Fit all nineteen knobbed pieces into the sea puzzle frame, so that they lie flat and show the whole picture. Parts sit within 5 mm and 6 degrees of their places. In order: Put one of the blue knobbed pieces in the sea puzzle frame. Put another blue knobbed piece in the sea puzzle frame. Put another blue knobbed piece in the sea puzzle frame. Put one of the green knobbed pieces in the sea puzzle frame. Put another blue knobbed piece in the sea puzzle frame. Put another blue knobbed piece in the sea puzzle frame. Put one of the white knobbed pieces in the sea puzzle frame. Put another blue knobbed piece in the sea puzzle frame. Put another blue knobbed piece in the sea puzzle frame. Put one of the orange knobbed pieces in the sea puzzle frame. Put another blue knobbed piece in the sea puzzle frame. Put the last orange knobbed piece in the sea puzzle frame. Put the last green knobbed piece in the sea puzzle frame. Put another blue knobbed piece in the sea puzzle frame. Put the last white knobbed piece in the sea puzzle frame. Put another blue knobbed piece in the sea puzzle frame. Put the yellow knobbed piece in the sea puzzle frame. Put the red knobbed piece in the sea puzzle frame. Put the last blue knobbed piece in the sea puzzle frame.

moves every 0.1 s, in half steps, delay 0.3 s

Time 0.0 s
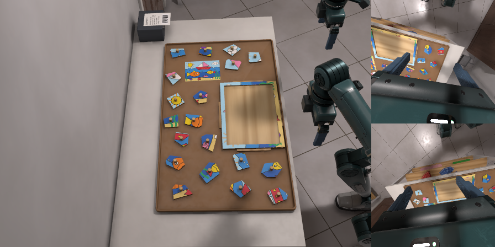C557 R596745494500600501501501400110e657690539 L570739402500600500501500400110e606705340

hold
B504498500
B514493499
B527487498
B539481497
B547477496
B552475496
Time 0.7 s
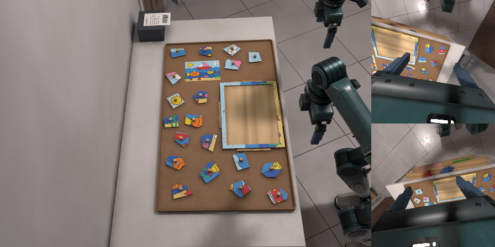C557 R593745496499600501501501400110e654690540 L567738404499600500501500400110e604705341

B553474496
B551475496
B544479496
B534484497
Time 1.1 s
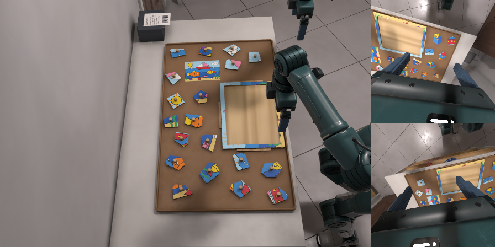C557 R573745507499600501500501400110e636690549 L545739416500600500500500400110e584705351

B523489498
B510495499
hold
hold
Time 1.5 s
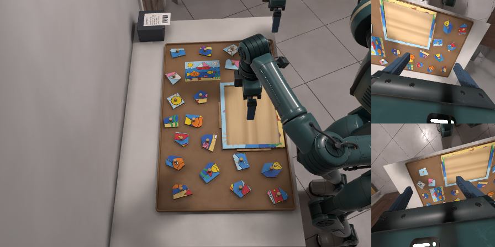C557 R555745517500600501499501400110e618690559 L527739426500600500499500400110e563705361

hold
hold
hold
hold
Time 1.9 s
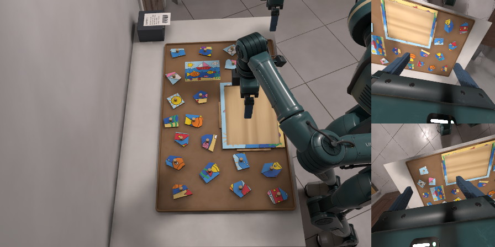C557 R555745517499600501498501400110e616690561 L526739426500600500498500400110e561705363

hold
R499500502
R497500507497504501500
R496498514496508503500
R494496522496510503500e514506507
R492496531494514504500e520508509
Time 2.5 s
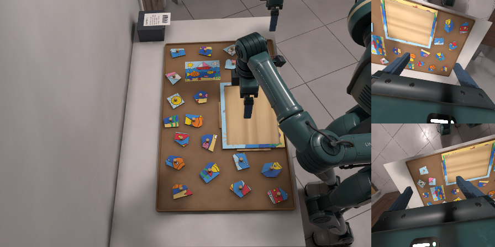C557 R555745517500600501498501400110e616690561 L526739426500600500498500400110e561705363

R490496540491518505500e524516514
R489498546488520506500e527522517
R489500550486522507500e529526518
R489504557484526506500e531532519
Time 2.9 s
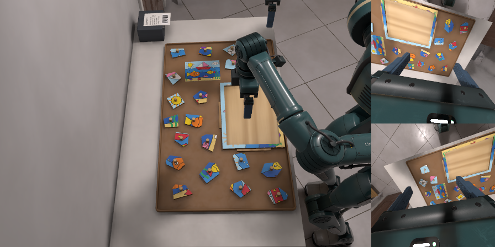C557 R553744522497600497491497400110e619692562 L526739426500600500498500400110e561705363

R491510560482526505500e531536519
R491516565480528504500e530544521
R490522564480528506500e524550520
R489532561478528505500e522558519
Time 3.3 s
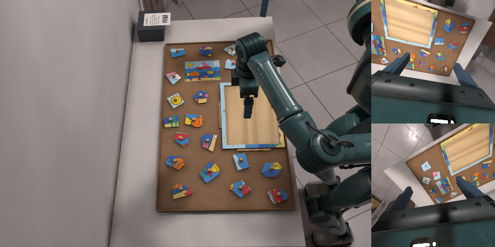C557 R551744533492599487474486404110e625698567 L526739426500600500498500400110e561705363

R489540557476528504500e516562517
R485550550475526501500
R481558540473522501500e499566511
R477566529474520499500e491568509
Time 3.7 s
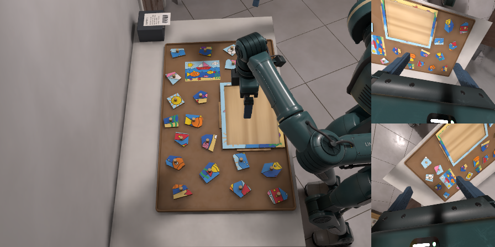C557 R549749547484595474456469416110e631709571 L526739426500600500498500400110e561705363

R471572515475518497500
R464576501476514495500e467572500
R459578487478508494500e453566496
R450574474481506493500e445556489
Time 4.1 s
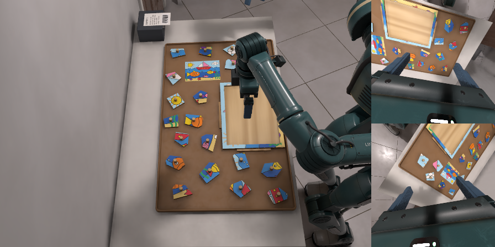C557 R545761556477588458443453433110e631724573 L526739426500600500498500400110e561705363

R443568462486502493500e434548484
R443564453490498493500e434538480
R441554447494496493500e430526475
R440544445499494493500e425516471
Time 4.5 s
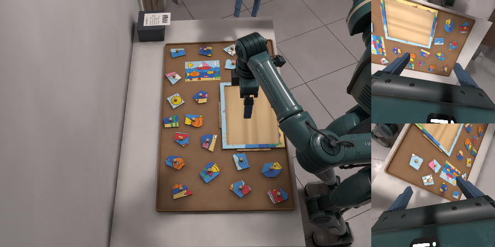C557 R536778554477580445436445447110e622739572 L526739426500600500498500400110e561705363

R438534444504492495500e420506468
R438526448509492495500e428494466
R444518455515490496500e429484464
R453514469520490496500e435476465
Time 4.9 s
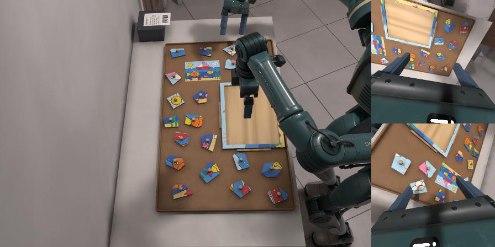C557 R522790543484578440434446448110e606745567 L526739426500600500498500400110e561705363

R461512484524488496500e444474464
R467510500529488496500e450470465
R472506511530488497500e456466468
R476498522530488497500e462466469
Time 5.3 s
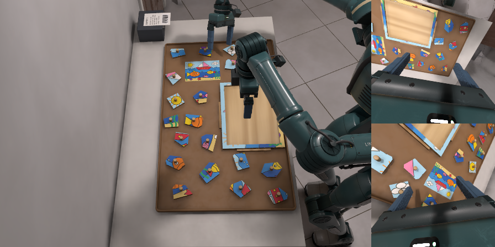C557 R510794533491584447437454438110e590742559 L526739426500600500498500400110e561705363

R476490526529490499500e465466470
R477482529529492499500e474466472
R478478532529492500500e476468475
R481476531526494501500e480470477
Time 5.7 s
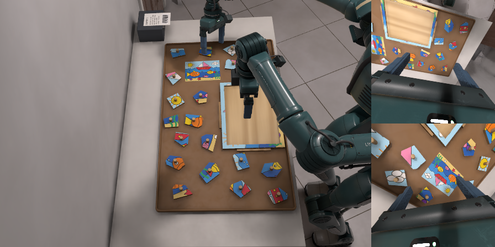C557 R504796535498594466442471424110e579735552 L526739426500600500498500400110e561705363

R484474530522494500500e484470477
R487472527520496501500
R489476523517498501500
R491480518513498500500
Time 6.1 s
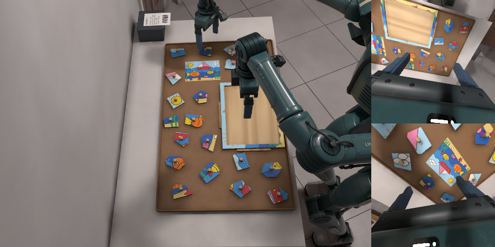C557 R499791541500599486446488417110e574728546 L526739426500600500498500400110e561705363

R494486513509498500500
R497492507
R498498504502500501500
hold
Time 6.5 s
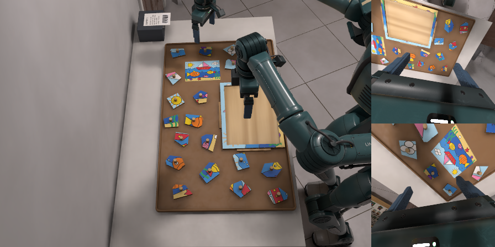C557 R497786547500600499448499414110e572724543 L526739426500600500498500400110e561705363

hold
hold
hold
R501500498
hold
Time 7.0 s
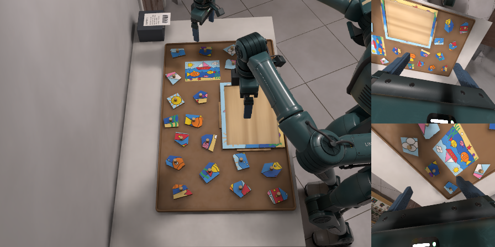C557 R496785548499600501449500414110e571724542 L526739426500600500498500400110e561705363

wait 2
R500500500500500500460 L500500500500500500460
R500500500500500500460 L498502499500498500460e503492499
R500502500500500500460 L494508495502490501460e508484493
R500506500500500500460 L485516489504480502460e507492486
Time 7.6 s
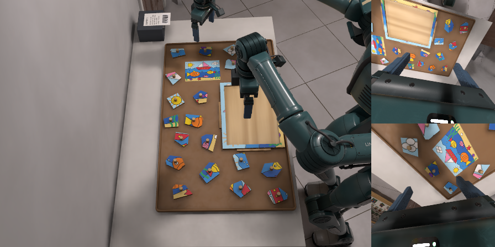C557 R497785547499600501449500414110e571724543 L526739426500600500498500400110e561705363

R500510500500500500460 L474532481505466504460
R500516500500500500460 L463546476506452505460
R500524500500500500460 L456556470511442505460
R500532500 L451560468513436506500
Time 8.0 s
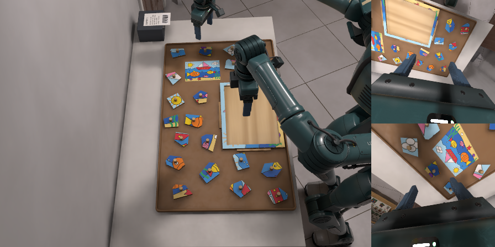C557 R497786547499600501449500414078e571724543 L524741425499600501506501400078e562703361

R500538500 L451560468512436503500
R500542500 L449562467513434502500
R500544500 L449562467514434502500
R500540500 L449564467516436503500
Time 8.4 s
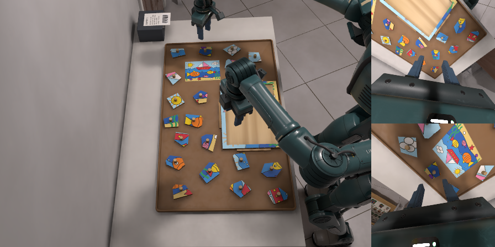C557 R497791547499600501449500414042e571726542 L515752419493600507546509411042e562709355

R500524500 L451564468517438501500
R500510500 L449566467518436500500
R500510500 L448566469519436498500
R500520500 L447566468520436496500
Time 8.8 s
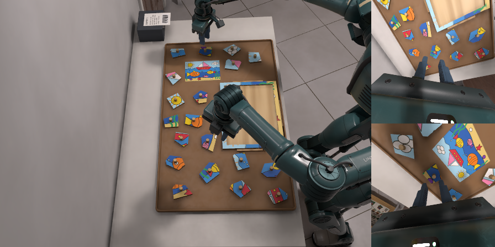C557 R497800547499600501449500414029e570731541 L504766412488598513582518445029e562717350

R500526500 L447568468520438496500
R500526500 L447568468520438496500
R499518502 L447570468522438495500
R500510500 L445570467523440493500
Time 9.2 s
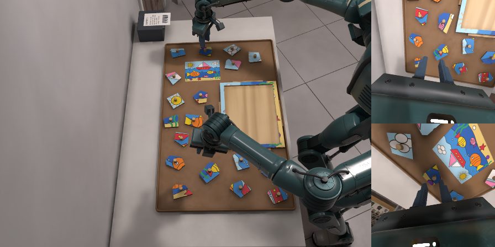C557 R497803547499600501448500414029e570733541 L492780405482596519598520493029e562726348

R500506500 L447566466523442493500
L453556469523446493500
L465546477518458495500
L476534484511472496500
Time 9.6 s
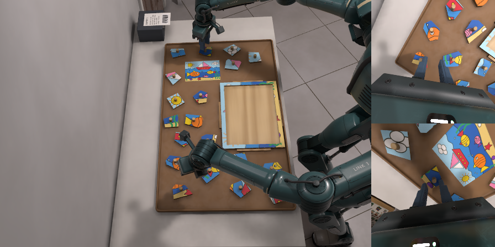C557 R496807547499600501449500414029e569735540 L480796398476594525591512540029e561736351

L486520493505486498500
L494510499
L498504499
L500502500
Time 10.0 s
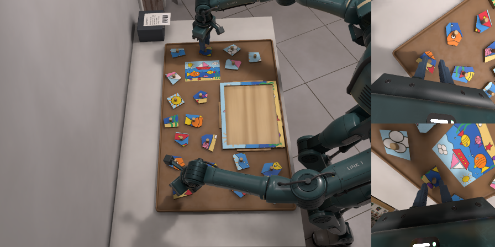C557 R496808548499600501449500414029e569735540 L472806392472591529573501568029e560743357

hold
hold
hold
R503514495
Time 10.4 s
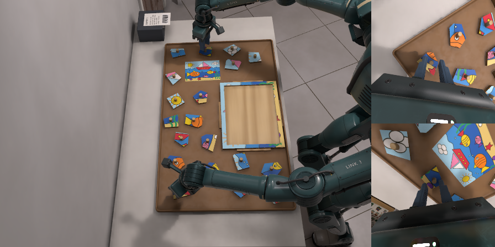C557 R496808548499600501449500414029e569735540 L472808392471591529572500570029e559744358

R504526491e499502497
R503528495
R499520497
hold
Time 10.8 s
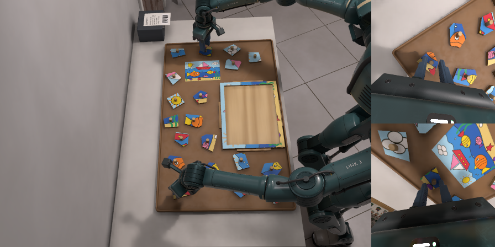C557 R497810547499600501448500414029e569736540 L472808392471591529572500569029e559744358

hold
R500500500
R500500500500502500471
hold
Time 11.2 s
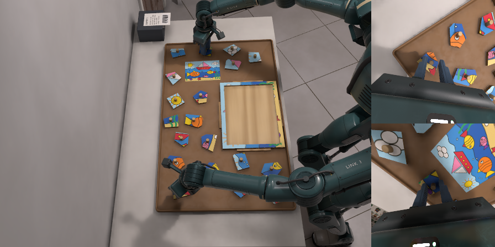C557 R497813546499600501448500414029e569737538 L472808392471591529572500569029e559744358

hold
hold
hold
hold
hold
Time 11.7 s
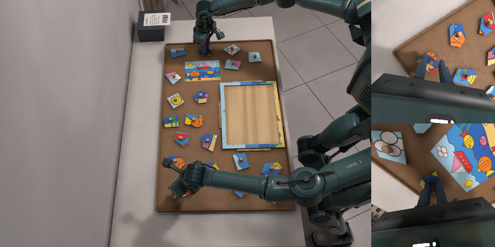C557 R497813546499600501448500415012e569737538 L472808392471591529572500569029e559744358

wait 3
R500484500
R502470496
R506458487500504500500
R515458474500510500500
R527462448498520499500
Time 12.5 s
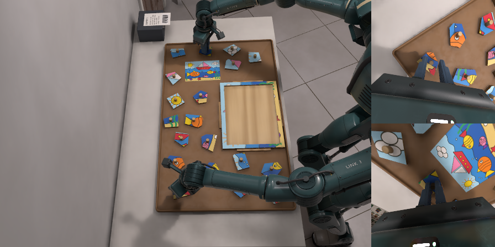C557 R497812546499600501448500415011e569736539 L472808392471591529572500569029e559744358

R540470426498530499500
R548482408500538500500
R553494397498542499500
R558500392498542499500
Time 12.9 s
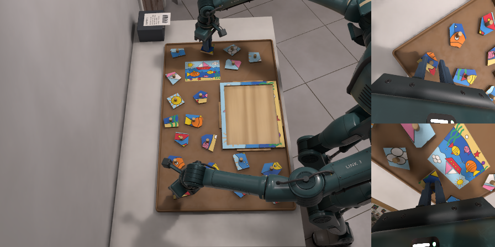C557 R500803540499600501441500419011e573729544 L472808392471591529572500569029e559744358

R558502392498544499500
R557502390498544499500e491480487
R556502392498542499500
R558502392500544500500
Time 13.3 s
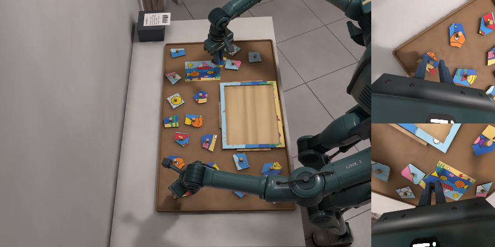C557 R511801519499600501420500440011e576724548 L472808392472591529572500569029e559744358

R556500392500544500500
R556500392498544499500
R555500393498544499500e469488450
R555502393498542499500e465490439
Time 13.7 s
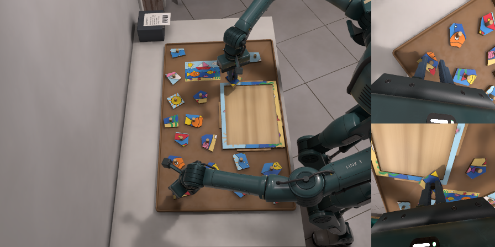C557 R523802495499600501405499468011e573720544 L472808392471591529572500569029e559744358

R555502393500542500500e466490433
R558502392500544500500
R554506395500544500500
R551516402498540499500
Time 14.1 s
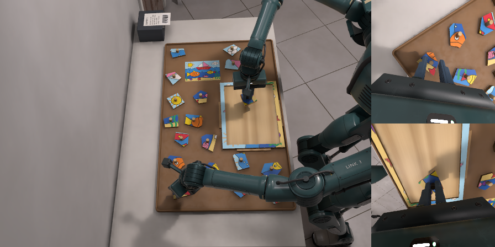C557 R535802472499600501400499500011e566718533 L472808392471591529572500569029e559744358

R547526411498536499500
R534528432499528502500
R523526456499518502500
R512520479500510500500
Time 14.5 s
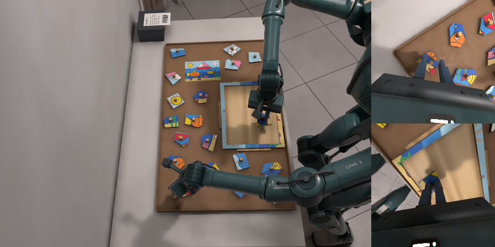C557 R547804449500600501405499531011e559719516 L472808392471591529572500569029e559744358

R503512493
hold
R500502500
hold
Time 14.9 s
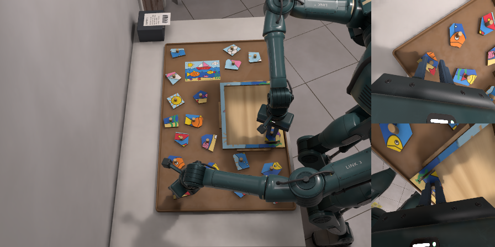C557 R553809438499600501411499545011e557722505 L472808392471591529572500569029e559744358

hold
hold
R502498501498498499500 L499512497
R504500502 L499522497501498503500
R502508501 L498524499
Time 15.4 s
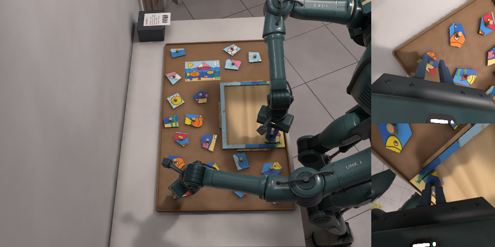C557 R553810438499600501411499545011e557723505 L472808392471591529572500569029e559744358

R500514500 L499520497500500500471
R501512498 L500512500
R504508495
hold
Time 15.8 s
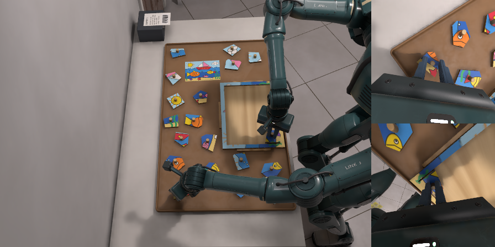C557 R553811438500600500410500544011e557723505 L471812392470591529572501570028e560746359

R504506497
hold
R503506499
hold
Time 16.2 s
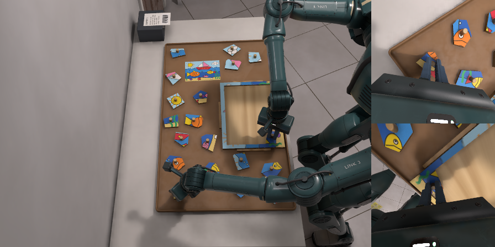C557 R554812438500600501410499544011e556724505 L471813392471591530572501570011e559746360

hold
R500500500
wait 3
R500500500500500500514
R500500500500500500507
hold
hold
R500496500 L500494500
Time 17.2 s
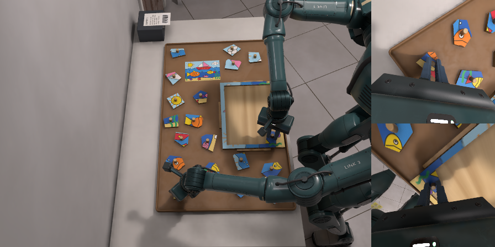C557 R554812438500600500410500544021e556724505 L471813392471591529572501570011e559746359

R503486499 L500480500
R497472501500502500510 L501468498
R483460503498506504500 L503460499
R461458508498510508500 L502458501
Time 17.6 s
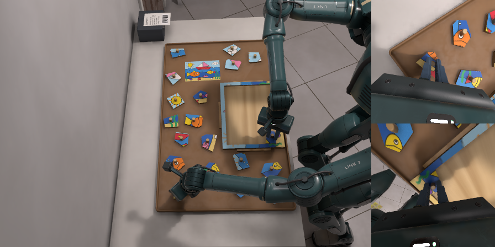C557 R554811438500600500410500544018e556724505 L471812392471591529572501570011e559746359

R435464516497518512500 L500462500
R411474520494524517500 L502474501
R394486523493526519500 L500486500
R384492525491528520500 L505494504500496500500
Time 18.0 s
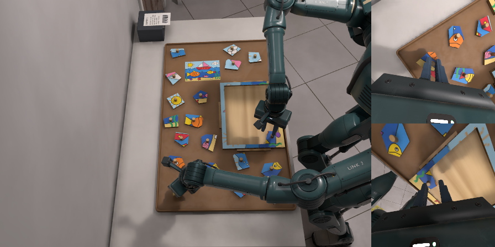C557 R548803439496600499413496550028e557720507 L472803391470591529572501570011e560742356

R383496526488530521500e502504514 L515498514499492497500
R383496526487530523500 L534498527497484496500
R383496526487530523500 L558498545498472495500
R382498528485530522500 L580500560499464493500
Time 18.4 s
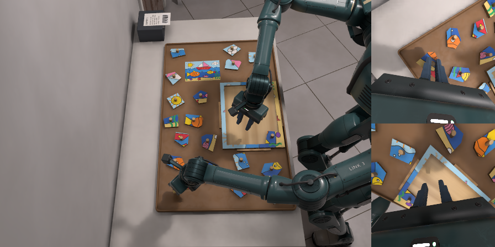C557 R525800444481598495426489567028e558719512 L473800392470591529570500571011e560740354

R382498528483530521500 L593500571497458492500
R384498529482528520500 L595498574497454492500
R384500529482528520500 L599498576498452495500
R385506527482526520500 L601500577498452495500
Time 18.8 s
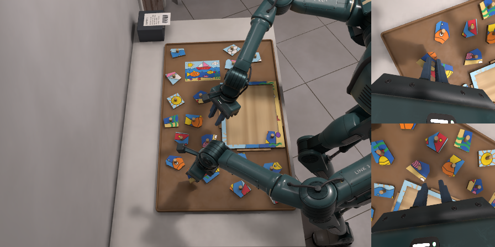C557 R499799450465593492446487583028e558722513 L486800403468593521553499585011e563736347

R393516524480524519500 L599502576497454496500
R409524523483520516500 L595502574498454499500
R433528515487516514500 L597500575499452502500
R456526508491510509500 L601502577499452502500e476500579
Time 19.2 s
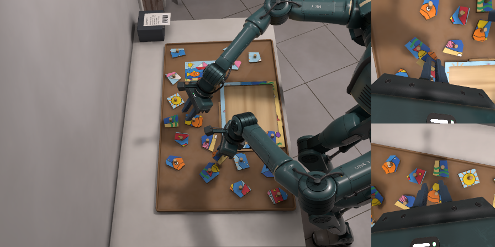C557 R474800457451586488465493594028e557730510 L508800419467594507521500598011e562731349

R479518503496504505500 L601504577498452504500
R494510499 L598510573497454505500
L593520571499456506500
L584528562499462506500
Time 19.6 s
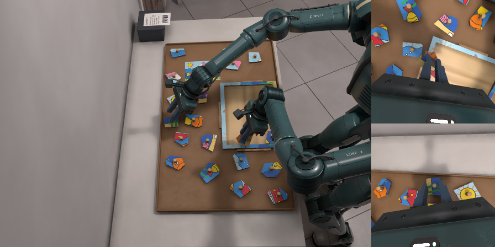C557 R462805460443581486476499597028e557740502 L530800435465593494486501599011e557731362

L562530547499472506500
L541528531500480504500
L520520514
L506510505
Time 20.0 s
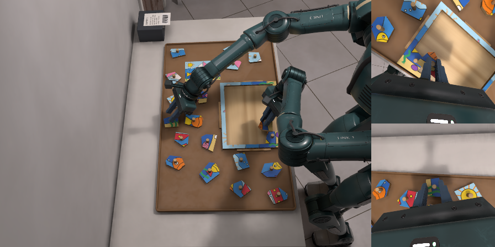C557 R461806460443581486476499597028e557741501 L549805449464592483457500590011e555737384

L500504500
hold
hold
hold
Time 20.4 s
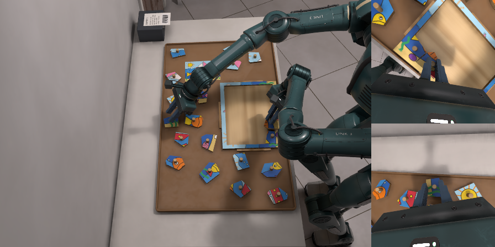C557 R461806460443581486475499597028e557741501 L553808452464591480452500588011e556741391

hold
hold
hold
R499500502
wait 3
R500514500 L500502500
R499526502498502499500 L501506498
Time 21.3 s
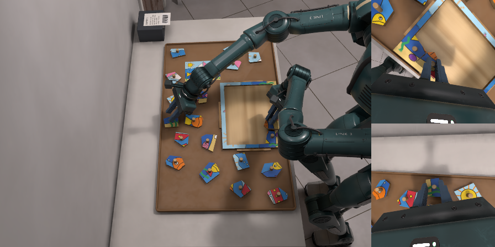C557 R461806460443581486475499597028e557741501 L553809452464591480452500588011e556741391

R500528500 L501512498
R500520500499500502472 L501514498502500501500
R501510498 L504512497
L506508496
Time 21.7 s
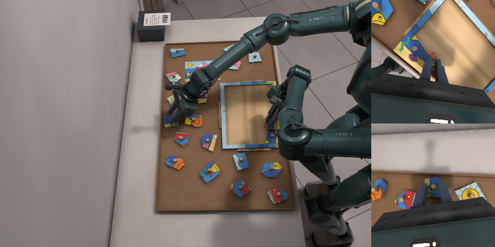C557 R461810461443581486476500597028e557743500 L553809452464591480452500588011e556742391

L504506497
L501506498
hold
hold
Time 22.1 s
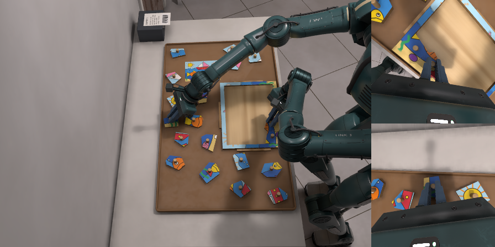C557 R461812461442580486476500597011e557745500 L554812451463591481452499588011e556743391

L500500500
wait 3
L500500500500500500514
L500500500500500500507
hold
hold
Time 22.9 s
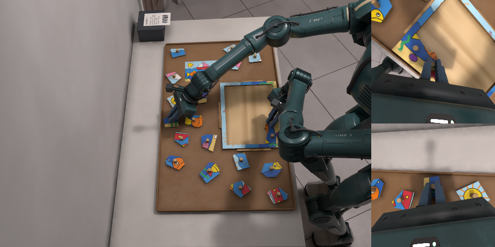C557 R461812460442580486476500597011e557745499 L554812451463591481452499588011e556743391

R500494500 L500496500
R500480500 L500484500
R505468503501498498500 L495470496501500498510
R519458507504492495500 L485460486501498498500
R540458514505482494500 L466460473502496496500
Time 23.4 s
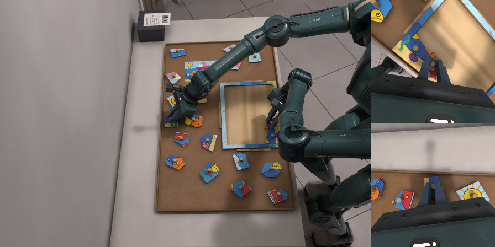C557 R461811460442580486476500597011e557744500 L554812451463591481452499588018e556743391

R567460523507470490500 L443466453504492495500
R590470530509458486500 L423478439505490494500
R606484533509450486500 L412490429506488492500
R613496536507448486500 L407498425506488492500
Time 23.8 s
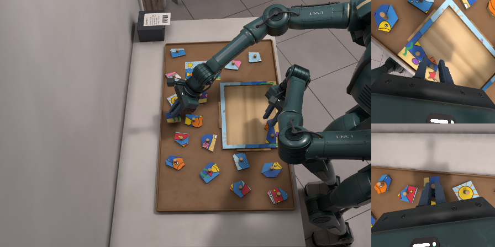C557 R466803462445582484470498595011e557737508 L550804448465592481451499587028e555739386

R615498537506446487500 L405500424508488493500
R616498535502444490500 L406500427508486493500
R618500536500444491500e558500583 L405500424507486490500
R619502539496444494500e560502575 L406504427506488492500
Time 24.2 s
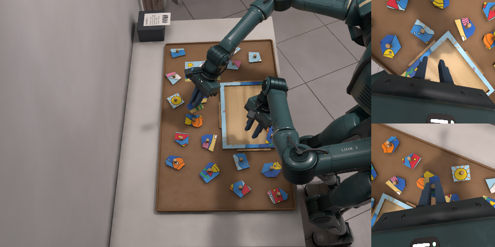C557 R487798469460587473439496579011e564731531 L531801434472594483443498582028e556736369

R617504538494444495500 L412516429505488494500
R617506538491444496500 L422524436503488493500
R615506537490444498500 L442526455503492495500
R614512539487446500500 L462524473502496496500
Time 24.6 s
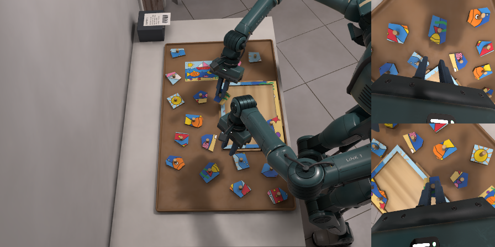C557 R512798477478589461413499549011e576730549 L511801418480597486435498576028e558736360

R613524538484448501500 L484518488
R599534534486454502500 L495510497
R572534525488468503500 L498504499
R545528517491480500500 L500502500
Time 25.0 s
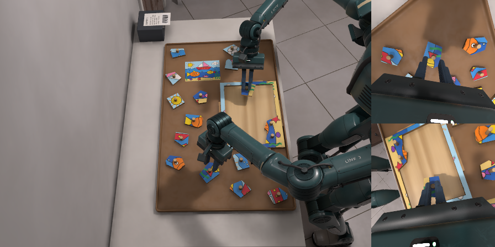C557 R537800485496586449400502510011e592734562 L497806407486598487431499572028e558739361

R521518508496490500500
R507510503500496500500
R502506501
hold
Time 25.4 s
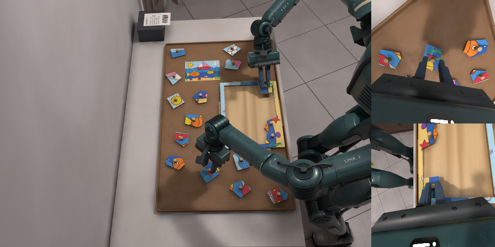C557 R553806490509581442401500484011e603737567 L497808406486598487431499572028e558740362

hold
hold
hold
R498502499e495496497 L500514500
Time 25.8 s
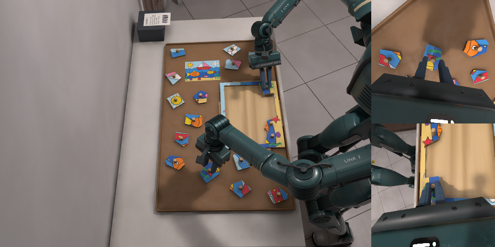C557 R554808491510581443402500482011e603738567 L497808406485598487431499572028e558740362

R498504499e493496497 L498526499500498500500
R497510501500498500500 L498530499
R500514500 L500522500500500500472
R504512502
R506508505
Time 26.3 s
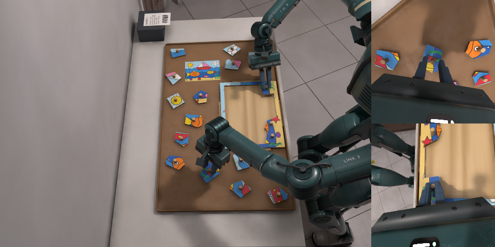C557 R554808491510581443402500482011e602737567 L496811406486598487430499571028e558741362

hold
R503506504
hold
R502506501
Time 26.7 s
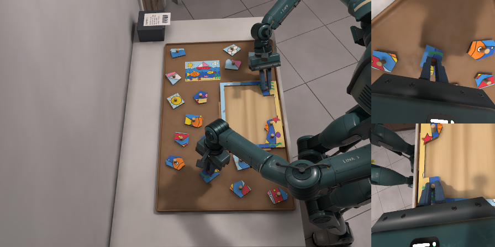C557 R554810491510581442402499482011e602738567 L496813406486598487430499572011e558743363

hold
hold
R500500500500500500500
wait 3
R500500500500500500514
R500500500500500500507
hold
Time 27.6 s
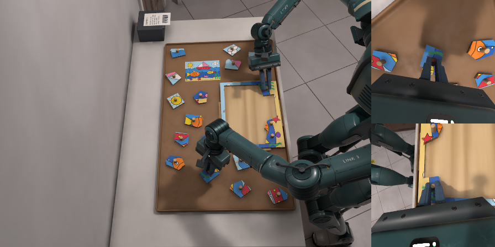C557 R554810491510581442402499482011e602738567 L496813406486598487430499572011e558743363

hold
R500496500 L500496500
R502486501 L500482500
R497472505503502499510 L504466506500504500500
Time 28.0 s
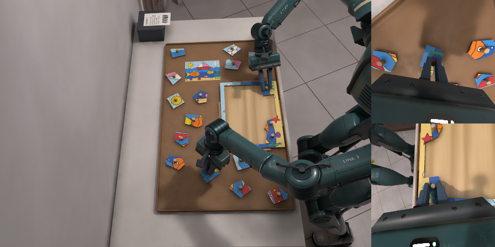C557 R554810491510581442402499482018e602738567 L496813406486598487430499572011e558743363

R487460509505508498500 L509456518501512498500
R469458518508516497500 L518458533500524496500
R447464532513528495500 L530462554501540494500
R426474544516540494500 L540470574500554491500
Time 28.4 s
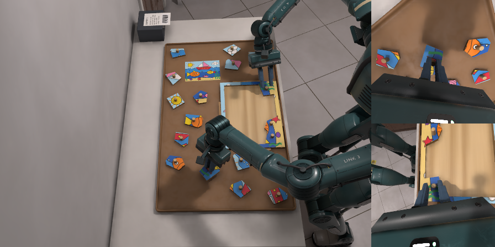C557 R554806492510582443401500483027e603737567 L497808407485598487432499573011e558741362

R411484553518550495500 L545482588500564491500
R401492559517554497500 L547492591502568492500
R397494562516556499500e467488485 L549498592503568493500
R399496563515558501500e467484485 L549500592503568493500
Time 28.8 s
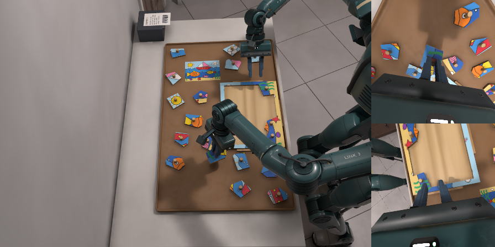C557 R541799499500587450400504507028e602734567 L504801420487599492460502592011e557737364

R401498564512558503500 L549500592504568495500
R398498565508560506500 L549500592504570497500
R401500564506558507500 L550500590504568500500
R401502564504558511500 L550500590504568500500
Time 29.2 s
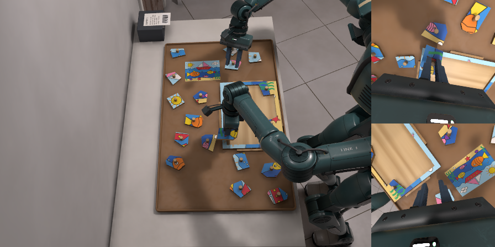C557 R519798513482592464413502549028e596731564 L515800440490599500511501599011e555737373

R401502564501558512500 L550500590504568500500
R403502565498558514500 L549502592505568503500
R402504566497558516500 L551504593507568503500
R403510565496556518500 L550510590506568505500
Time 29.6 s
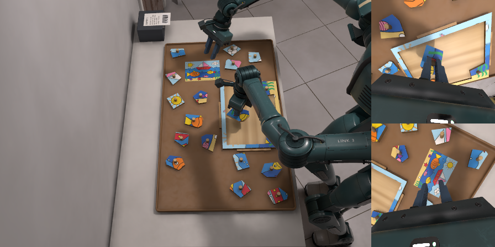C557 R498798527465591479442497581028e589731559 L526800460492599507559499581011e555738384

R413520558493550519500 L548520585506564505500
R425528551493542519500 L542530575506556505500
R447532537495530515500 L531530557506542505500
R466528521498518510500 L520526536505528504500
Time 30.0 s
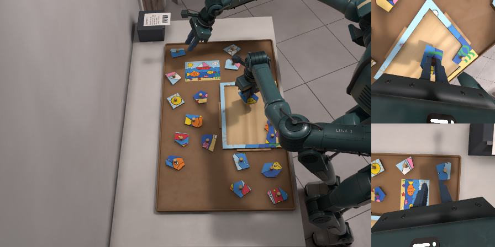C557 R477799541449586493481496598028e579734552 L537802480495599515591499541011e557740397

R484520510499508506500 L510516516501514503500
R494512504 L505510504
R499506502500500500500
hold
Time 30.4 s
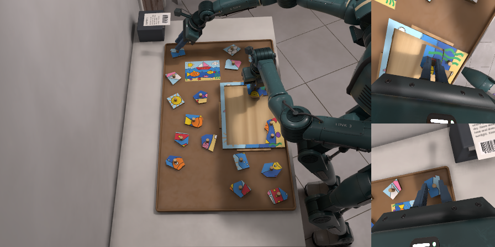C557 R467805548441581501501500600028e572741542 L543808491496598519599501514011e560744407

hold
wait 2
R498514499500502500500 L500504500
R499526497 L502508501
R500528496 L502512501
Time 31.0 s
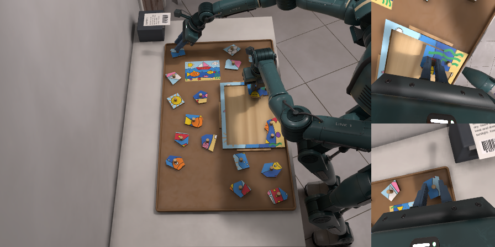C557 R467806548441580501501500600028e571742541 L544809491496598519599501514011e560745407

R498520499500500500472 L502514501
R500510500 L503512504
L502508505
L503504504
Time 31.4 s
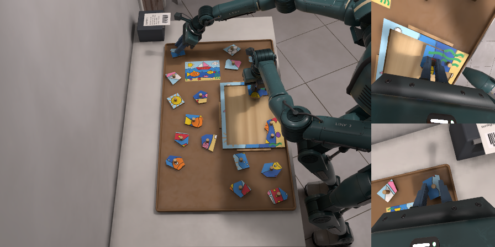C557 R466810548441580501502500600028e571744539 L544810491496598519599501514011e560745407

L502504501502502501500
hold
hold
L500504500500500500514
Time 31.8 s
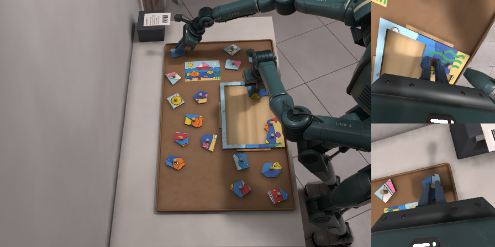C557 R466811548441581501502500600011e570745539 L544812492496598519599501514011e561746408

L500504500500500500507
L500502500
hold
R500496500 L500496500
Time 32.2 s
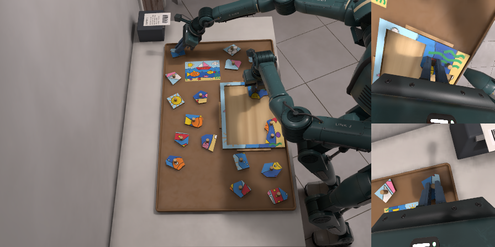C557 R466811548441581501502500600011e570745539 L544812492496598519599501513015e561747408

R500486500 L500484500
R504472497 L499472497500500500510
R514462489501494498500 L493462492
R525456476501484494500e521460534 L484456483498498499500
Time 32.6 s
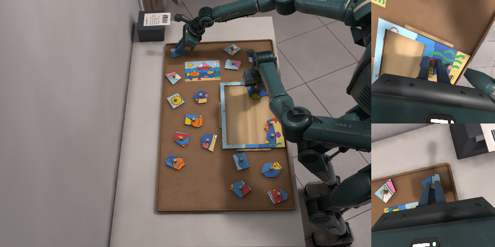C557 R466811548441581501502500600011e570745539 L544812492496598519599501513018e561747408

R547458458502472490500e530454545 L470464466496498498500
R567466439504460486500 L456474448495498497500
R582482426504452486500 L442488430493496497500
R587492420502446487500 L431496421492494498500
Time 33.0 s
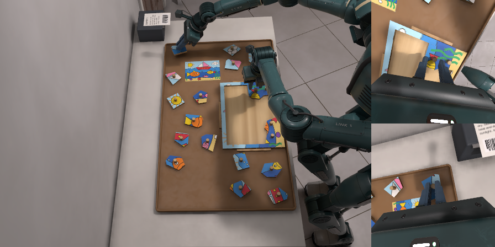C557 R469803545442582499497499600011e573739544 L543805490496598519599501514028e559742406

R590498419501444489500 L427500416492494498500
R591500417499444493500 L425500416492496498500
R591500417495444496500 L426502414492496498500
R590504419493444497500 L428502415492494498500
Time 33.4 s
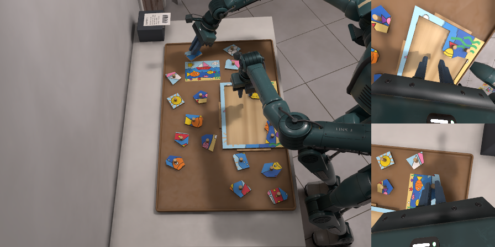C557 R486798530452586484464497593011e583733555 L531801476497599514599500516028e557740397

R590506419491444500500 L428500415492494498500
R591508419492444503500 L429502417492496498500
R590520423491446505500 L436512425491496500500
R581530428488452506500e513516506 L445522438491496500500
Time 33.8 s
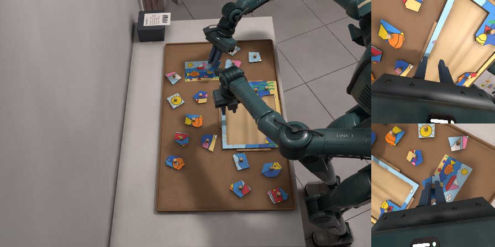C557 R505798512466587465429500570011e591733561 L514801457498600508598500520028e555739389

R564534444488462506500e509512504 L458528453
R544530463491474505500 L474526470497498501500
R525522481495486502500 L487520485
R508512493 L495510497
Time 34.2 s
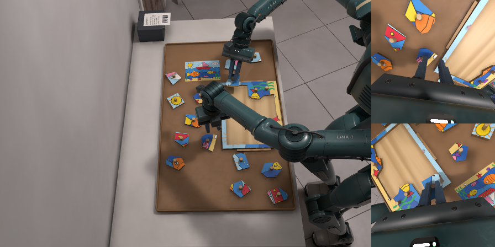C557 R524802496480584449407500538011e595736563 L500804441499600502597501523028e555739389

L500506500
hold
hold
hold
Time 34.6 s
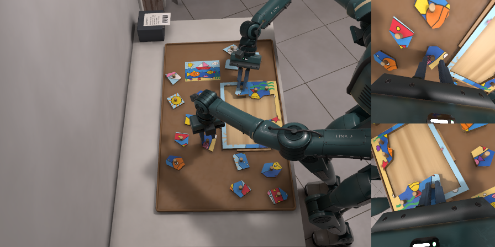C557 R530807491484581443403500526011e596738563 L496808437499600501597501524028e556741391

hold
R501502498499498502500 L498514499
R503504499 L496530498
R503510499 L498532499
R502514501 L500522500500500500472
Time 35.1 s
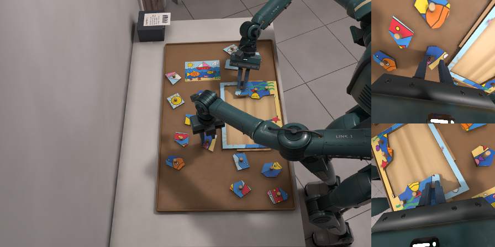C557 R530807491484581443403500526011e596738563 L496808437499600501597501524028e556741391

R503512504
R505506504
R503504504
R502506501
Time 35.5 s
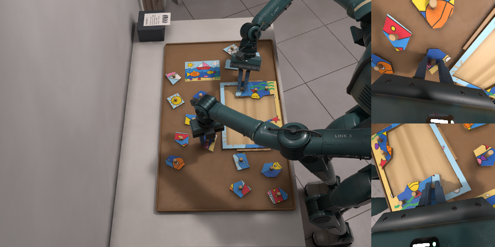C557 R530809491484581443403499525011e596739563 L496814437499600501597501524023e557744393

hold
hold
R500500500
hold
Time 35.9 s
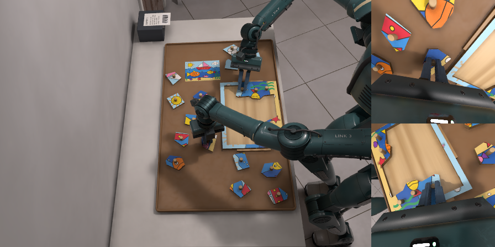C557 R531810491484581443403499525011e596739563 L496814437499600501597501524011e557745393

hold
hold
R500500500500500500514
R500500500500500500507
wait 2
R500496500 L500494500
R500484500 L500480500
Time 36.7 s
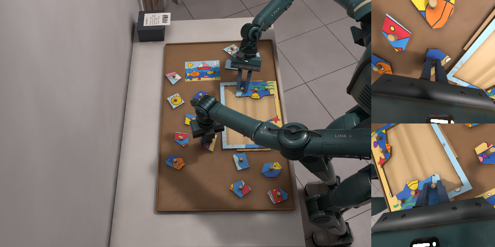C557 R531810491484581443403499525022e596739563 L496814437499600501597501524011e557745393

R500472504503500499510 L505468504
R500462513505500498500 L518460513500498500500
R496460527508500497500 L535458523500496500500
R494468546515500496500 L559462539500494500500
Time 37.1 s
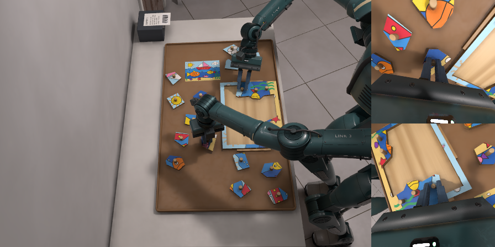C557 R531809491484581443403499525018e596739564 L496812437499600501597501524011e556744392

R491480566522500495500 L577472552499490497500
R489492588528502493500 L590484563499488497500
R487500602531502490500 L594492567500488500500
R489504608534500489500 L596498568500488500500
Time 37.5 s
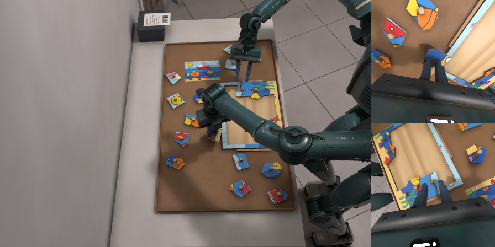C557 R530801497486585449403499525028e598735565 L504804442498600501596502527011e555739386

R489504608533500491500e494482499 L595500565501488498500
R488504609533502491500 L595504565501488498500
R489506603533502491500 L593510564501488498500
R491516593530500492500 L592520564499490497500
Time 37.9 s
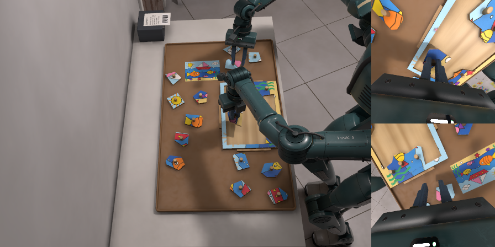C557 R528800518491595469403499526028e599732566 L524802456498600500593502536011e555737387

R493526576523500493500 L580526556500490500500
R493530552517500497500 L560528542500492500500
R495524529512500499500 L538524527
R498516513 L518518513501498498500
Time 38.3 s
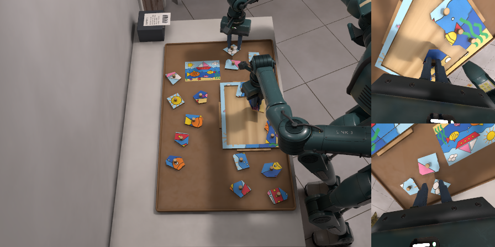C557 R526802540497600492404499527028e597730565 L544804470499600500590501544011e556739395

R499510506 L505510504
R500506500 L499504502
hold
hold
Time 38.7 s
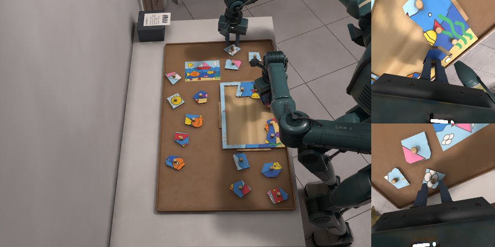C557 R525807548499600500404499527028e595732564 L554809476499600500588500547011e558743401

hold
hold
R498512499 L500504500
R499522497500502500500 L502508501
R499526497 L502512501
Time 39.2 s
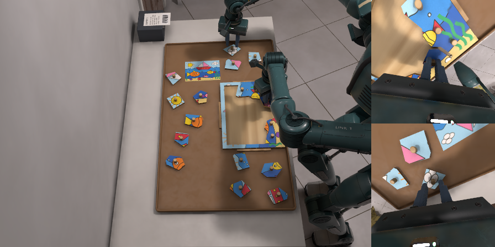C557 R525808548499600500404499527028e595732564 L554810476500600500588500547011e558743402

R501520498500500500472 L502514501
R500510500 L502512505
L504508511
L503506508
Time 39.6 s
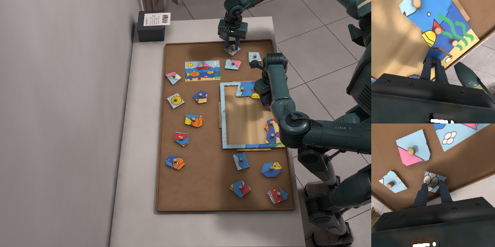C557 R524812548499600500404499528028e594733563 L554812476500600500588500547011e558744402

L501504503
hold
hold
L500502500500500500514
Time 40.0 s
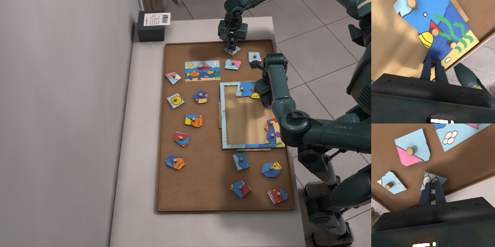C557 R524813548499600500404499528011e594734563 L555813478500600500588500547011e559745404

L500502500500500500507
hold
hold
R500492500 L500492500
R500478500 L500478500
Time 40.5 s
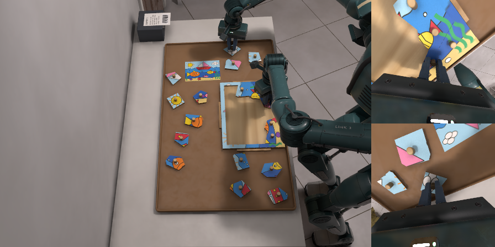C557 R524813548499600500404499528011e594734563 L555813478499600500588500547018e559745403

R500464496500504500500 L501466498500500500510
R499458488500512500500 L500458496
R499460479500526500500 L499458488
R496464467499540502500 L499466479
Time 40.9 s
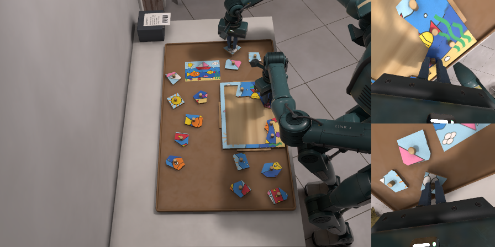C557 R525810548499600500404499528011e595733563 L555810478500600501588500547018e559744403

R497476454498552504500e492488498 L498480468
R498490448498560504500e487492494 L496492456
R496500447498564504500e484496492 L496498443
R495502445496566503500e482500491 L494500429
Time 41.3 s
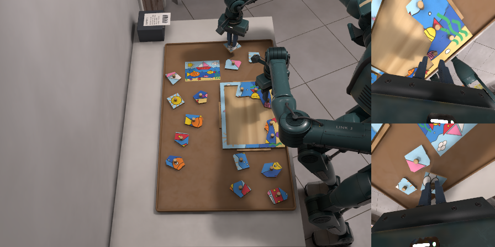C557 R524801542498600500413498550011e595730564 L555802474499600500588500547028e557739400

R497500445496566503500e483500490 L493500417
R497500445496568503500e481500489 L495502407500500500500
R497500445496568505500e479500488 L495500403
R497500445496566505500e478500485 L494500400
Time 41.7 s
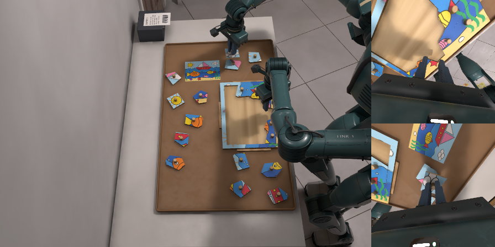C557 R523801530496600500446498584011e592729562 L553802461499600501588500547028e555738388

R497500445496566503500e476500484 L493502399498498499500
R495500445496566503500e475500482 L494502400
R495500445494566504500e475500482 L495500404
R497500445494566504500e479500479 L494500411
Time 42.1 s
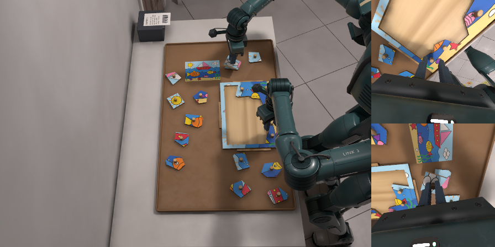C557 R523801519493600500494499600011e588729559 L552802439499600501588500547028e556737367

R497500445494566504500e476502480 L495500422
R496500447494566504500e475500477 L496500434
R498506448492564503500 L497506445
R497516450492560503500 L497518459
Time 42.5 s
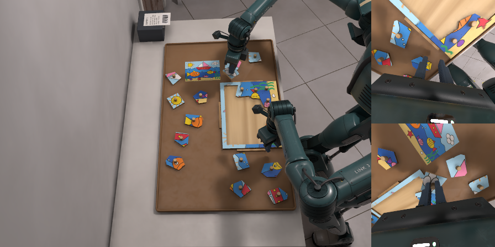C557 R522801507490600500542504591011e583729555 L551802419499600501588500548028e563735347

R497524459495550502500 L498524472
R498528472496536503500 L499526484
R499524484496522503500 L500524491
R499514493497510501500 L500516496499498502500
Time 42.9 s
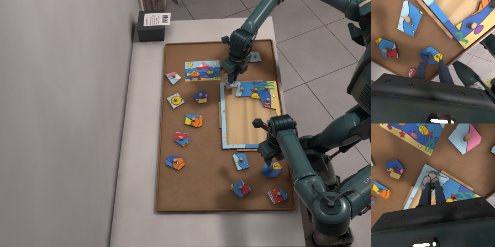C557 R521803495488599500578509562011e577730550 L550804408500600501588500548028e569735337

R501508498 L498508499
L500504500500500500500
hold
hold
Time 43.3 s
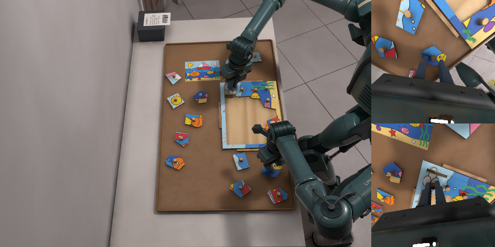C557 R521808492487599500586511550011e575733547 L550809407499600500587501548028e570737335

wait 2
R499500502
R496504503501502498500 L500502500
R499510502 L499512502
R500516500 L501524503
R501512503 L501526503
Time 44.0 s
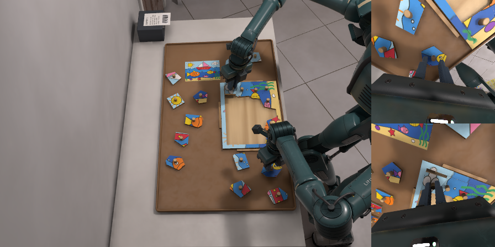C557 R521808492487599500586511550011e575733547 L550809407499600500588501548028e570738335

R502506505 L500520500500500500472
R503504504500500491500 L500510500
R501506503501500480500
R499508502500500482500
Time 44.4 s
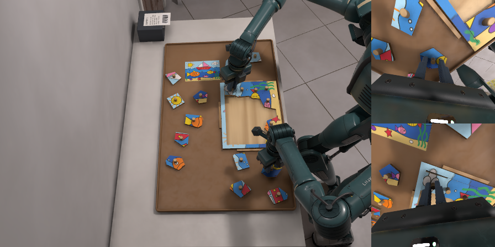C557 R521810493488599501586510550011e575734546 L550813407499600500588501548028e570740336

R497508501501500489500
hold
hold
hold
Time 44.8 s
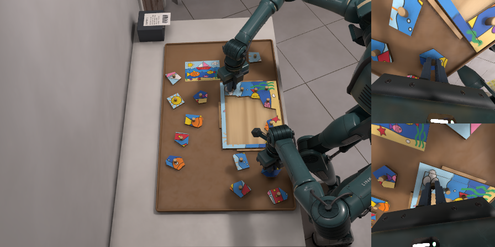C557 R521811493498600500587502550011e573735544 L550814407499600500588500548011e570740336

R500502500500500500515
R500502500499500502507
R500502500
hold
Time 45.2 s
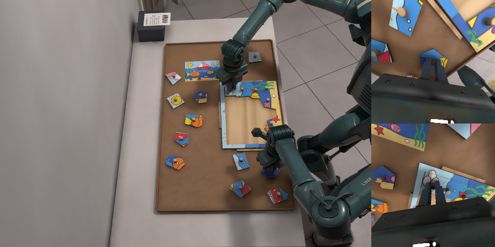C557 R521812493500600500587500550011e572735543 L550814407499600500588501548011e570740336

R500492500 L500492500
R500478500 L500478500
R499464502500498500510 L500466509500496500500
R499458506500496500500 L499458520500490500500
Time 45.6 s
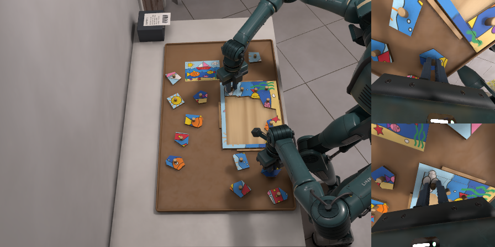C557 R521812493499600500587501550018e572736544 L550814407499600500588501548011e570740336

R501462516500490500500 L495458542500482500500
R504470529501482498500 L492464569500472500500
R505484540501474498500 L489476592500462500500
R506494554500466500500 L487488607500456500500e454500596
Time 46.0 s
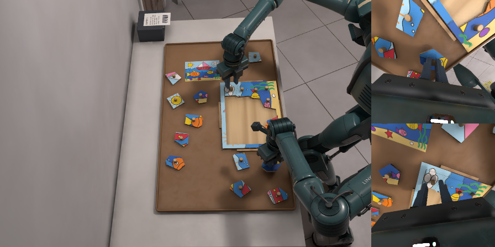C557 R521804494499600500585501552028e573733545 L550806410499600500585501553011e569738337

R507498565500458500500e530490534 L487496611500454500500
R508500572500452500500 L486498613502452501500
R508500572500452500500 L488500614502452501500
R508500568500454500500 L486502613502452501500
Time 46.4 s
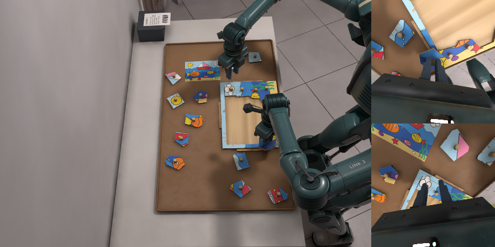C557 R522801504500600500572500569028e578731550 L547802431499600500566500575011e560737354

R507506561500460500500 L487510611502452501500
R505516549502468501500 L487522602502456501500
R504522537502476501500 L488528585502464501500
R504526524500484500500 L491528560501474503500
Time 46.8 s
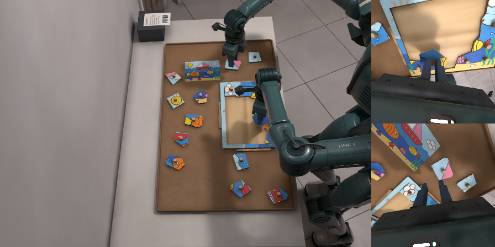C557 R524801519500600500544500590028e585730557 L545802455500600500534500594011e555739378

R503524512500490500500 L494524535501484503500
R500516504 L495516515
R499508502 L498510504500498500500
hold
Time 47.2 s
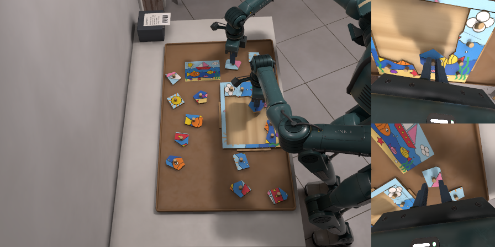C557 R525806526499600500528500596028e589732560 L543808472499600500511500599011e557743397

R500502500
hold
hold
hold
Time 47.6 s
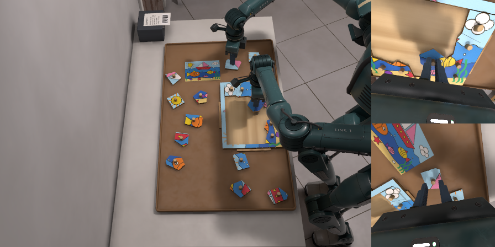C557 R525807527499600500528500596028e589732560 L543809473499600500509500600011e558744400

R500512500 L500502500
R500526500 L499506502501500498500
R500528500 L499512502
R498522499500500500472 L502514501
L504512502
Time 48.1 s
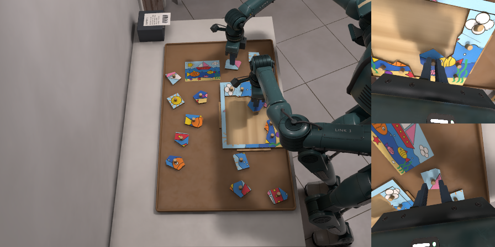C557 R525809527499600500528500596028e589733560 L543809473499600500509500600011e558744400

L502506505
L502504505
L502506501
L500504500
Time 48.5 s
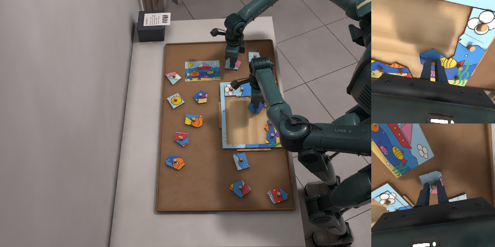C557 R524813527499600500528500596014e588735559 L543812473500600500509500600011e558746400

hold
hold
L500500500500500500514
L500500500500500500507
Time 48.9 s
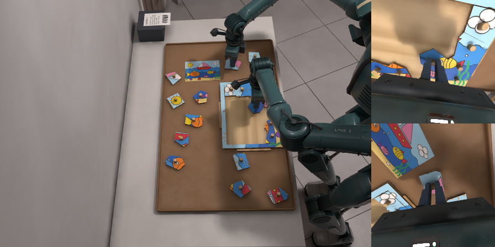C557 R524813527499600500528500596011e588735559 L543813474500600500509500600011e559746401

hold
hold
R500492500 L500492500
R500478500 L500478500
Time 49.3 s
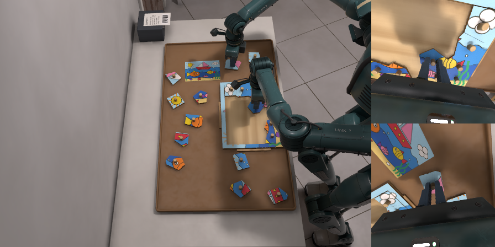C557 R524813527499600500528500596011e588735559 L543813474500600500509500600018e559746401

R500464496500504500500 L494466495501500503510
R501458489501510498500 L482458487
R498460477501520498500 L464460474499498506500
R495464460500530500500 L443468457499498511500
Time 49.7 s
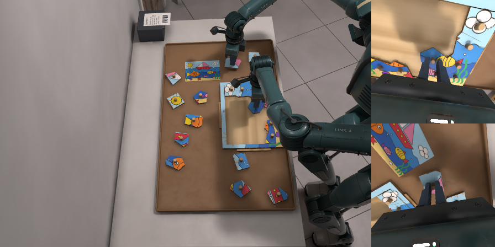C557 R524810527499600500528500596011e589734559 L543810474499600501509499600018e558745400

R495476445500542500500e475484483 L421480443500498513500
R496488434500554500500 L409490435501498516500
R495496427500560500500 L405496430500498518500
R494500424500560500500 L406498428500498518500
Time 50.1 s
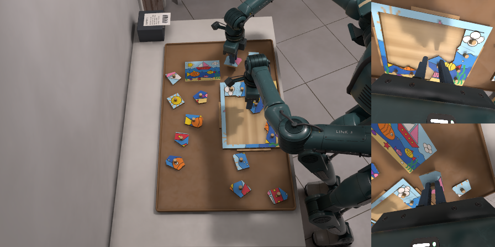C557 R524802520499600500545500589011e587731558 L533802467493600500508500600028e556740395

R494500424498560499500 L404498428500496518500
R494500424498562499500 L401498429500496518500
R494500424500564500500 L403500429500498518500
R494502424500562500500 L404500428500498518500
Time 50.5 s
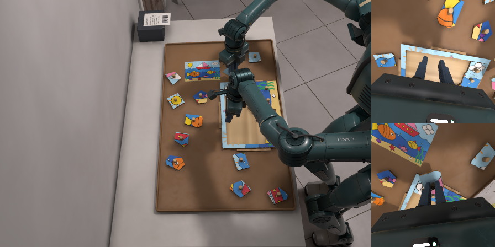C557 R523801504500600501579500562011e580730552 L512801452480598501506500600028e555738384

R494510429499558502500 L404500428502498519500
R494520437499552502500 L405498430502498519500
R495526451500542500500e476508462 L410504433500496518500
R497528465500528500500 L416514435500496518500
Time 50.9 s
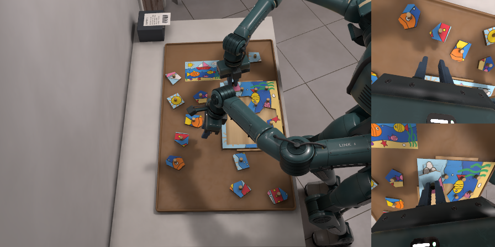C557 R521801488500600500598500520011e572731543 L491801436468595501504500600028e555738378

R498524481500516500500 L430522447502498514500
R501516494 L451526463502500510500
R501506498 L471524482501500507500
R500502500 L487516494
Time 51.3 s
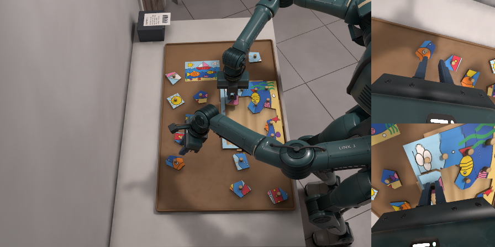C557 R520807478500600500600500492011e566733535 L472803421456590501502500600028e555740376

L496508500
R500500500500502500500
hold
hold
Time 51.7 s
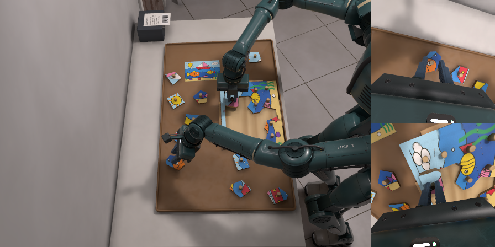C557 R520808478500600500600500491011e566734534 L466807418453588502502499600028e556743379

R500500500
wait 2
R500504500 L501514498
R500506500 L499526497
R500512500 L500528500
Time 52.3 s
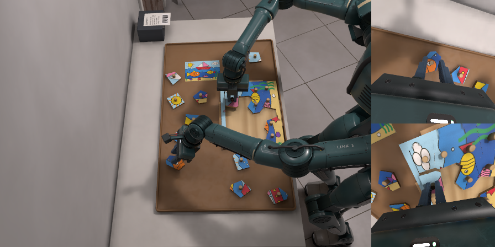C557 R520808478500600500600500490011e566734534 L466807418453588502502499600028e556744379

R501514503 L499520502499500502472
R498512504 L500512500
R495508506
R496506503
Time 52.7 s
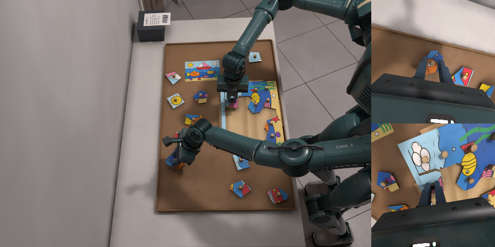C557 R520810478500600500600500490011e566735534 L466812418452588502502499600027e556746381

R499504502
hold
hold
R500502500500500500514
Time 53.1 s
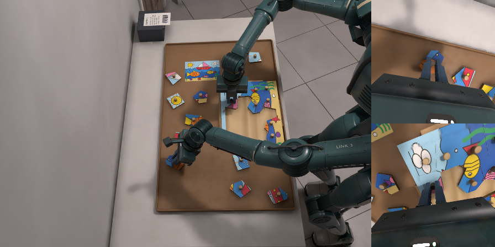C557 R520812479500600500600500490011e566736534 L466813418452588501502500600011e556747381

R500502500500500500507
hold
R500500500
R500496500 L500496500
R500484500 L500484500
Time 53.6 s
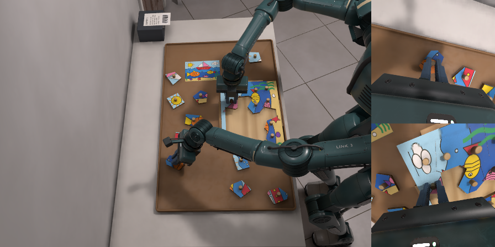C557 R520812479500600500600500490018e566736534 L466813418452588501502500600011e556747381

R500472500500500500510 L504470502
R497462501 L515460510501504498500
R493458501 L532456517499510497500
R486464502500498500500 L557462529499518497500
R480474506 L581468543500524496500
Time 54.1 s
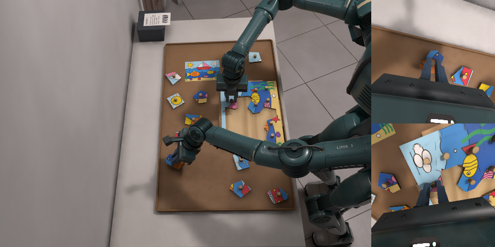C557 R520809479500600500600500490022e566735534 L466809418452588501502500600011e556745379

R469486510500498500500 L597482553500530496500
R459496512500498500500 L606492557498532495500
R451500514500496500500 L609500559500532496500
R448500517499496502500 L608500558499534497500e506492478
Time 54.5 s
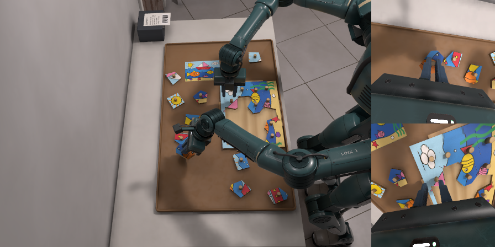C557 R517802479500600500600500491028e566731534 L478801424454588507514500599011e556739368

R443500517499496502500 L609502559501534498500e503488484
R443502517502494501500 L611502560501534498500e502496492
R448502517 L611506560500534500500e500502500
R453498515501496503500 L609506560502534501500
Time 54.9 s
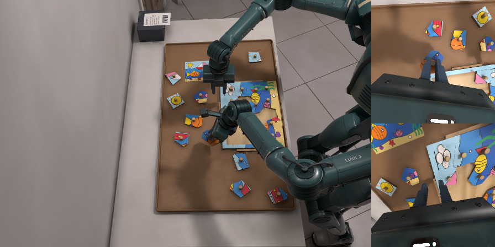C557 R507801483500600500600500493028e564732530 L501800436458589516538500593011e558737360

R463510513 L606518557502532501500
R470520508 L598528551504528502500
R480526504500498500500 L576530541503522504500
R489526504 L551528529502516501500
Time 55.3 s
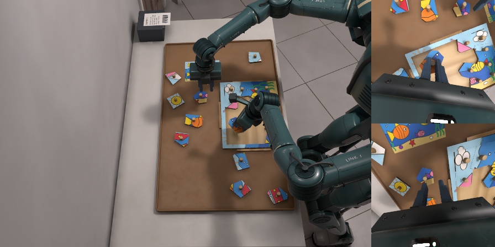C557 R496801486500600500600500497028e560734522 L525801448463589527560500580011e558737360

R494518504 L526520515
R497512501 L511512505500504500500
L502504501
R500502500 L500502500
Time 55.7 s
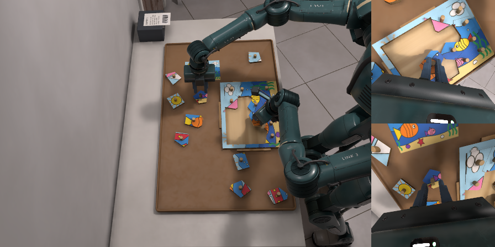C557 R491806488500600500600500498028e559737516 L542807457467588534573500569011e557742365

hold
hold
hold
R500512500 L500502500
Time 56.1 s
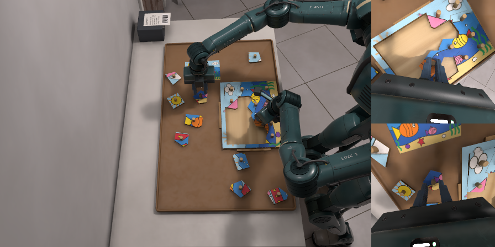C557 R491808488500600500600500498028e559738516 L544809458468588535574500567011e557743365

R502526501 L501504503
R502528501 L501510503
R502522501500502500472 L502516501500498500500
R500510500 L502512501
R498502499500500500500 L501508503
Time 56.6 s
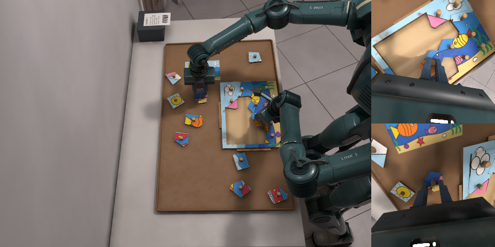C557 R491810488500600500600500498028e559740515 L544809458468588535574500568011e557744365

L499504502
L500504500
L500504500
hold
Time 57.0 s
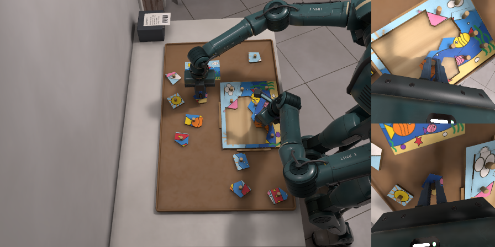C557 R491813488500600500600500498012e559741514 L544811458467588535573500568011e558746366

hold
L500500500500500500500
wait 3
L500500500500500500514
L500500500500500500507
hold
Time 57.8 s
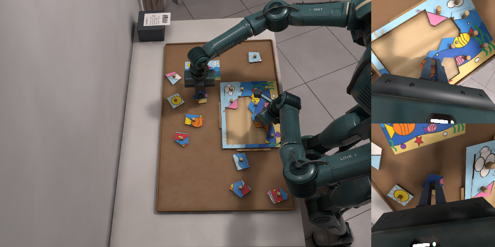C557 R491813488500600500600500498011e559741514 L544812458467588535573500568011e558746366

hold
R502494501 L500496500
R502480501 L500484500
R505468498500496500500 L496470494498502499510
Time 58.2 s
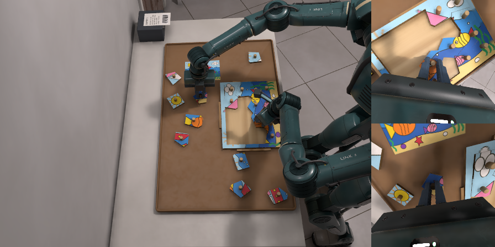C557 R491813488500600500600500498011e559741514 L544812458467588535573500568018e558746366

R517460493500488500500 L491460482496502498500
R538460485499476502500 L482460467493504497500
R564462477499460502500 L469466443488506492500
R583474469501446503500 L456476424483508490500
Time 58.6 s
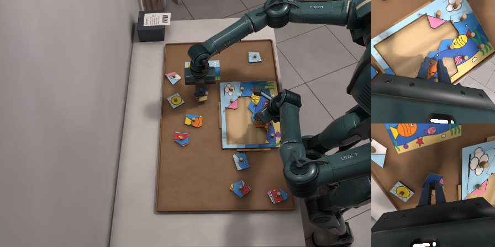C557 R492808487499600500600501500011e559739516 L543807457468588534574500568025e557744365

R598486462502436505500 L448488409482510487500
R603496460502432505500 L447498402480512486500
R606502459503432504500 L446502399480512486500e515474459
R606502459505432504500e516490527 L446504399480512486500
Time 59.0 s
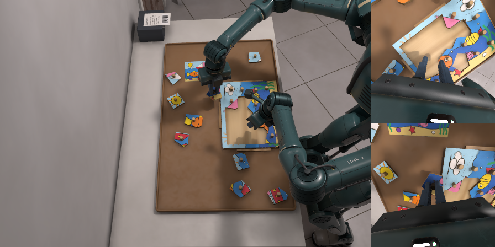C557 R506801482496600500595504532011e563733529 L536801444475593527577503564028e558736357

R606502459506432505500e508486515 L446502399480512486500
R601504460506434505500e503488508 L449502403481510484500
R598516462506436505500 L452506406483510485500
R586522468506444505500 L456502419485510489500
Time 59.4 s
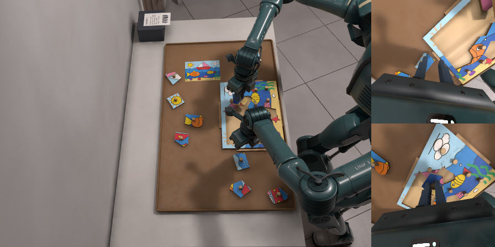C557 R529801473491600500566506575011e568731537 L524801422487598515583503556028e562731348

R567526476505458503500 L467502438488508492500
R543524485504474502500 L479502461492504494500
R520516492500488500500 L491502482
R506510496 L496500494498502499500
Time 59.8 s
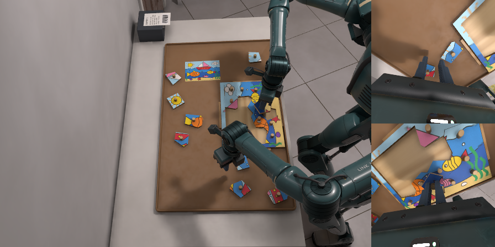C557 R549804465486599501527503596011e567730537 L514802403497600503587501550028e563730346

hold
R500502500
hold
hold
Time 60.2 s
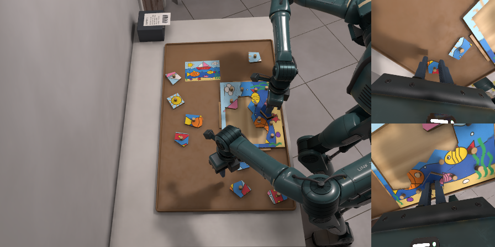C557 R552808464486599500519503598011e567732536 L512802399500600501588500548028e563730346

hold
R499502502
R498504504500498500500
R499510502
R500514500
R503510499
R504504500
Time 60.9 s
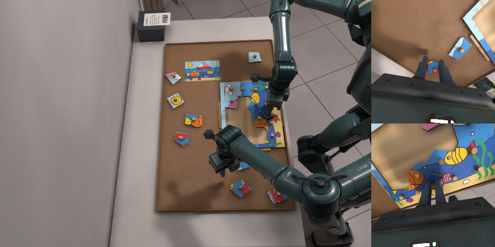C557 R552808464486599500519503598011e567733536 L511802399499600501588500548028e563730346

R504506500501500489500
R502510501500500478500
R500512500499500479500
R500508500499500488500
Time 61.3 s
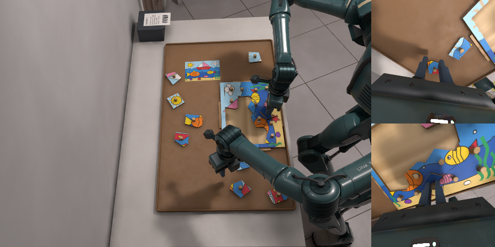C557 R553810464486599500518503598011e567734536 L511802400499600501588500548028e563730346

R500504500500500496500
hold
hold
R500500500
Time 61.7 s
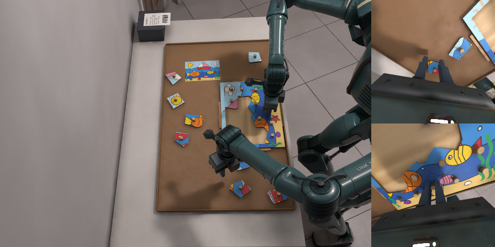C557 R553812464499600500519501598011e566735535 L511802400499600501588500548028e563730346

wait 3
R500500500500500500514
R500500500500500500507
hold
hold
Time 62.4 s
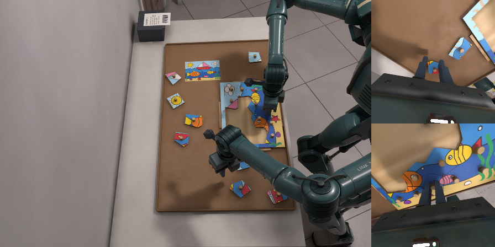C557 R553812464499600500519501598012e566735535 L512802400499600501588500548028e563730346

R500496500
R500484500
R496470503500498500510 L497500505
R490460511500496500500 L491500518504500502500
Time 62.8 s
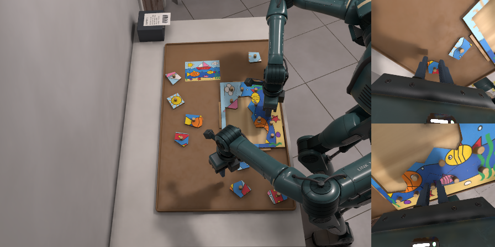C557 R553812464499600500519501598018e566735535 L511802399499600501588500548028e563730346

R478458523500490500500 L483500536508500506500
R463468540501482498500 L473498562514500509500
R448478557501476498500 L462498584517500510500
R436490569500470500500 L454498596521500512500
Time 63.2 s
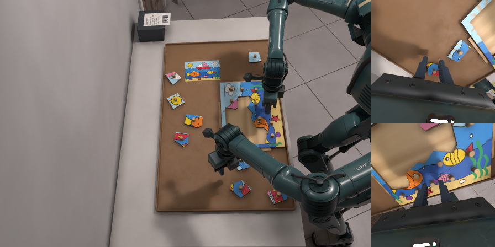C557 R551805466499600500516501599028e567732536 L510802402498600503588500548028e562730347

R430498577500464500500 L451498603524500514500
R429500579500464500500 L450498605524500514500
R426500580502464501500 L452498606524500514500
R426500580502462501500 L452496606524500514500
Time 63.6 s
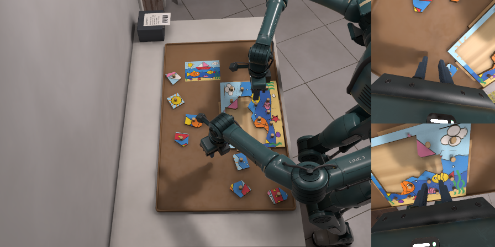C557 R539801479500600500496500600028e572729543 L502801421490598516588500548028e559733356

R430500577501464503500e506496507 L452500601524500514500
R434500573501468503500 L454512596524500516500
R447500559500472500500 L461522581520500514500
R463500540500480500500 L471526561515500510500
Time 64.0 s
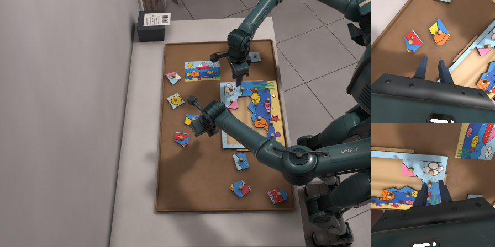C557 R524801497500600500469500595028e575730548 L491801444481592534588500548028e555738371

R477500525502488501500 L481522540508500506500
R489500510 L490516517505500504500
R496500503 L496510505
hold
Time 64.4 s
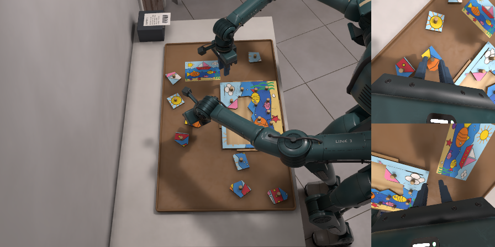C557 R514801508500600500453500588028e575730548 L484805460475585546588500548028e556745387

hold
hold
hold
hold
L500514500
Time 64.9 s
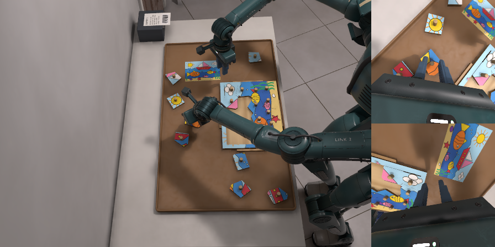C557 R513801509500600501452499588028e575730547 L483807461474584547588501548028e557747391

L500526500
L500528500
L500522500501500498472
L500512500
L500502500
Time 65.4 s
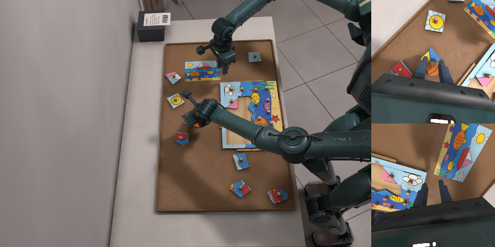C557 R513801509500600501452499588028e575730547 L483810461474584547588501548028e557748392

hold
hold
hold
L500486500
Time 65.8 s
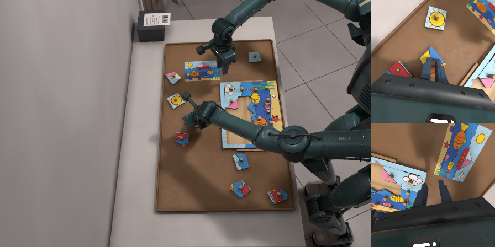C557 R513801509500600501452499588028e575730547 L483812461474584547588500548010e558750394

L500470500498498499500
L508458497496492498500
L520452494495484496500
L537456487492470489500
L553466481489456486500
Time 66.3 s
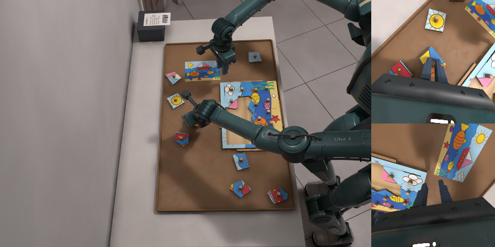C557 R513801509500600501452499588028e575730547 L483809461474585546587500549010e557748392

L564478477487446485500
L569490475488442488500
L569496475486440491500
R499500497e499500502 L571498476487438494500e498458504
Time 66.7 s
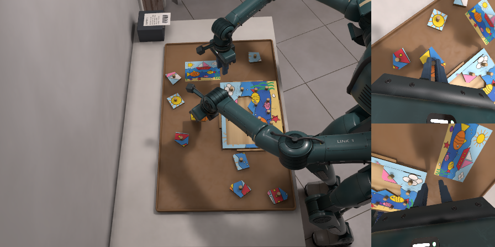C557 R513801509500600501452499588028e575730547 L491800458470589535575498567010e555738382

R493498488498500504500e495500496 L572500474489438499500
R483498474497500507500e490500489 L572500474490438502500
R469498450493498510500 L574502475488438506500
R456500426491498514500 L574502475489438508500
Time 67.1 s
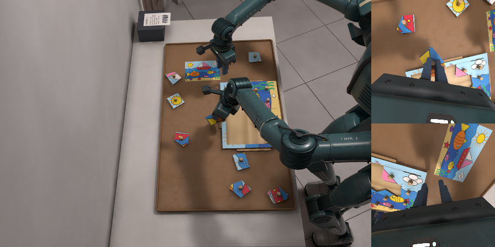C557 R513801509500600501452499588028e575730547 L506799453465593513539501592010e554729379

R447500411490500517500 L574504475491438514500
R443498402489500519500 L574506475492440516500
R440496398490500522500 L573516477493444519500
R439498396489500523500 L569528480492448521500
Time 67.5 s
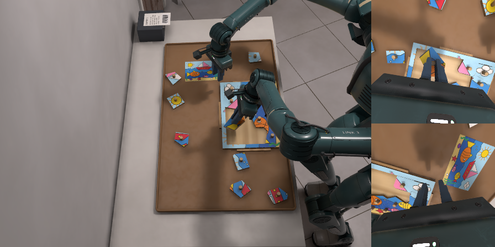C557 R506801498492600496451500587028e571731542 L522799447461591489493509599010e554724382

R438498397488500521500 L553532486494460517500
R438498397488500521500 L537530491496472514500
R440498398487500523500 L519522493499486506500
R443500402487500523500 L506512496499496502500
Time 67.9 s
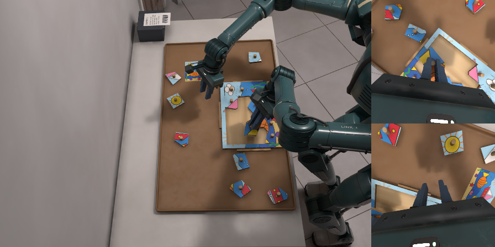C557 R493800477478597488451499587028e563733529 L537802442457584468452509587010e555727390

R445506405490500522500 L502506501500498500500
R450518414491500518500
R460524435493500514500
R474526457495500511500 L500500500
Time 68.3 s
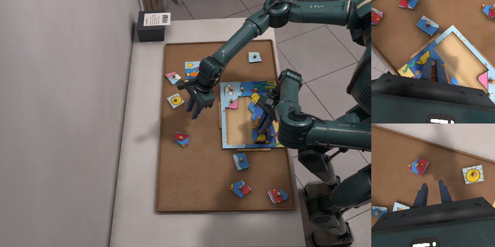C557 R480800455463591479451500587028e558737512 L542807440457581461441507580010e555731394

R485518480497500507500
R494510493
R498504499
hold
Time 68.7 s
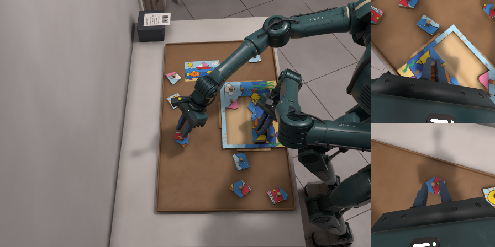C557 R472805440455586475451500587028e557743496 L542807440457581460440507580010e555731394

hold
hold
hold
L501502498500504500500
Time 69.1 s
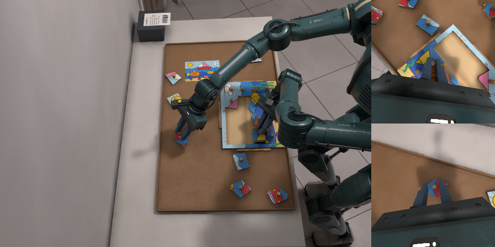C557 R471806439453585474451500587028e557744495 L542807440457581461440507580010e555731394

R500504500 L500504496501506498500
R500514500 L499510497
R500526500 L500516500
R500528500 L503514504
R500522500500500500472 L505504504502500501500
L505504503509500500500
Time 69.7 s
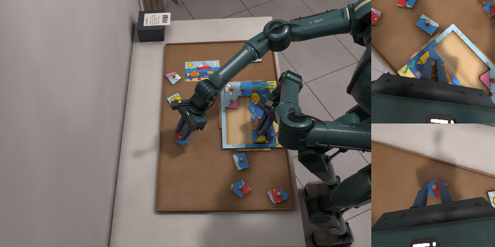C557 R471807439453585474451500587028e557745494 L542808440456582462442507581010e555731393

L502506501515500501500
R500498500 L501508498513500500500
L501506498507500499500
hold
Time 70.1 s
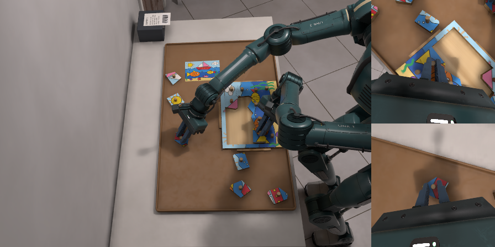C557 R471812439454585474451500587016e558747493 L543810440456582464442505582010e555733393

L500502500502500501500
hold
hold
L500502500500500500514
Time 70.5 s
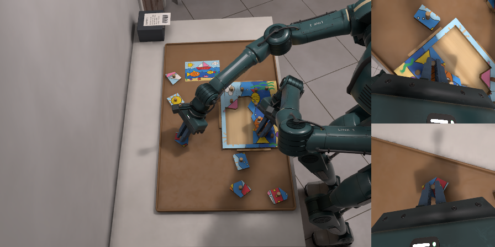C557 R471812439453585474451500587011e558747493 L543812440456585470442500582010e555733389

L500502500500500500508
hold
hold
R500496500 L500496500
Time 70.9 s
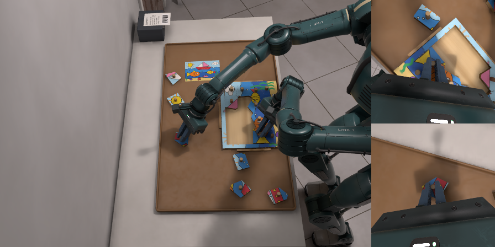C557 R471812439453585474451500587011e558747493 L543812440456585470442499582011e555733389

R500484500 L500484500
R502472501 L498470499500500500510
R513462506504492497500 L500462500e498472495
R523456513507482494500 L500458500
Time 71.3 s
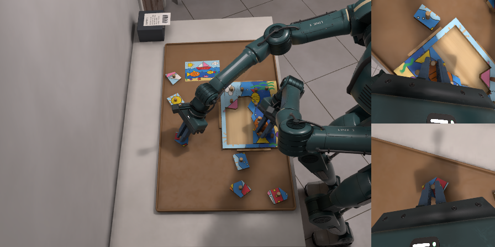C557 R471811439453585474451500587011e558747493 L543811440456585470442499582018e555733389

R539458525509468491500 L499464497501500498500
R555466533510456487500 L496476494502500496500
R567476541511446485500 L490488489503502493500
R572488543509440486500 L484496483505502489500
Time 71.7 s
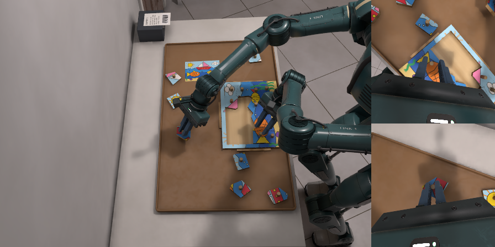C557 R475803441458587473443498582011e557742499 L543803440456585470443499582028e555728388

R576496545507438486500 L477500474509502486500
R578500546502436486500 L474502466511504481500
R578500546499436488500 L469502459513506477500
R579502549494436488500 L466502455517506475500
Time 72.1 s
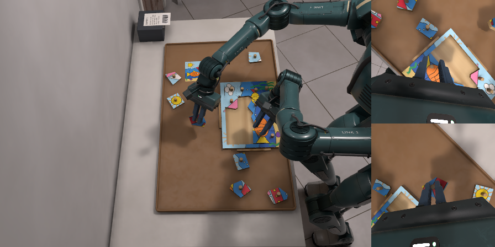C557 R489798450478592467415499553011e558738514 L540801437462588473443500582028e554726383

R577504548492436489500 L466502455517506475500
R577504548487436490500 L467504453517506475500
R577504548482438491500 L469504459516506476500
R578508550479438492500e528514544 L472506462515504478500
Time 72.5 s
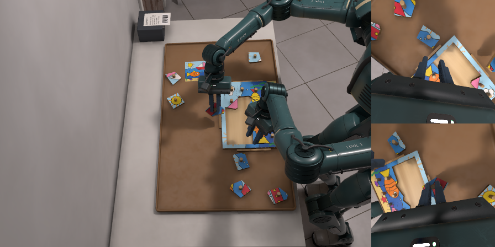C557 R506798460503592461401506508011e563740526 L534801428477596485447501585028e556726367

R574516549477442493500 L479512470512504484500
R567526545477448493500 L483522476509504486500
R552532536480460495500 L489526486504502491500
R535532523484474497500 L494526490503500495500
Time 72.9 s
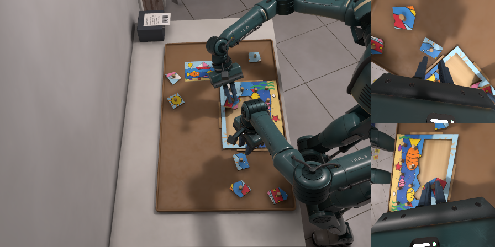C557 R522799471526586456408509462011e569743536 L527802419493600496450500587028e559729355

R521522512492486498500 L498520495
R508514506498494499500 L499512497
L500506500
hold
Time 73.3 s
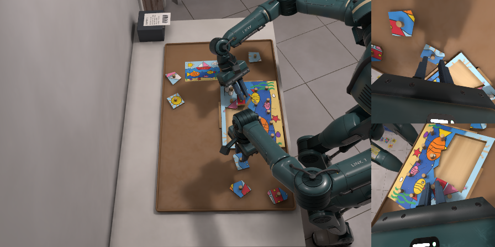C557 R533805477541578453421504438011e573749541 L525807416500600500451500587028e560733352

hold
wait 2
R502502501498500499500
R503506499 L500502500
R502512501 L500514500
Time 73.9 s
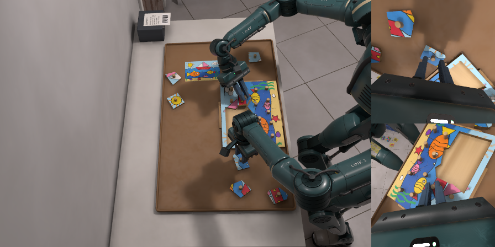C557 R533806478542578454422504437011e573749541 L525809416499600500451500587028e560734352

R500516500 L500528500
R499512502 L500530500
R496506503 L500522500500500500472
R496506503505500509500 L500510500
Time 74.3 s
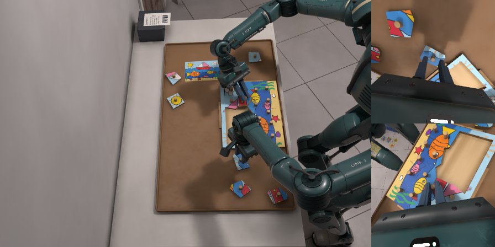C557 R533807478542578453422504437011e574750541 L525810416499600500451500587028e560735352

R499508502509500518500
R500508500509500518500
R498508499
R498504499503500504500
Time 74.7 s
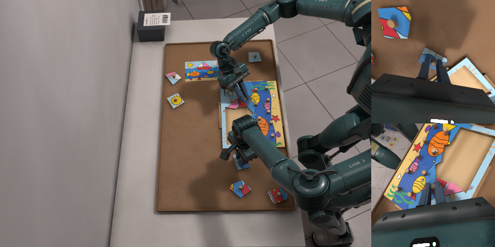C557 R533809478540579454422503437011e574751541 L525814416500600500451500587013e560737353

hold
hold
R500500500
hold
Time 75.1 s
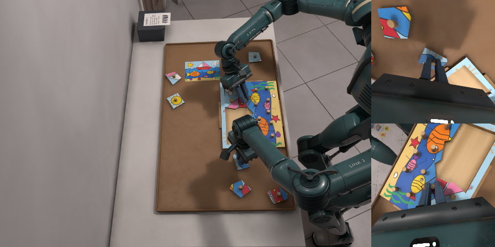C557 R533811478534584458422500437011e575750543 L525814416499600500451500587010e560737353

hold
hold
R500500500500500500515
R500500500500500500507
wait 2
L500498500
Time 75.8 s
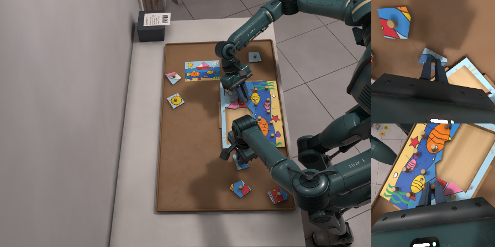C557 R533811478534585459422500437013e575750543 L525814416499600500451500587010e560737353

R498490499 L500488500
R497476501500500500510 L500474500
R491462505502506501500 L501462503
R480456508506516501500 L502456505
R461458517513530500500 L502460510500502500500
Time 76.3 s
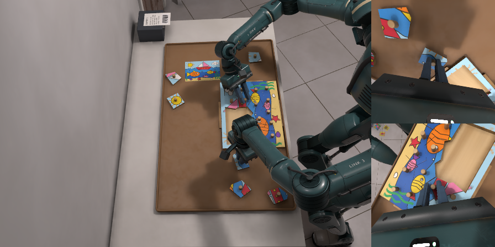C557 R533810478534585459422500437018e575749543 L525813416499600500451500587010e560737353

R444466524519542502500 L504468515500506500500
R433478530521552503500 L506478525501508498500
R426488534522558504500 L509490533501510498500
R424494535520560505500 L510496540500514500500
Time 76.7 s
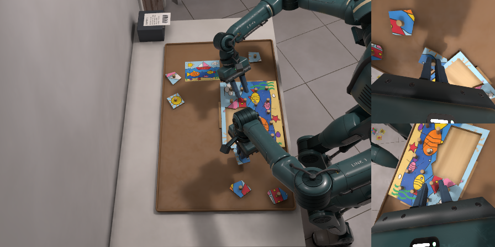C557 R529801480528587459415503447028e575745544 L525805417499600500452500588010e560733352

R423496536515562505500 L512500544499514502500
R424498539512564508500 L513500548500514500500
R425498537509564509500 L513500548500516500500
R423500536506564510500 L512502544502516501500
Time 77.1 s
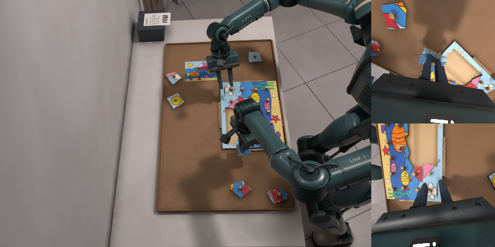C557 R513798487510593465401506487028e573740543 L527802424500600500459500591010e558732357

R423500536503562512500 L511504538502512501500
R424502539498562513500 L507514532500510500500
R423502541496564514500 L507524528500508500500
R425504542493562514500 L505528518500506500500
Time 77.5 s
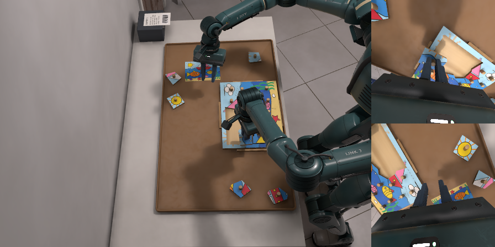C557 R497797495489595472406500535028e571739541 L530802434499600500470499595010e556732365

R426506540490562517500 L502526510
R428516539485560517500 L500520504
R432526536485554517500 L499512502
R446530530487544514500 L500506500
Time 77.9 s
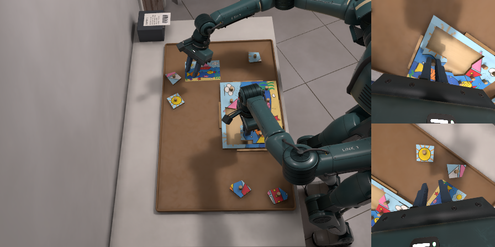C557 R480798504469593479433494574028e568739537 L531806440500600500476500597010e555735370

R464532520490530511500
R479524512495516506500 L500502500
R491516505496508503500
R498506499499502502500
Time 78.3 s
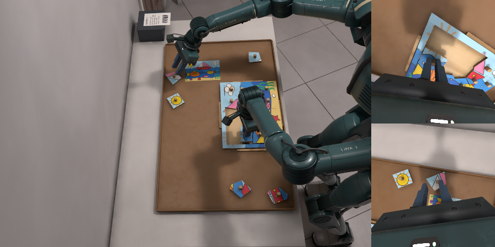C557 R466802512452586486468498595028e566743531 L531809441499600500476499597010e555737371

R500502500
hold
hold
hold
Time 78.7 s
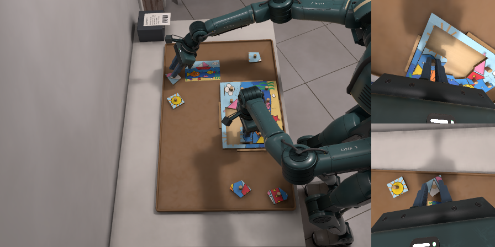C557 R463806513448585487476500597028e565746529 L531810441499600500476499597010e555737371

R500514500 L502502501500502500500
R500526500 L502504501
R500528500 L500510500
R500520500500500500472 L500514500
L504512497
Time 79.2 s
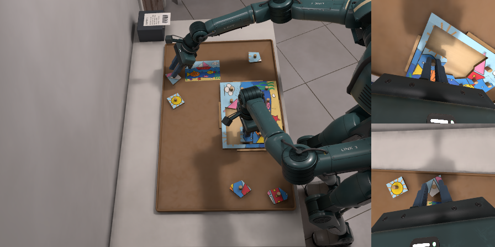C557 R463807513448584487476500597028e565746528 L531810441499600500477499597010e555737371

L505508494
L503506495
R500500500
L500504500
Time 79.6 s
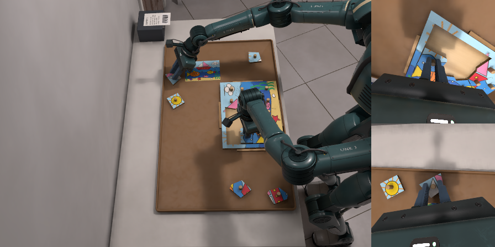C557 R463811513448585487476500597019e565748526 L532812441499600500477499597010e555738371

L500502500
hold
hold
L500500500500500500514
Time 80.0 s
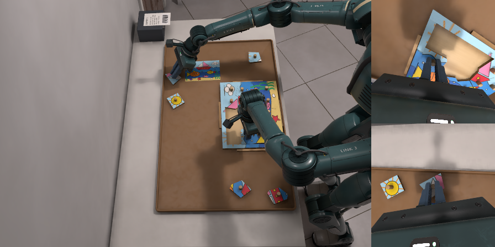C557 R463811513448585487476500597010e565748526 L532813440499600501477499597010e556739371

L500500500500500500507
hold
hold
R500492500 L500492500
R501478498 L500478500
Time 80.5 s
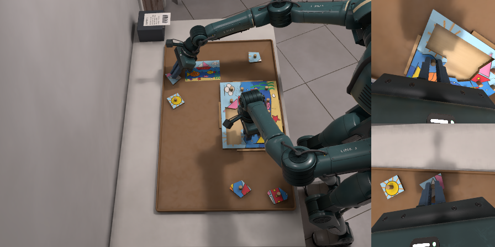C557 R463811513448585487476500597010e565748526 L532813440499600500477499597018e556739371

R507464494500502500500 L498464495500506500510
R518458484500506500500e509468537 L498458486500512500500
R538460467499510497500e515460547 L496460471500524500500
R562464445500516496500 L491468454500540500500
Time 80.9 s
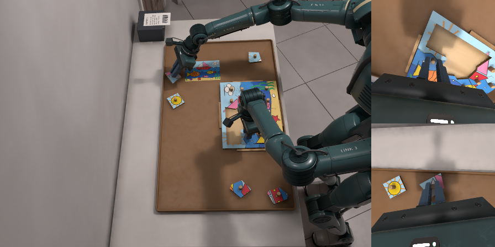C557 R463808513448585487476500597010e565747528 L532810440499600501478499597017e556737370

R580478430500522496500 L488480441500554500500e512478448
R591490421499524497500 L486492431500560500500
R593500420499526497500 L487500430500562500500
R595500417499526497500 L485500429500564500500
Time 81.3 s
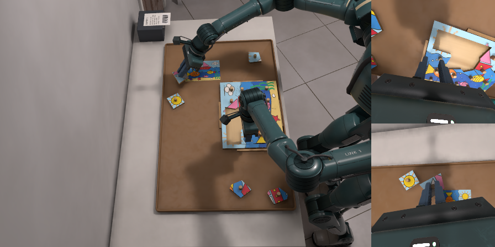C557 R473800504448585493486500599010e568739537 L530802432499600501501499600027e556733364

R595502417501526498500 L485500429498564499500
R592502418500528500500 L488502428498566499500
R592510418500528500500 L488502428500566500500
R589522420502526501500 L485500429499564502500
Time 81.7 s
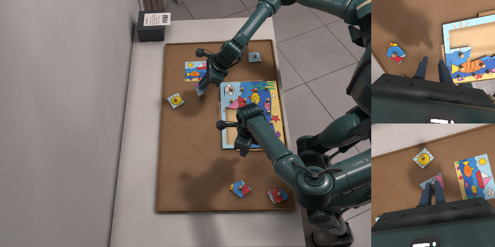C557 R493799487448586502505500600010e570736541 L527802417499600501546499589027e560731352

R575528436502520501500 L486506431499562502500
R556530451499514502500e483520456 L487516434500560500500e523500466
R534524470499510502500 L489524444498550499500
R515516487 L492528461500536500500
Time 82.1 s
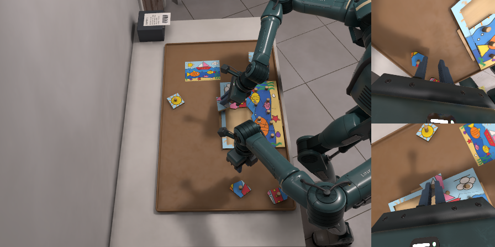C557 R513802470449585513524500597010e566739533 L524802402499600501582500557027e565731341

R504510497 L495524478500522500500
L496514489500510500500
R500502500 L499508497
hold
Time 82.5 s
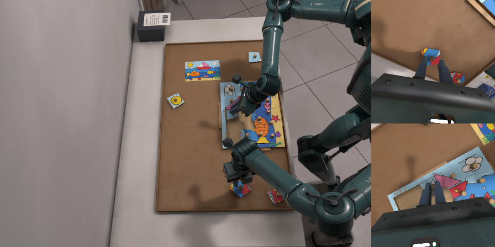C557 R519807465449584516530500595010e564743527 L522807391500600501596500527027e570732335

R500500500
L500500500
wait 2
R498502499 L502512501
R497506501 L501524503
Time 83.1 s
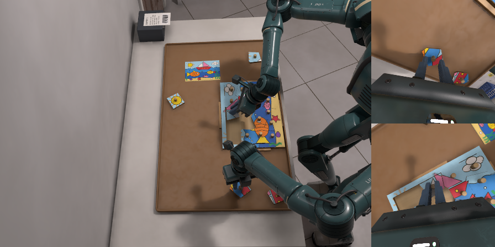C557 R519807465449584516530500595010e564743527 L522809390500600501597500524027e570733335

R499512502501500498500 L499526502
R499516502 L500520500499500502472
R498512504 L500510500
R497506505 L500502500500500500500
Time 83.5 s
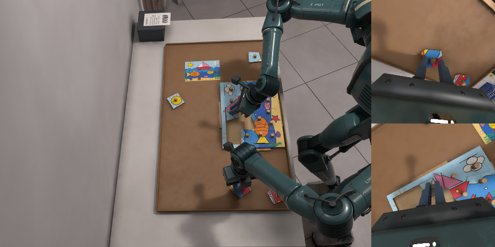C557 R519808465449584516530500595010e564743527 L522812390500600501597500524027e570734335

R497506505
hold
R499506502
hold
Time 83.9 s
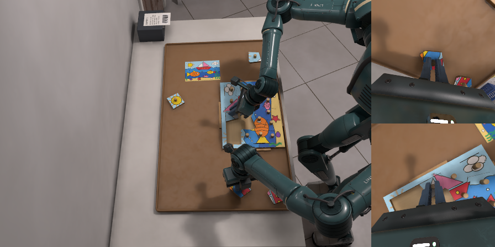C557 R518810465449585516530500595010e564745527 L522814390499600500597501524011e569735336

hold
R500500500500500500500
hold
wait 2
R500500500500500500514
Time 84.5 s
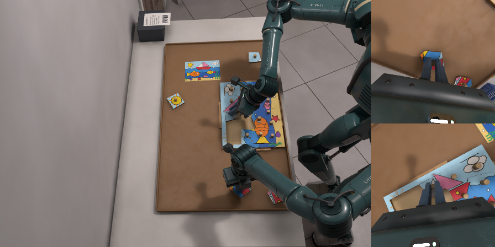C557 R518810465449584515530501596010e564745527 L522814390499600500597501524010e569735336

R500500500500500500508
hold
hold
R500496500 L500494500
R500486500501502498500 L500482500
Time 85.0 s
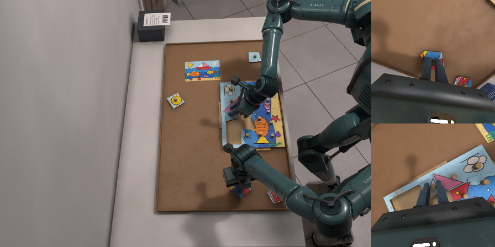C557 R518810465449584515530501595018e564745527 L522814390499600500597501524010e569735336

R499472502501502498510 L501468503500496500500
R497462501 L502458510500488500500
R492460503500498500500 L504458520500478500500
R485468504 L506464534500462500500
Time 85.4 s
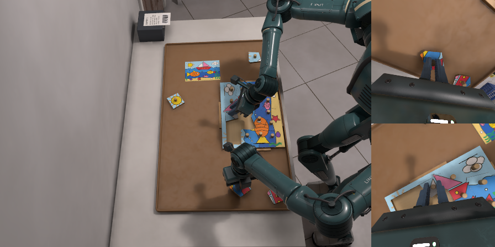C557 R518808466450585516530500595018e564744527 L522811390499600500597501524010e570735336

R479480508501498498500 L508474544501448498500
R470490512501496498500 L508488553500440500500
R460496514499494497500 L509498555500436500500
R449500518499492497500 L510500558500434500500
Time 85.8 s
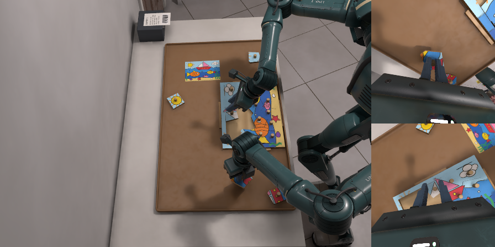C557 R516800466449585516529500596028e564740528 L523803396499600500589501546010e569731336

R440500520498490499500 L508500557500432500500e477494540
R432500523498488499500e498492499 L508500557500432500500e479496539
R426500525501488498500 L508498557502432501500
R424498526501488498500 L509500555502434501500
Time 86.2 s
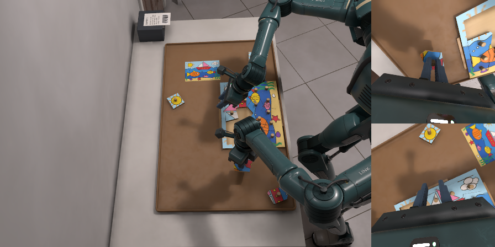C557 R507800470451586513524499597028e564739530 L525802408499600500558500581010e564731343

R421500527499488497500 L509502555501434498500
R421500527499488497500 L508500557501432498500
R426500525498488499500 L508500557500434500500
R432498523500488500500 L511500556500432500500
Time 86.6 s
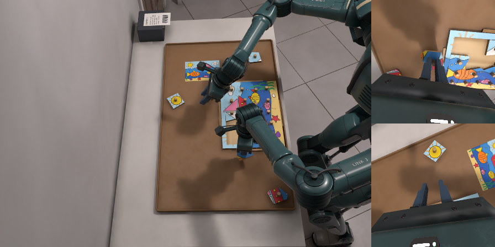C557 R490799475451587508516499599028e563738528 L527802420499600500511500599010e560731352

R441500521500490500500 L511500556502434501500
R450502516500492500500 L509500555502434501500
R460504514500494500500 L509500555500434500500
R471512510500496500500 L508500557500432500500
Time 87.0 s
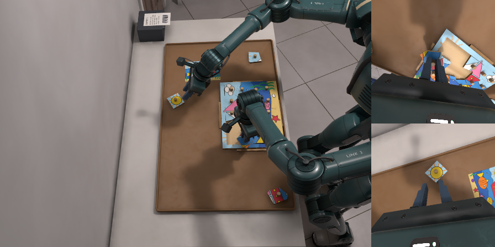C557 R474799481452588504507499600028e561739523 L529802433500600500461500592010e557732362

R479522508500496500500 L508506557500434500500
R488528503 L508518553500438500500e497504547
R493524501 L508526544502446501500e498512546
R496516500 L505528531502460501500e500518533
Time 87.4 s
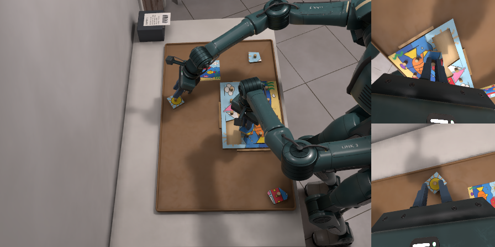C557 R467801484453588501502500600028e559741516 L531802445499600500421499562010e555734373

L504526520500474500500
R500506500 L502516510500488500500
L500508504
hold
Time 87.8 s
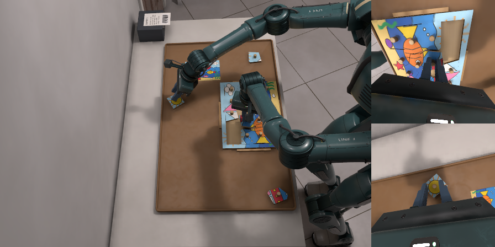C557 R465806484453588501502500600028e559743512 L533808453499600500405499530010e555736382

hold
hold
hold
hold
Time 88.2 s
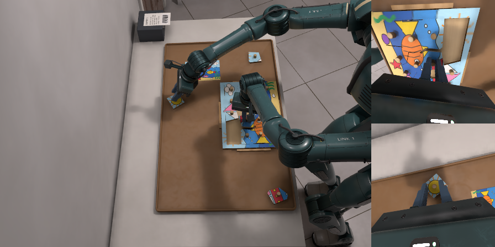C557 R465806484453588501502500600028e559744512 L533809454499600500404499528010e555738384

R500512500 L498504499
R500524500 L498508499
R500528500 L500512500
R500520500500500500472 L500514500
R502510501 L501512498
L504508495500498500500
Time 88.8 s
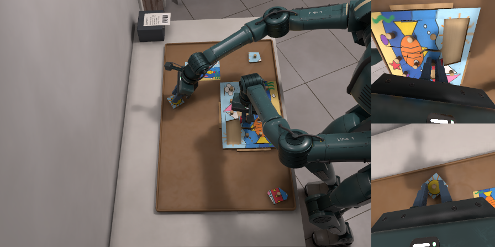C557 R465810484453588501502500600028e559745511 L533810454499600500404499528010e555738384

hold
L501504498
L500504500
hold
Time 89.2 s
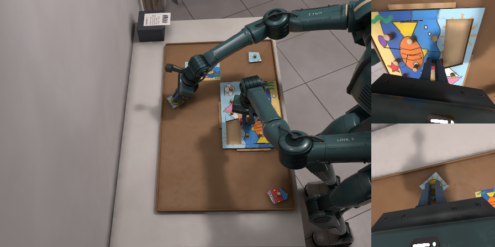C557 R465812484453588501502500600011e559747510 L533813454499600500404499527010e555739383

R498500499 L500504500
hold
hold
L500500500
hold
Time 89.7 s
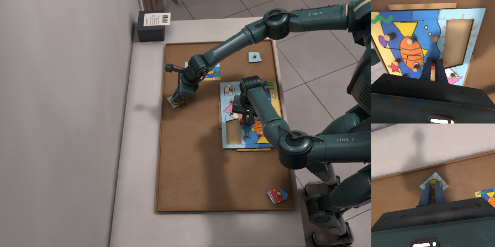C557 R465812484453588501502500600011e559747510 L533813454499600500404499527010e555740383

hold
hold
L500500500500500500514
L500500500500500500507
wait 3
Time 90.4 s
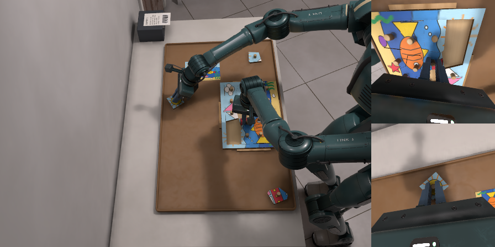C557 R465812484453588501502500600011e559747510 L533813454499600500404499527018e555740383

R500488500 L500490500
R503474499 L500476500500500500510
R507462494503492499500 L501464498
R512456488505484494500 L503458495
R521454479511470490500 L503462488
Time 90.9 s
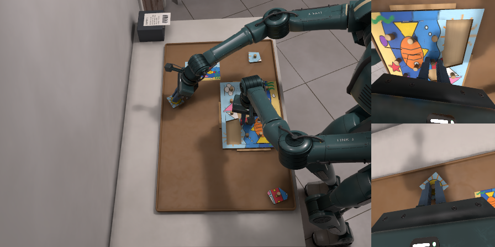C557 R465810484453588501502500600011e559746511 L533811454499600500404499527017e555739383

R532460469515458487500 L504472482
R540472463517448484500 L507484472
R543484461518440482500 L511494463
R547494458515436483500 L515500450
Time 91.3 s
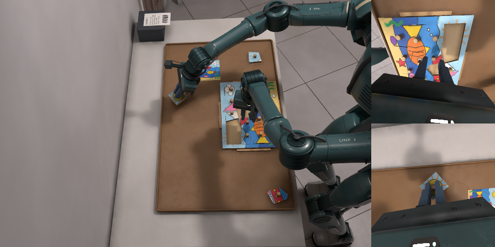C557 R469800480457590499485494599011e559741514 L534803452499600500404499527027e554735381

R549496457512436484500 L516502439
R548496459512436484500 L519500427500502500500
R548496459510436485500 L523500420
R548498459506434487500 L524502412
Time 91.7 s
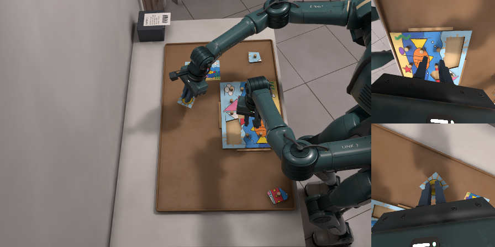C557 R479797472471595494442487580011e558738514 L537802442499600500404499527027e555733372

R550500460503434488500 L527502406
R549500461502434487500 L527500406
R549500461499434488500e501502494 L527500406e546488418
R549502461496434489500 L526500408
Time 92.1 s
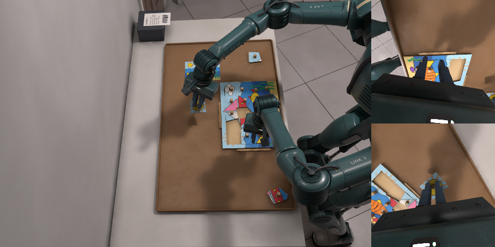C557 R489797463485598489410491542011e558737513 L541802424499600501404499528027e559732355

R549504461496432489500 L525500410
R549504461494434490500 L523502420
R548504463488436492500 L521502428
R549506466486434493500 L518500438
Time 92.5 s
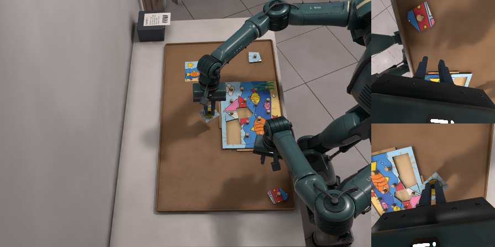C557 R500797454500599484400499493011e558737511 L547802404499600501404499528027e569730336

R549508466486434493500 L513500449
R548516465483438494500 L510510460
R544528468482442496500 L507520470
R534534476484454497500 L506526483
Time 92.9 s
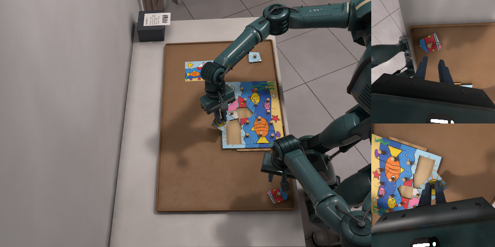C557 R511798446514597479416501446011e558740509 L551802389499600501404499528027e581730323

R524532483488468497500 L502526490
R513522491494482499500 L501520494
R505514498498492499500 L499514497
hold
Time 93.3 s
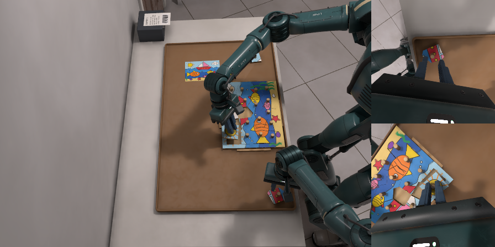C557 R519804440526593476443495418011e558745506 L553806383499600501404499528027e587732319

R500504500500500500500
hold
hold
hold
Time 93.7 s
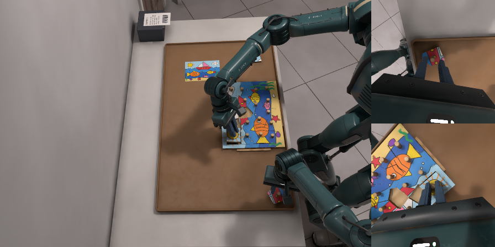C557 R520806439528593476448494415011e558748504 L552809383499600500404499528027e587733319

R502500501
R503504499 L500504500
R503510499 L502514501e497500501
R503516499 L502524501e493502506
R501512498 L502524501
R502504496 L502520501500500500472
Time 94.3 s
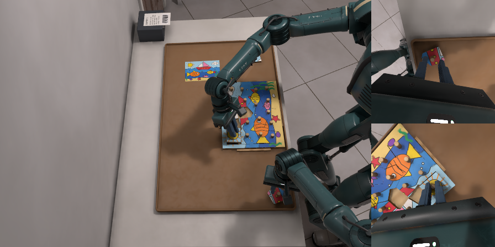C557 R521807439528593476448493415011e559748505 L552809383499600500404499528027e587733319

R502504496501500489500
R499506497499500479500 L500502500
R498506499500500482500
R498506499498500490500
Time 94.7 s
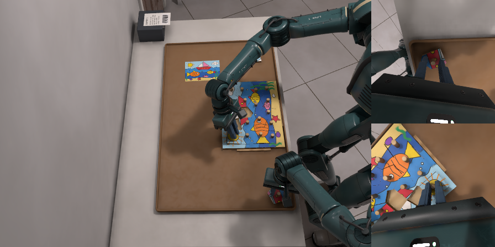C557 R521809439528593476448494415011e559749504 L553814383499600500404499527024e586734319

hold
hold
R501504498502500501514
R501504498502500501507
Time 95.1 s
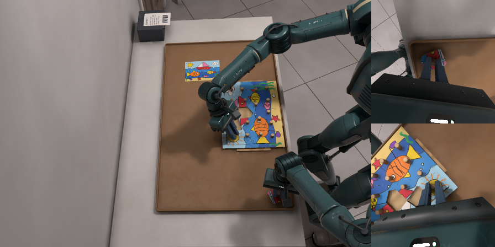C557 R521810439539588475448499415011e559750497 L553814383499600500404499527011e586734319

hold
hold
R499496502 L500498500
R499484502 L500486500
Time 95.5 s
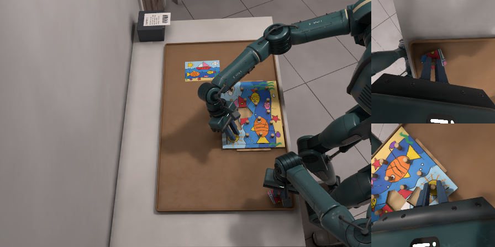C557 R521811438540588476448500415023e559750496 L553814383499600500404499527011e586734319

R500470504500502500510 L498470504
R504460515502502501500 L497460516500502500500
R509458533504504502500 L493458534501504498500
R519466562509508504500 L483462563502506496500
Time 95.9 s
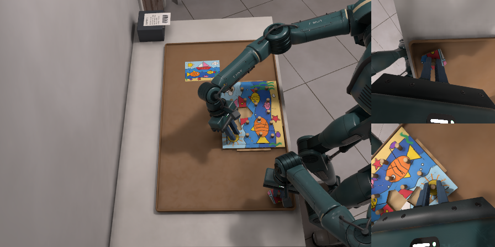C557 R521810439539589476448500415018e558750497 L553813383499600500404499527011e586734319

R526476590512512508500 L475470590504508497500
R531486608514516509500 L473482607504510497500
R532496615514516509500 L472494615505510498500e427498589
R533500617513516510500 L471500617505510498500
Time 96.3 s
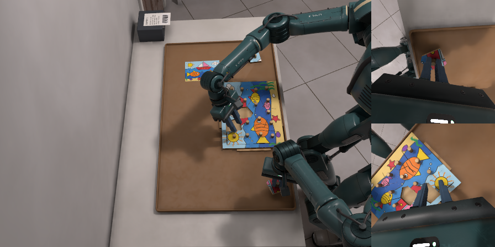C557 R523801446537590477444502417028e559746509 L551804390501600501405500530011e581731323

R532502619515518511500 L468500618505510498500
R532502619513518510500 L471500617506510496500
R532502619513516510500 L471500617506510496500
R532502619513516510500 L469500616505510498500
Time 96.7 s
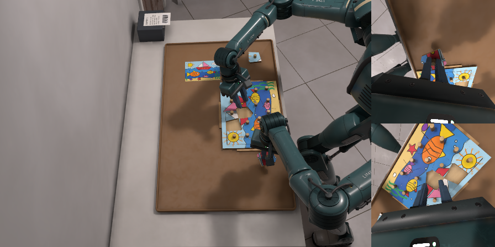C557 R530799470526595483435504425028e567743534 L545802415503600504407501537011e565731342

R532502619513518510500 L469500616507510499500
R532504619512518512500 L472510611507510499500
R533506617512518512500 L473522604505510498500
R532514615510516511500 L478528583504508500500
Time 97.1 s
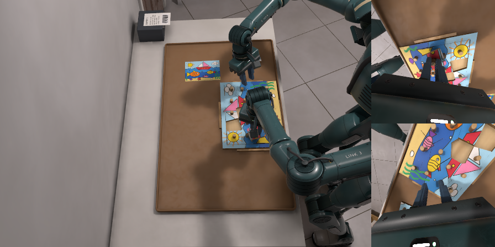C557 R537800496516598489425505434028e582740554 L539802441506600507410503544011e556734366

R529522607510514511500 L485526555
R523528582509512509500 L490520526502502501500
R516528554506508507500 L494514508
R506520529503504504500
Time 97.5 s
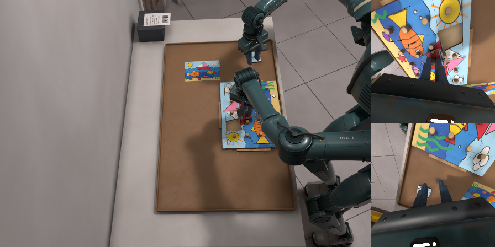C557 R545802525504600497415502447028e606736568 L533806464509599510414502551011e556740390

R501510512
R499506502
hold
hold
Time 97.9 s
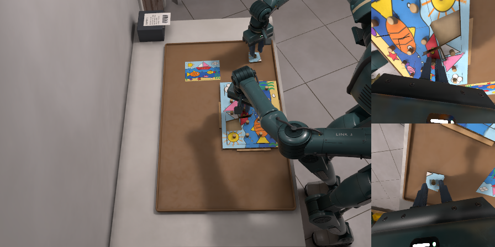C557 R548807535500600500413500451028e612736570 L532809466509599511414502551011e556741392

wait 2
L500502500
R500502500 L500504500
R500512500 L502510501
R500522500500502500500 L500512500
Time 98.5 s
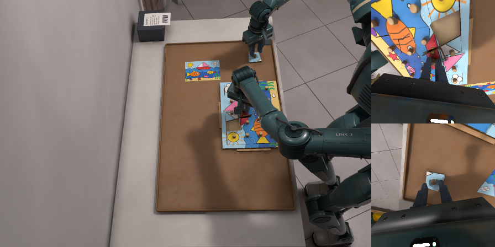C557 R548808535500600500413500451028e612736570 L532809466509599511414502551011e556741392

R501526498 L498510499
R500522500499500502472 L494506499499498502500
Re496496500 L496506500491498509500
R499502502500500500500 L497510501484500515500
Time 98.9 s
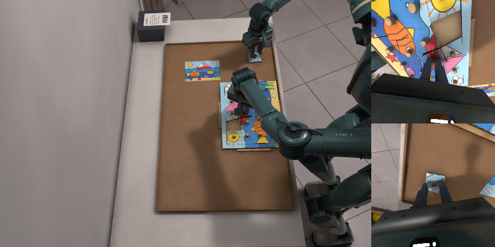C557 R548811535500600500412500452028e611737570 L532811466509599511414502551011e556742392

L500510500485500513500
L500508500489500508500
hold
L500502500
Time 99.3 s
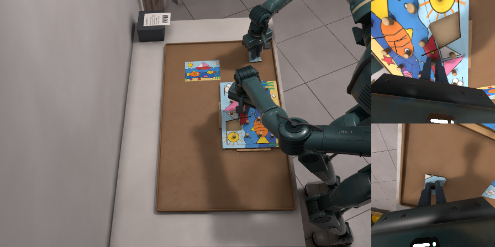C557 R548813535499600500412499452011e611737570 L531812466502600503414500551011e556741395

hold
hold
L500502500500500500514
L500502500500500500507
hold
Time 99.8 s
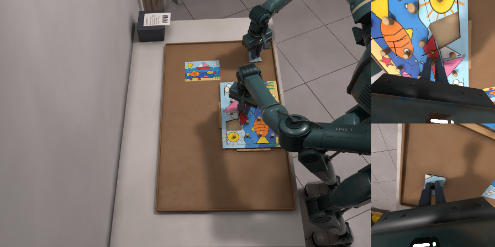C557 R548813535499600500412500452011e611737570 L532813466499600500414499551011e557740397

hold
hold
hold
R501492498 L500492500
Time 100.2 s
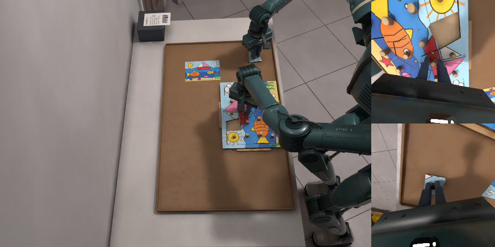C557 R548813535500600500412500452011e611737570 L531813466499600500414499551018e557741397

R501478498 L500478500
R495464491500494500500 L502466492500500500510
R491458476500486500500 L502458481
R484458450502472501500 L500460458
R476464424504456502500e447496481 L499468433
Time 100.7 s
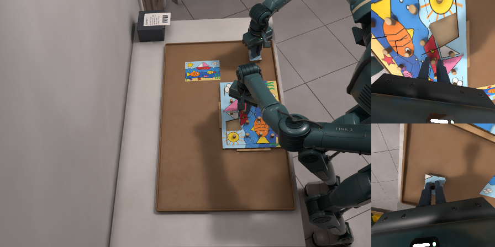C557 R548810535499600500413499451011e611737570 L532810466499600500414499551018e556739397

R468476400504444502500 L498480411
R464490390505436503500 L499492395
R462498384505432503500 L500500387e510482392
R462500384505432503500 L501502385
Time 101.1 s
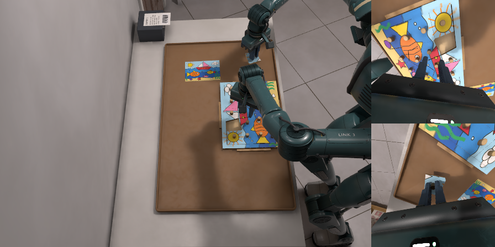C557 R543801522498600502428500431011e605736568 L532802455499600500414499551028e555734387

R464500385505434503500e415504428 L500494387
R463500383505434503500e417496418 L499484386
R463500383505434503500e423498410 L501478385
R464502385508432502500e432502406 L501472385
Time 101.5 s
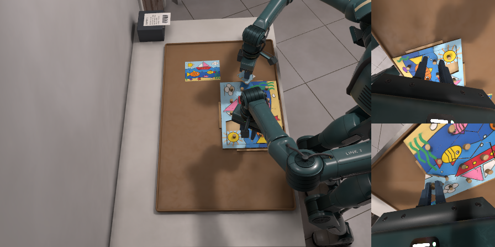C557 R535801497495600505471503404011e585739556 L531802431499600501414499551028e556731364

R463504387508434502500 L500468387
R466514391509438500500 L500470387
R470522408507448499500 L501470392
R478526434504460500500 L502472399
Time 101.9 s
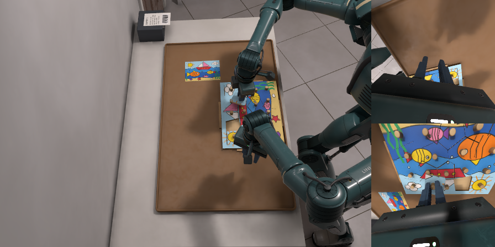C557 R527801472492599507521509403011e568738537 L531796406499600501414499551028e565727342

R486524460502476501500 L501476419
R494516484501490503500 L501484443
R497508496 L498490466
R500504500 L498496486
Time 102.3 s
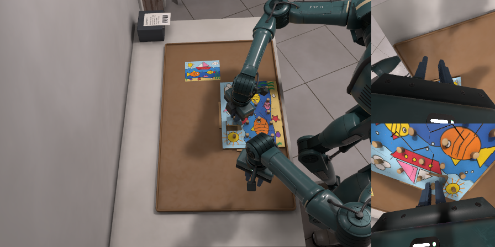C557 R521806454490599509554513417011e559740517 L531790383499600501414499551028e578725326

hold
hold
L500500500
hold
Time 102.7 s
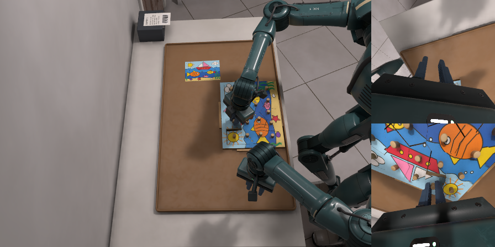C557 R521807453489599509556514418011e559741514 L531788377499600500414499551028e583724322

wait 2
R499500502501498498500
R499504502
R498510499
R500514500
R504510497
R506504496498500499500
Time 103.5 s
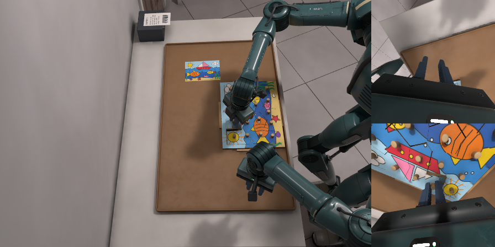C557 R520808453489599509556514419011e559741514 L531788377499600500414499551028e583724322

R504506495491500491500
R500510500485500484500
R500510500485500484500
R500508500491500491500
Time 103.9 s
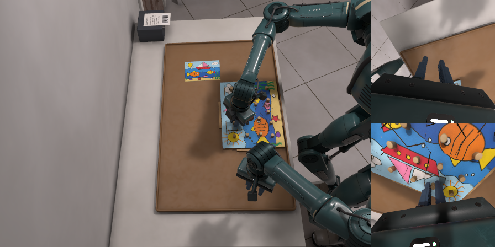C557 R521810453490599509556513419011e559742514 L531788377499600500414499551028e583724322

R500504500497500496500
hold
hold
R500502500500500500514
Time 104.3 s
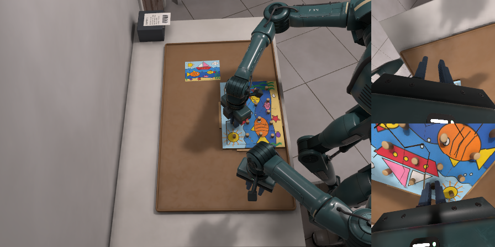C557 R521812453499600500557500418011e560745516 L531788377499600500414499551028e583724322

R500502500500500500507
hold
hold
R500492500
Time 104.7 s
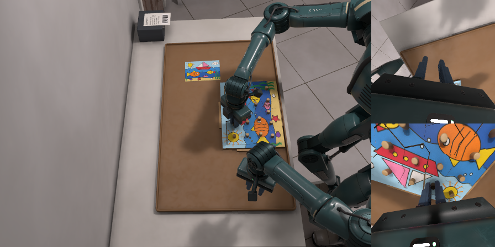C557 R521812453500600500557500418011e560745516 L531788377499600500414499551028e583724322

R500478500
R497464507500502500510
R495458520500504500500
R492460540500508500500
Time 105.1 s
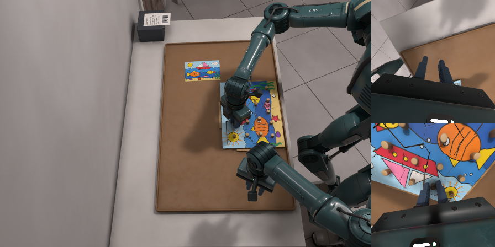C557 R521811453500600500557500418018e560745516 L531788377499600500414499551028e583724322

R489470566500514500500
R486468586500518500500
R484454594500520500500
R480438597500520500500
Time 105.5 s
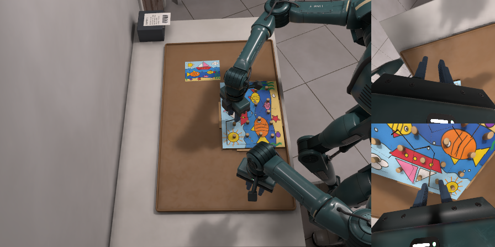C557 R520803457500600500554500416028e560741520 L531788377499600500414499551028e583724322

R481428600501520498500
R483426596501520498500
R482428593500520500500
R485440579500516500500
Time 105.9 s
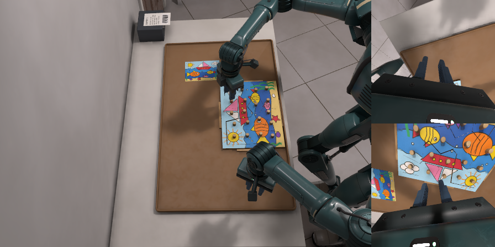C557 R517793477499600499542500409028e566735534 L531788377499600500414499551028e583724322

R490456559503512499500
R494474535503508499500
R498488514
hold
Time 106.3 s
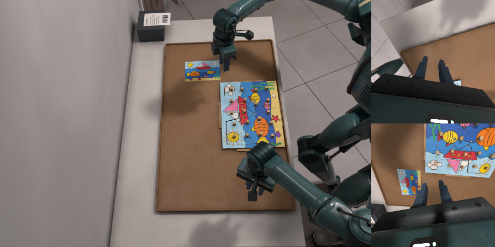C557 R513778497499600499528499404028e572729544 L531788377499600500414499551028e583724322

R499500502
hold
hold
hold
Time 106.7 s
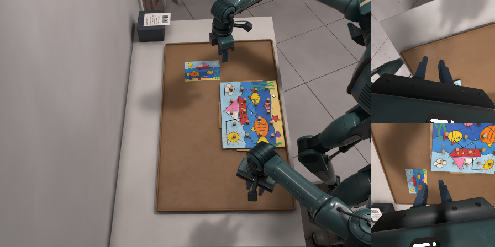C557 R513774501500600500525500403028e573727545 L531788377499600500414499551028e583724322

hold
hold
hold
hold
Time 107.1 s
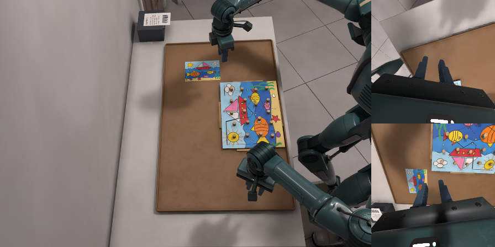C557 R513774502500600500525500403028e573727545 L531788377499600500414499551028e583724322

hold
hold
hold
hold
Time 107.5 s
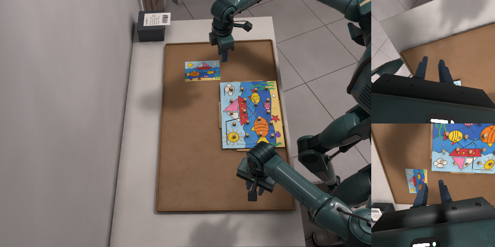C557 R513774502500600500525500403028e573727545 L531788377499600500414499551028e583724322

done
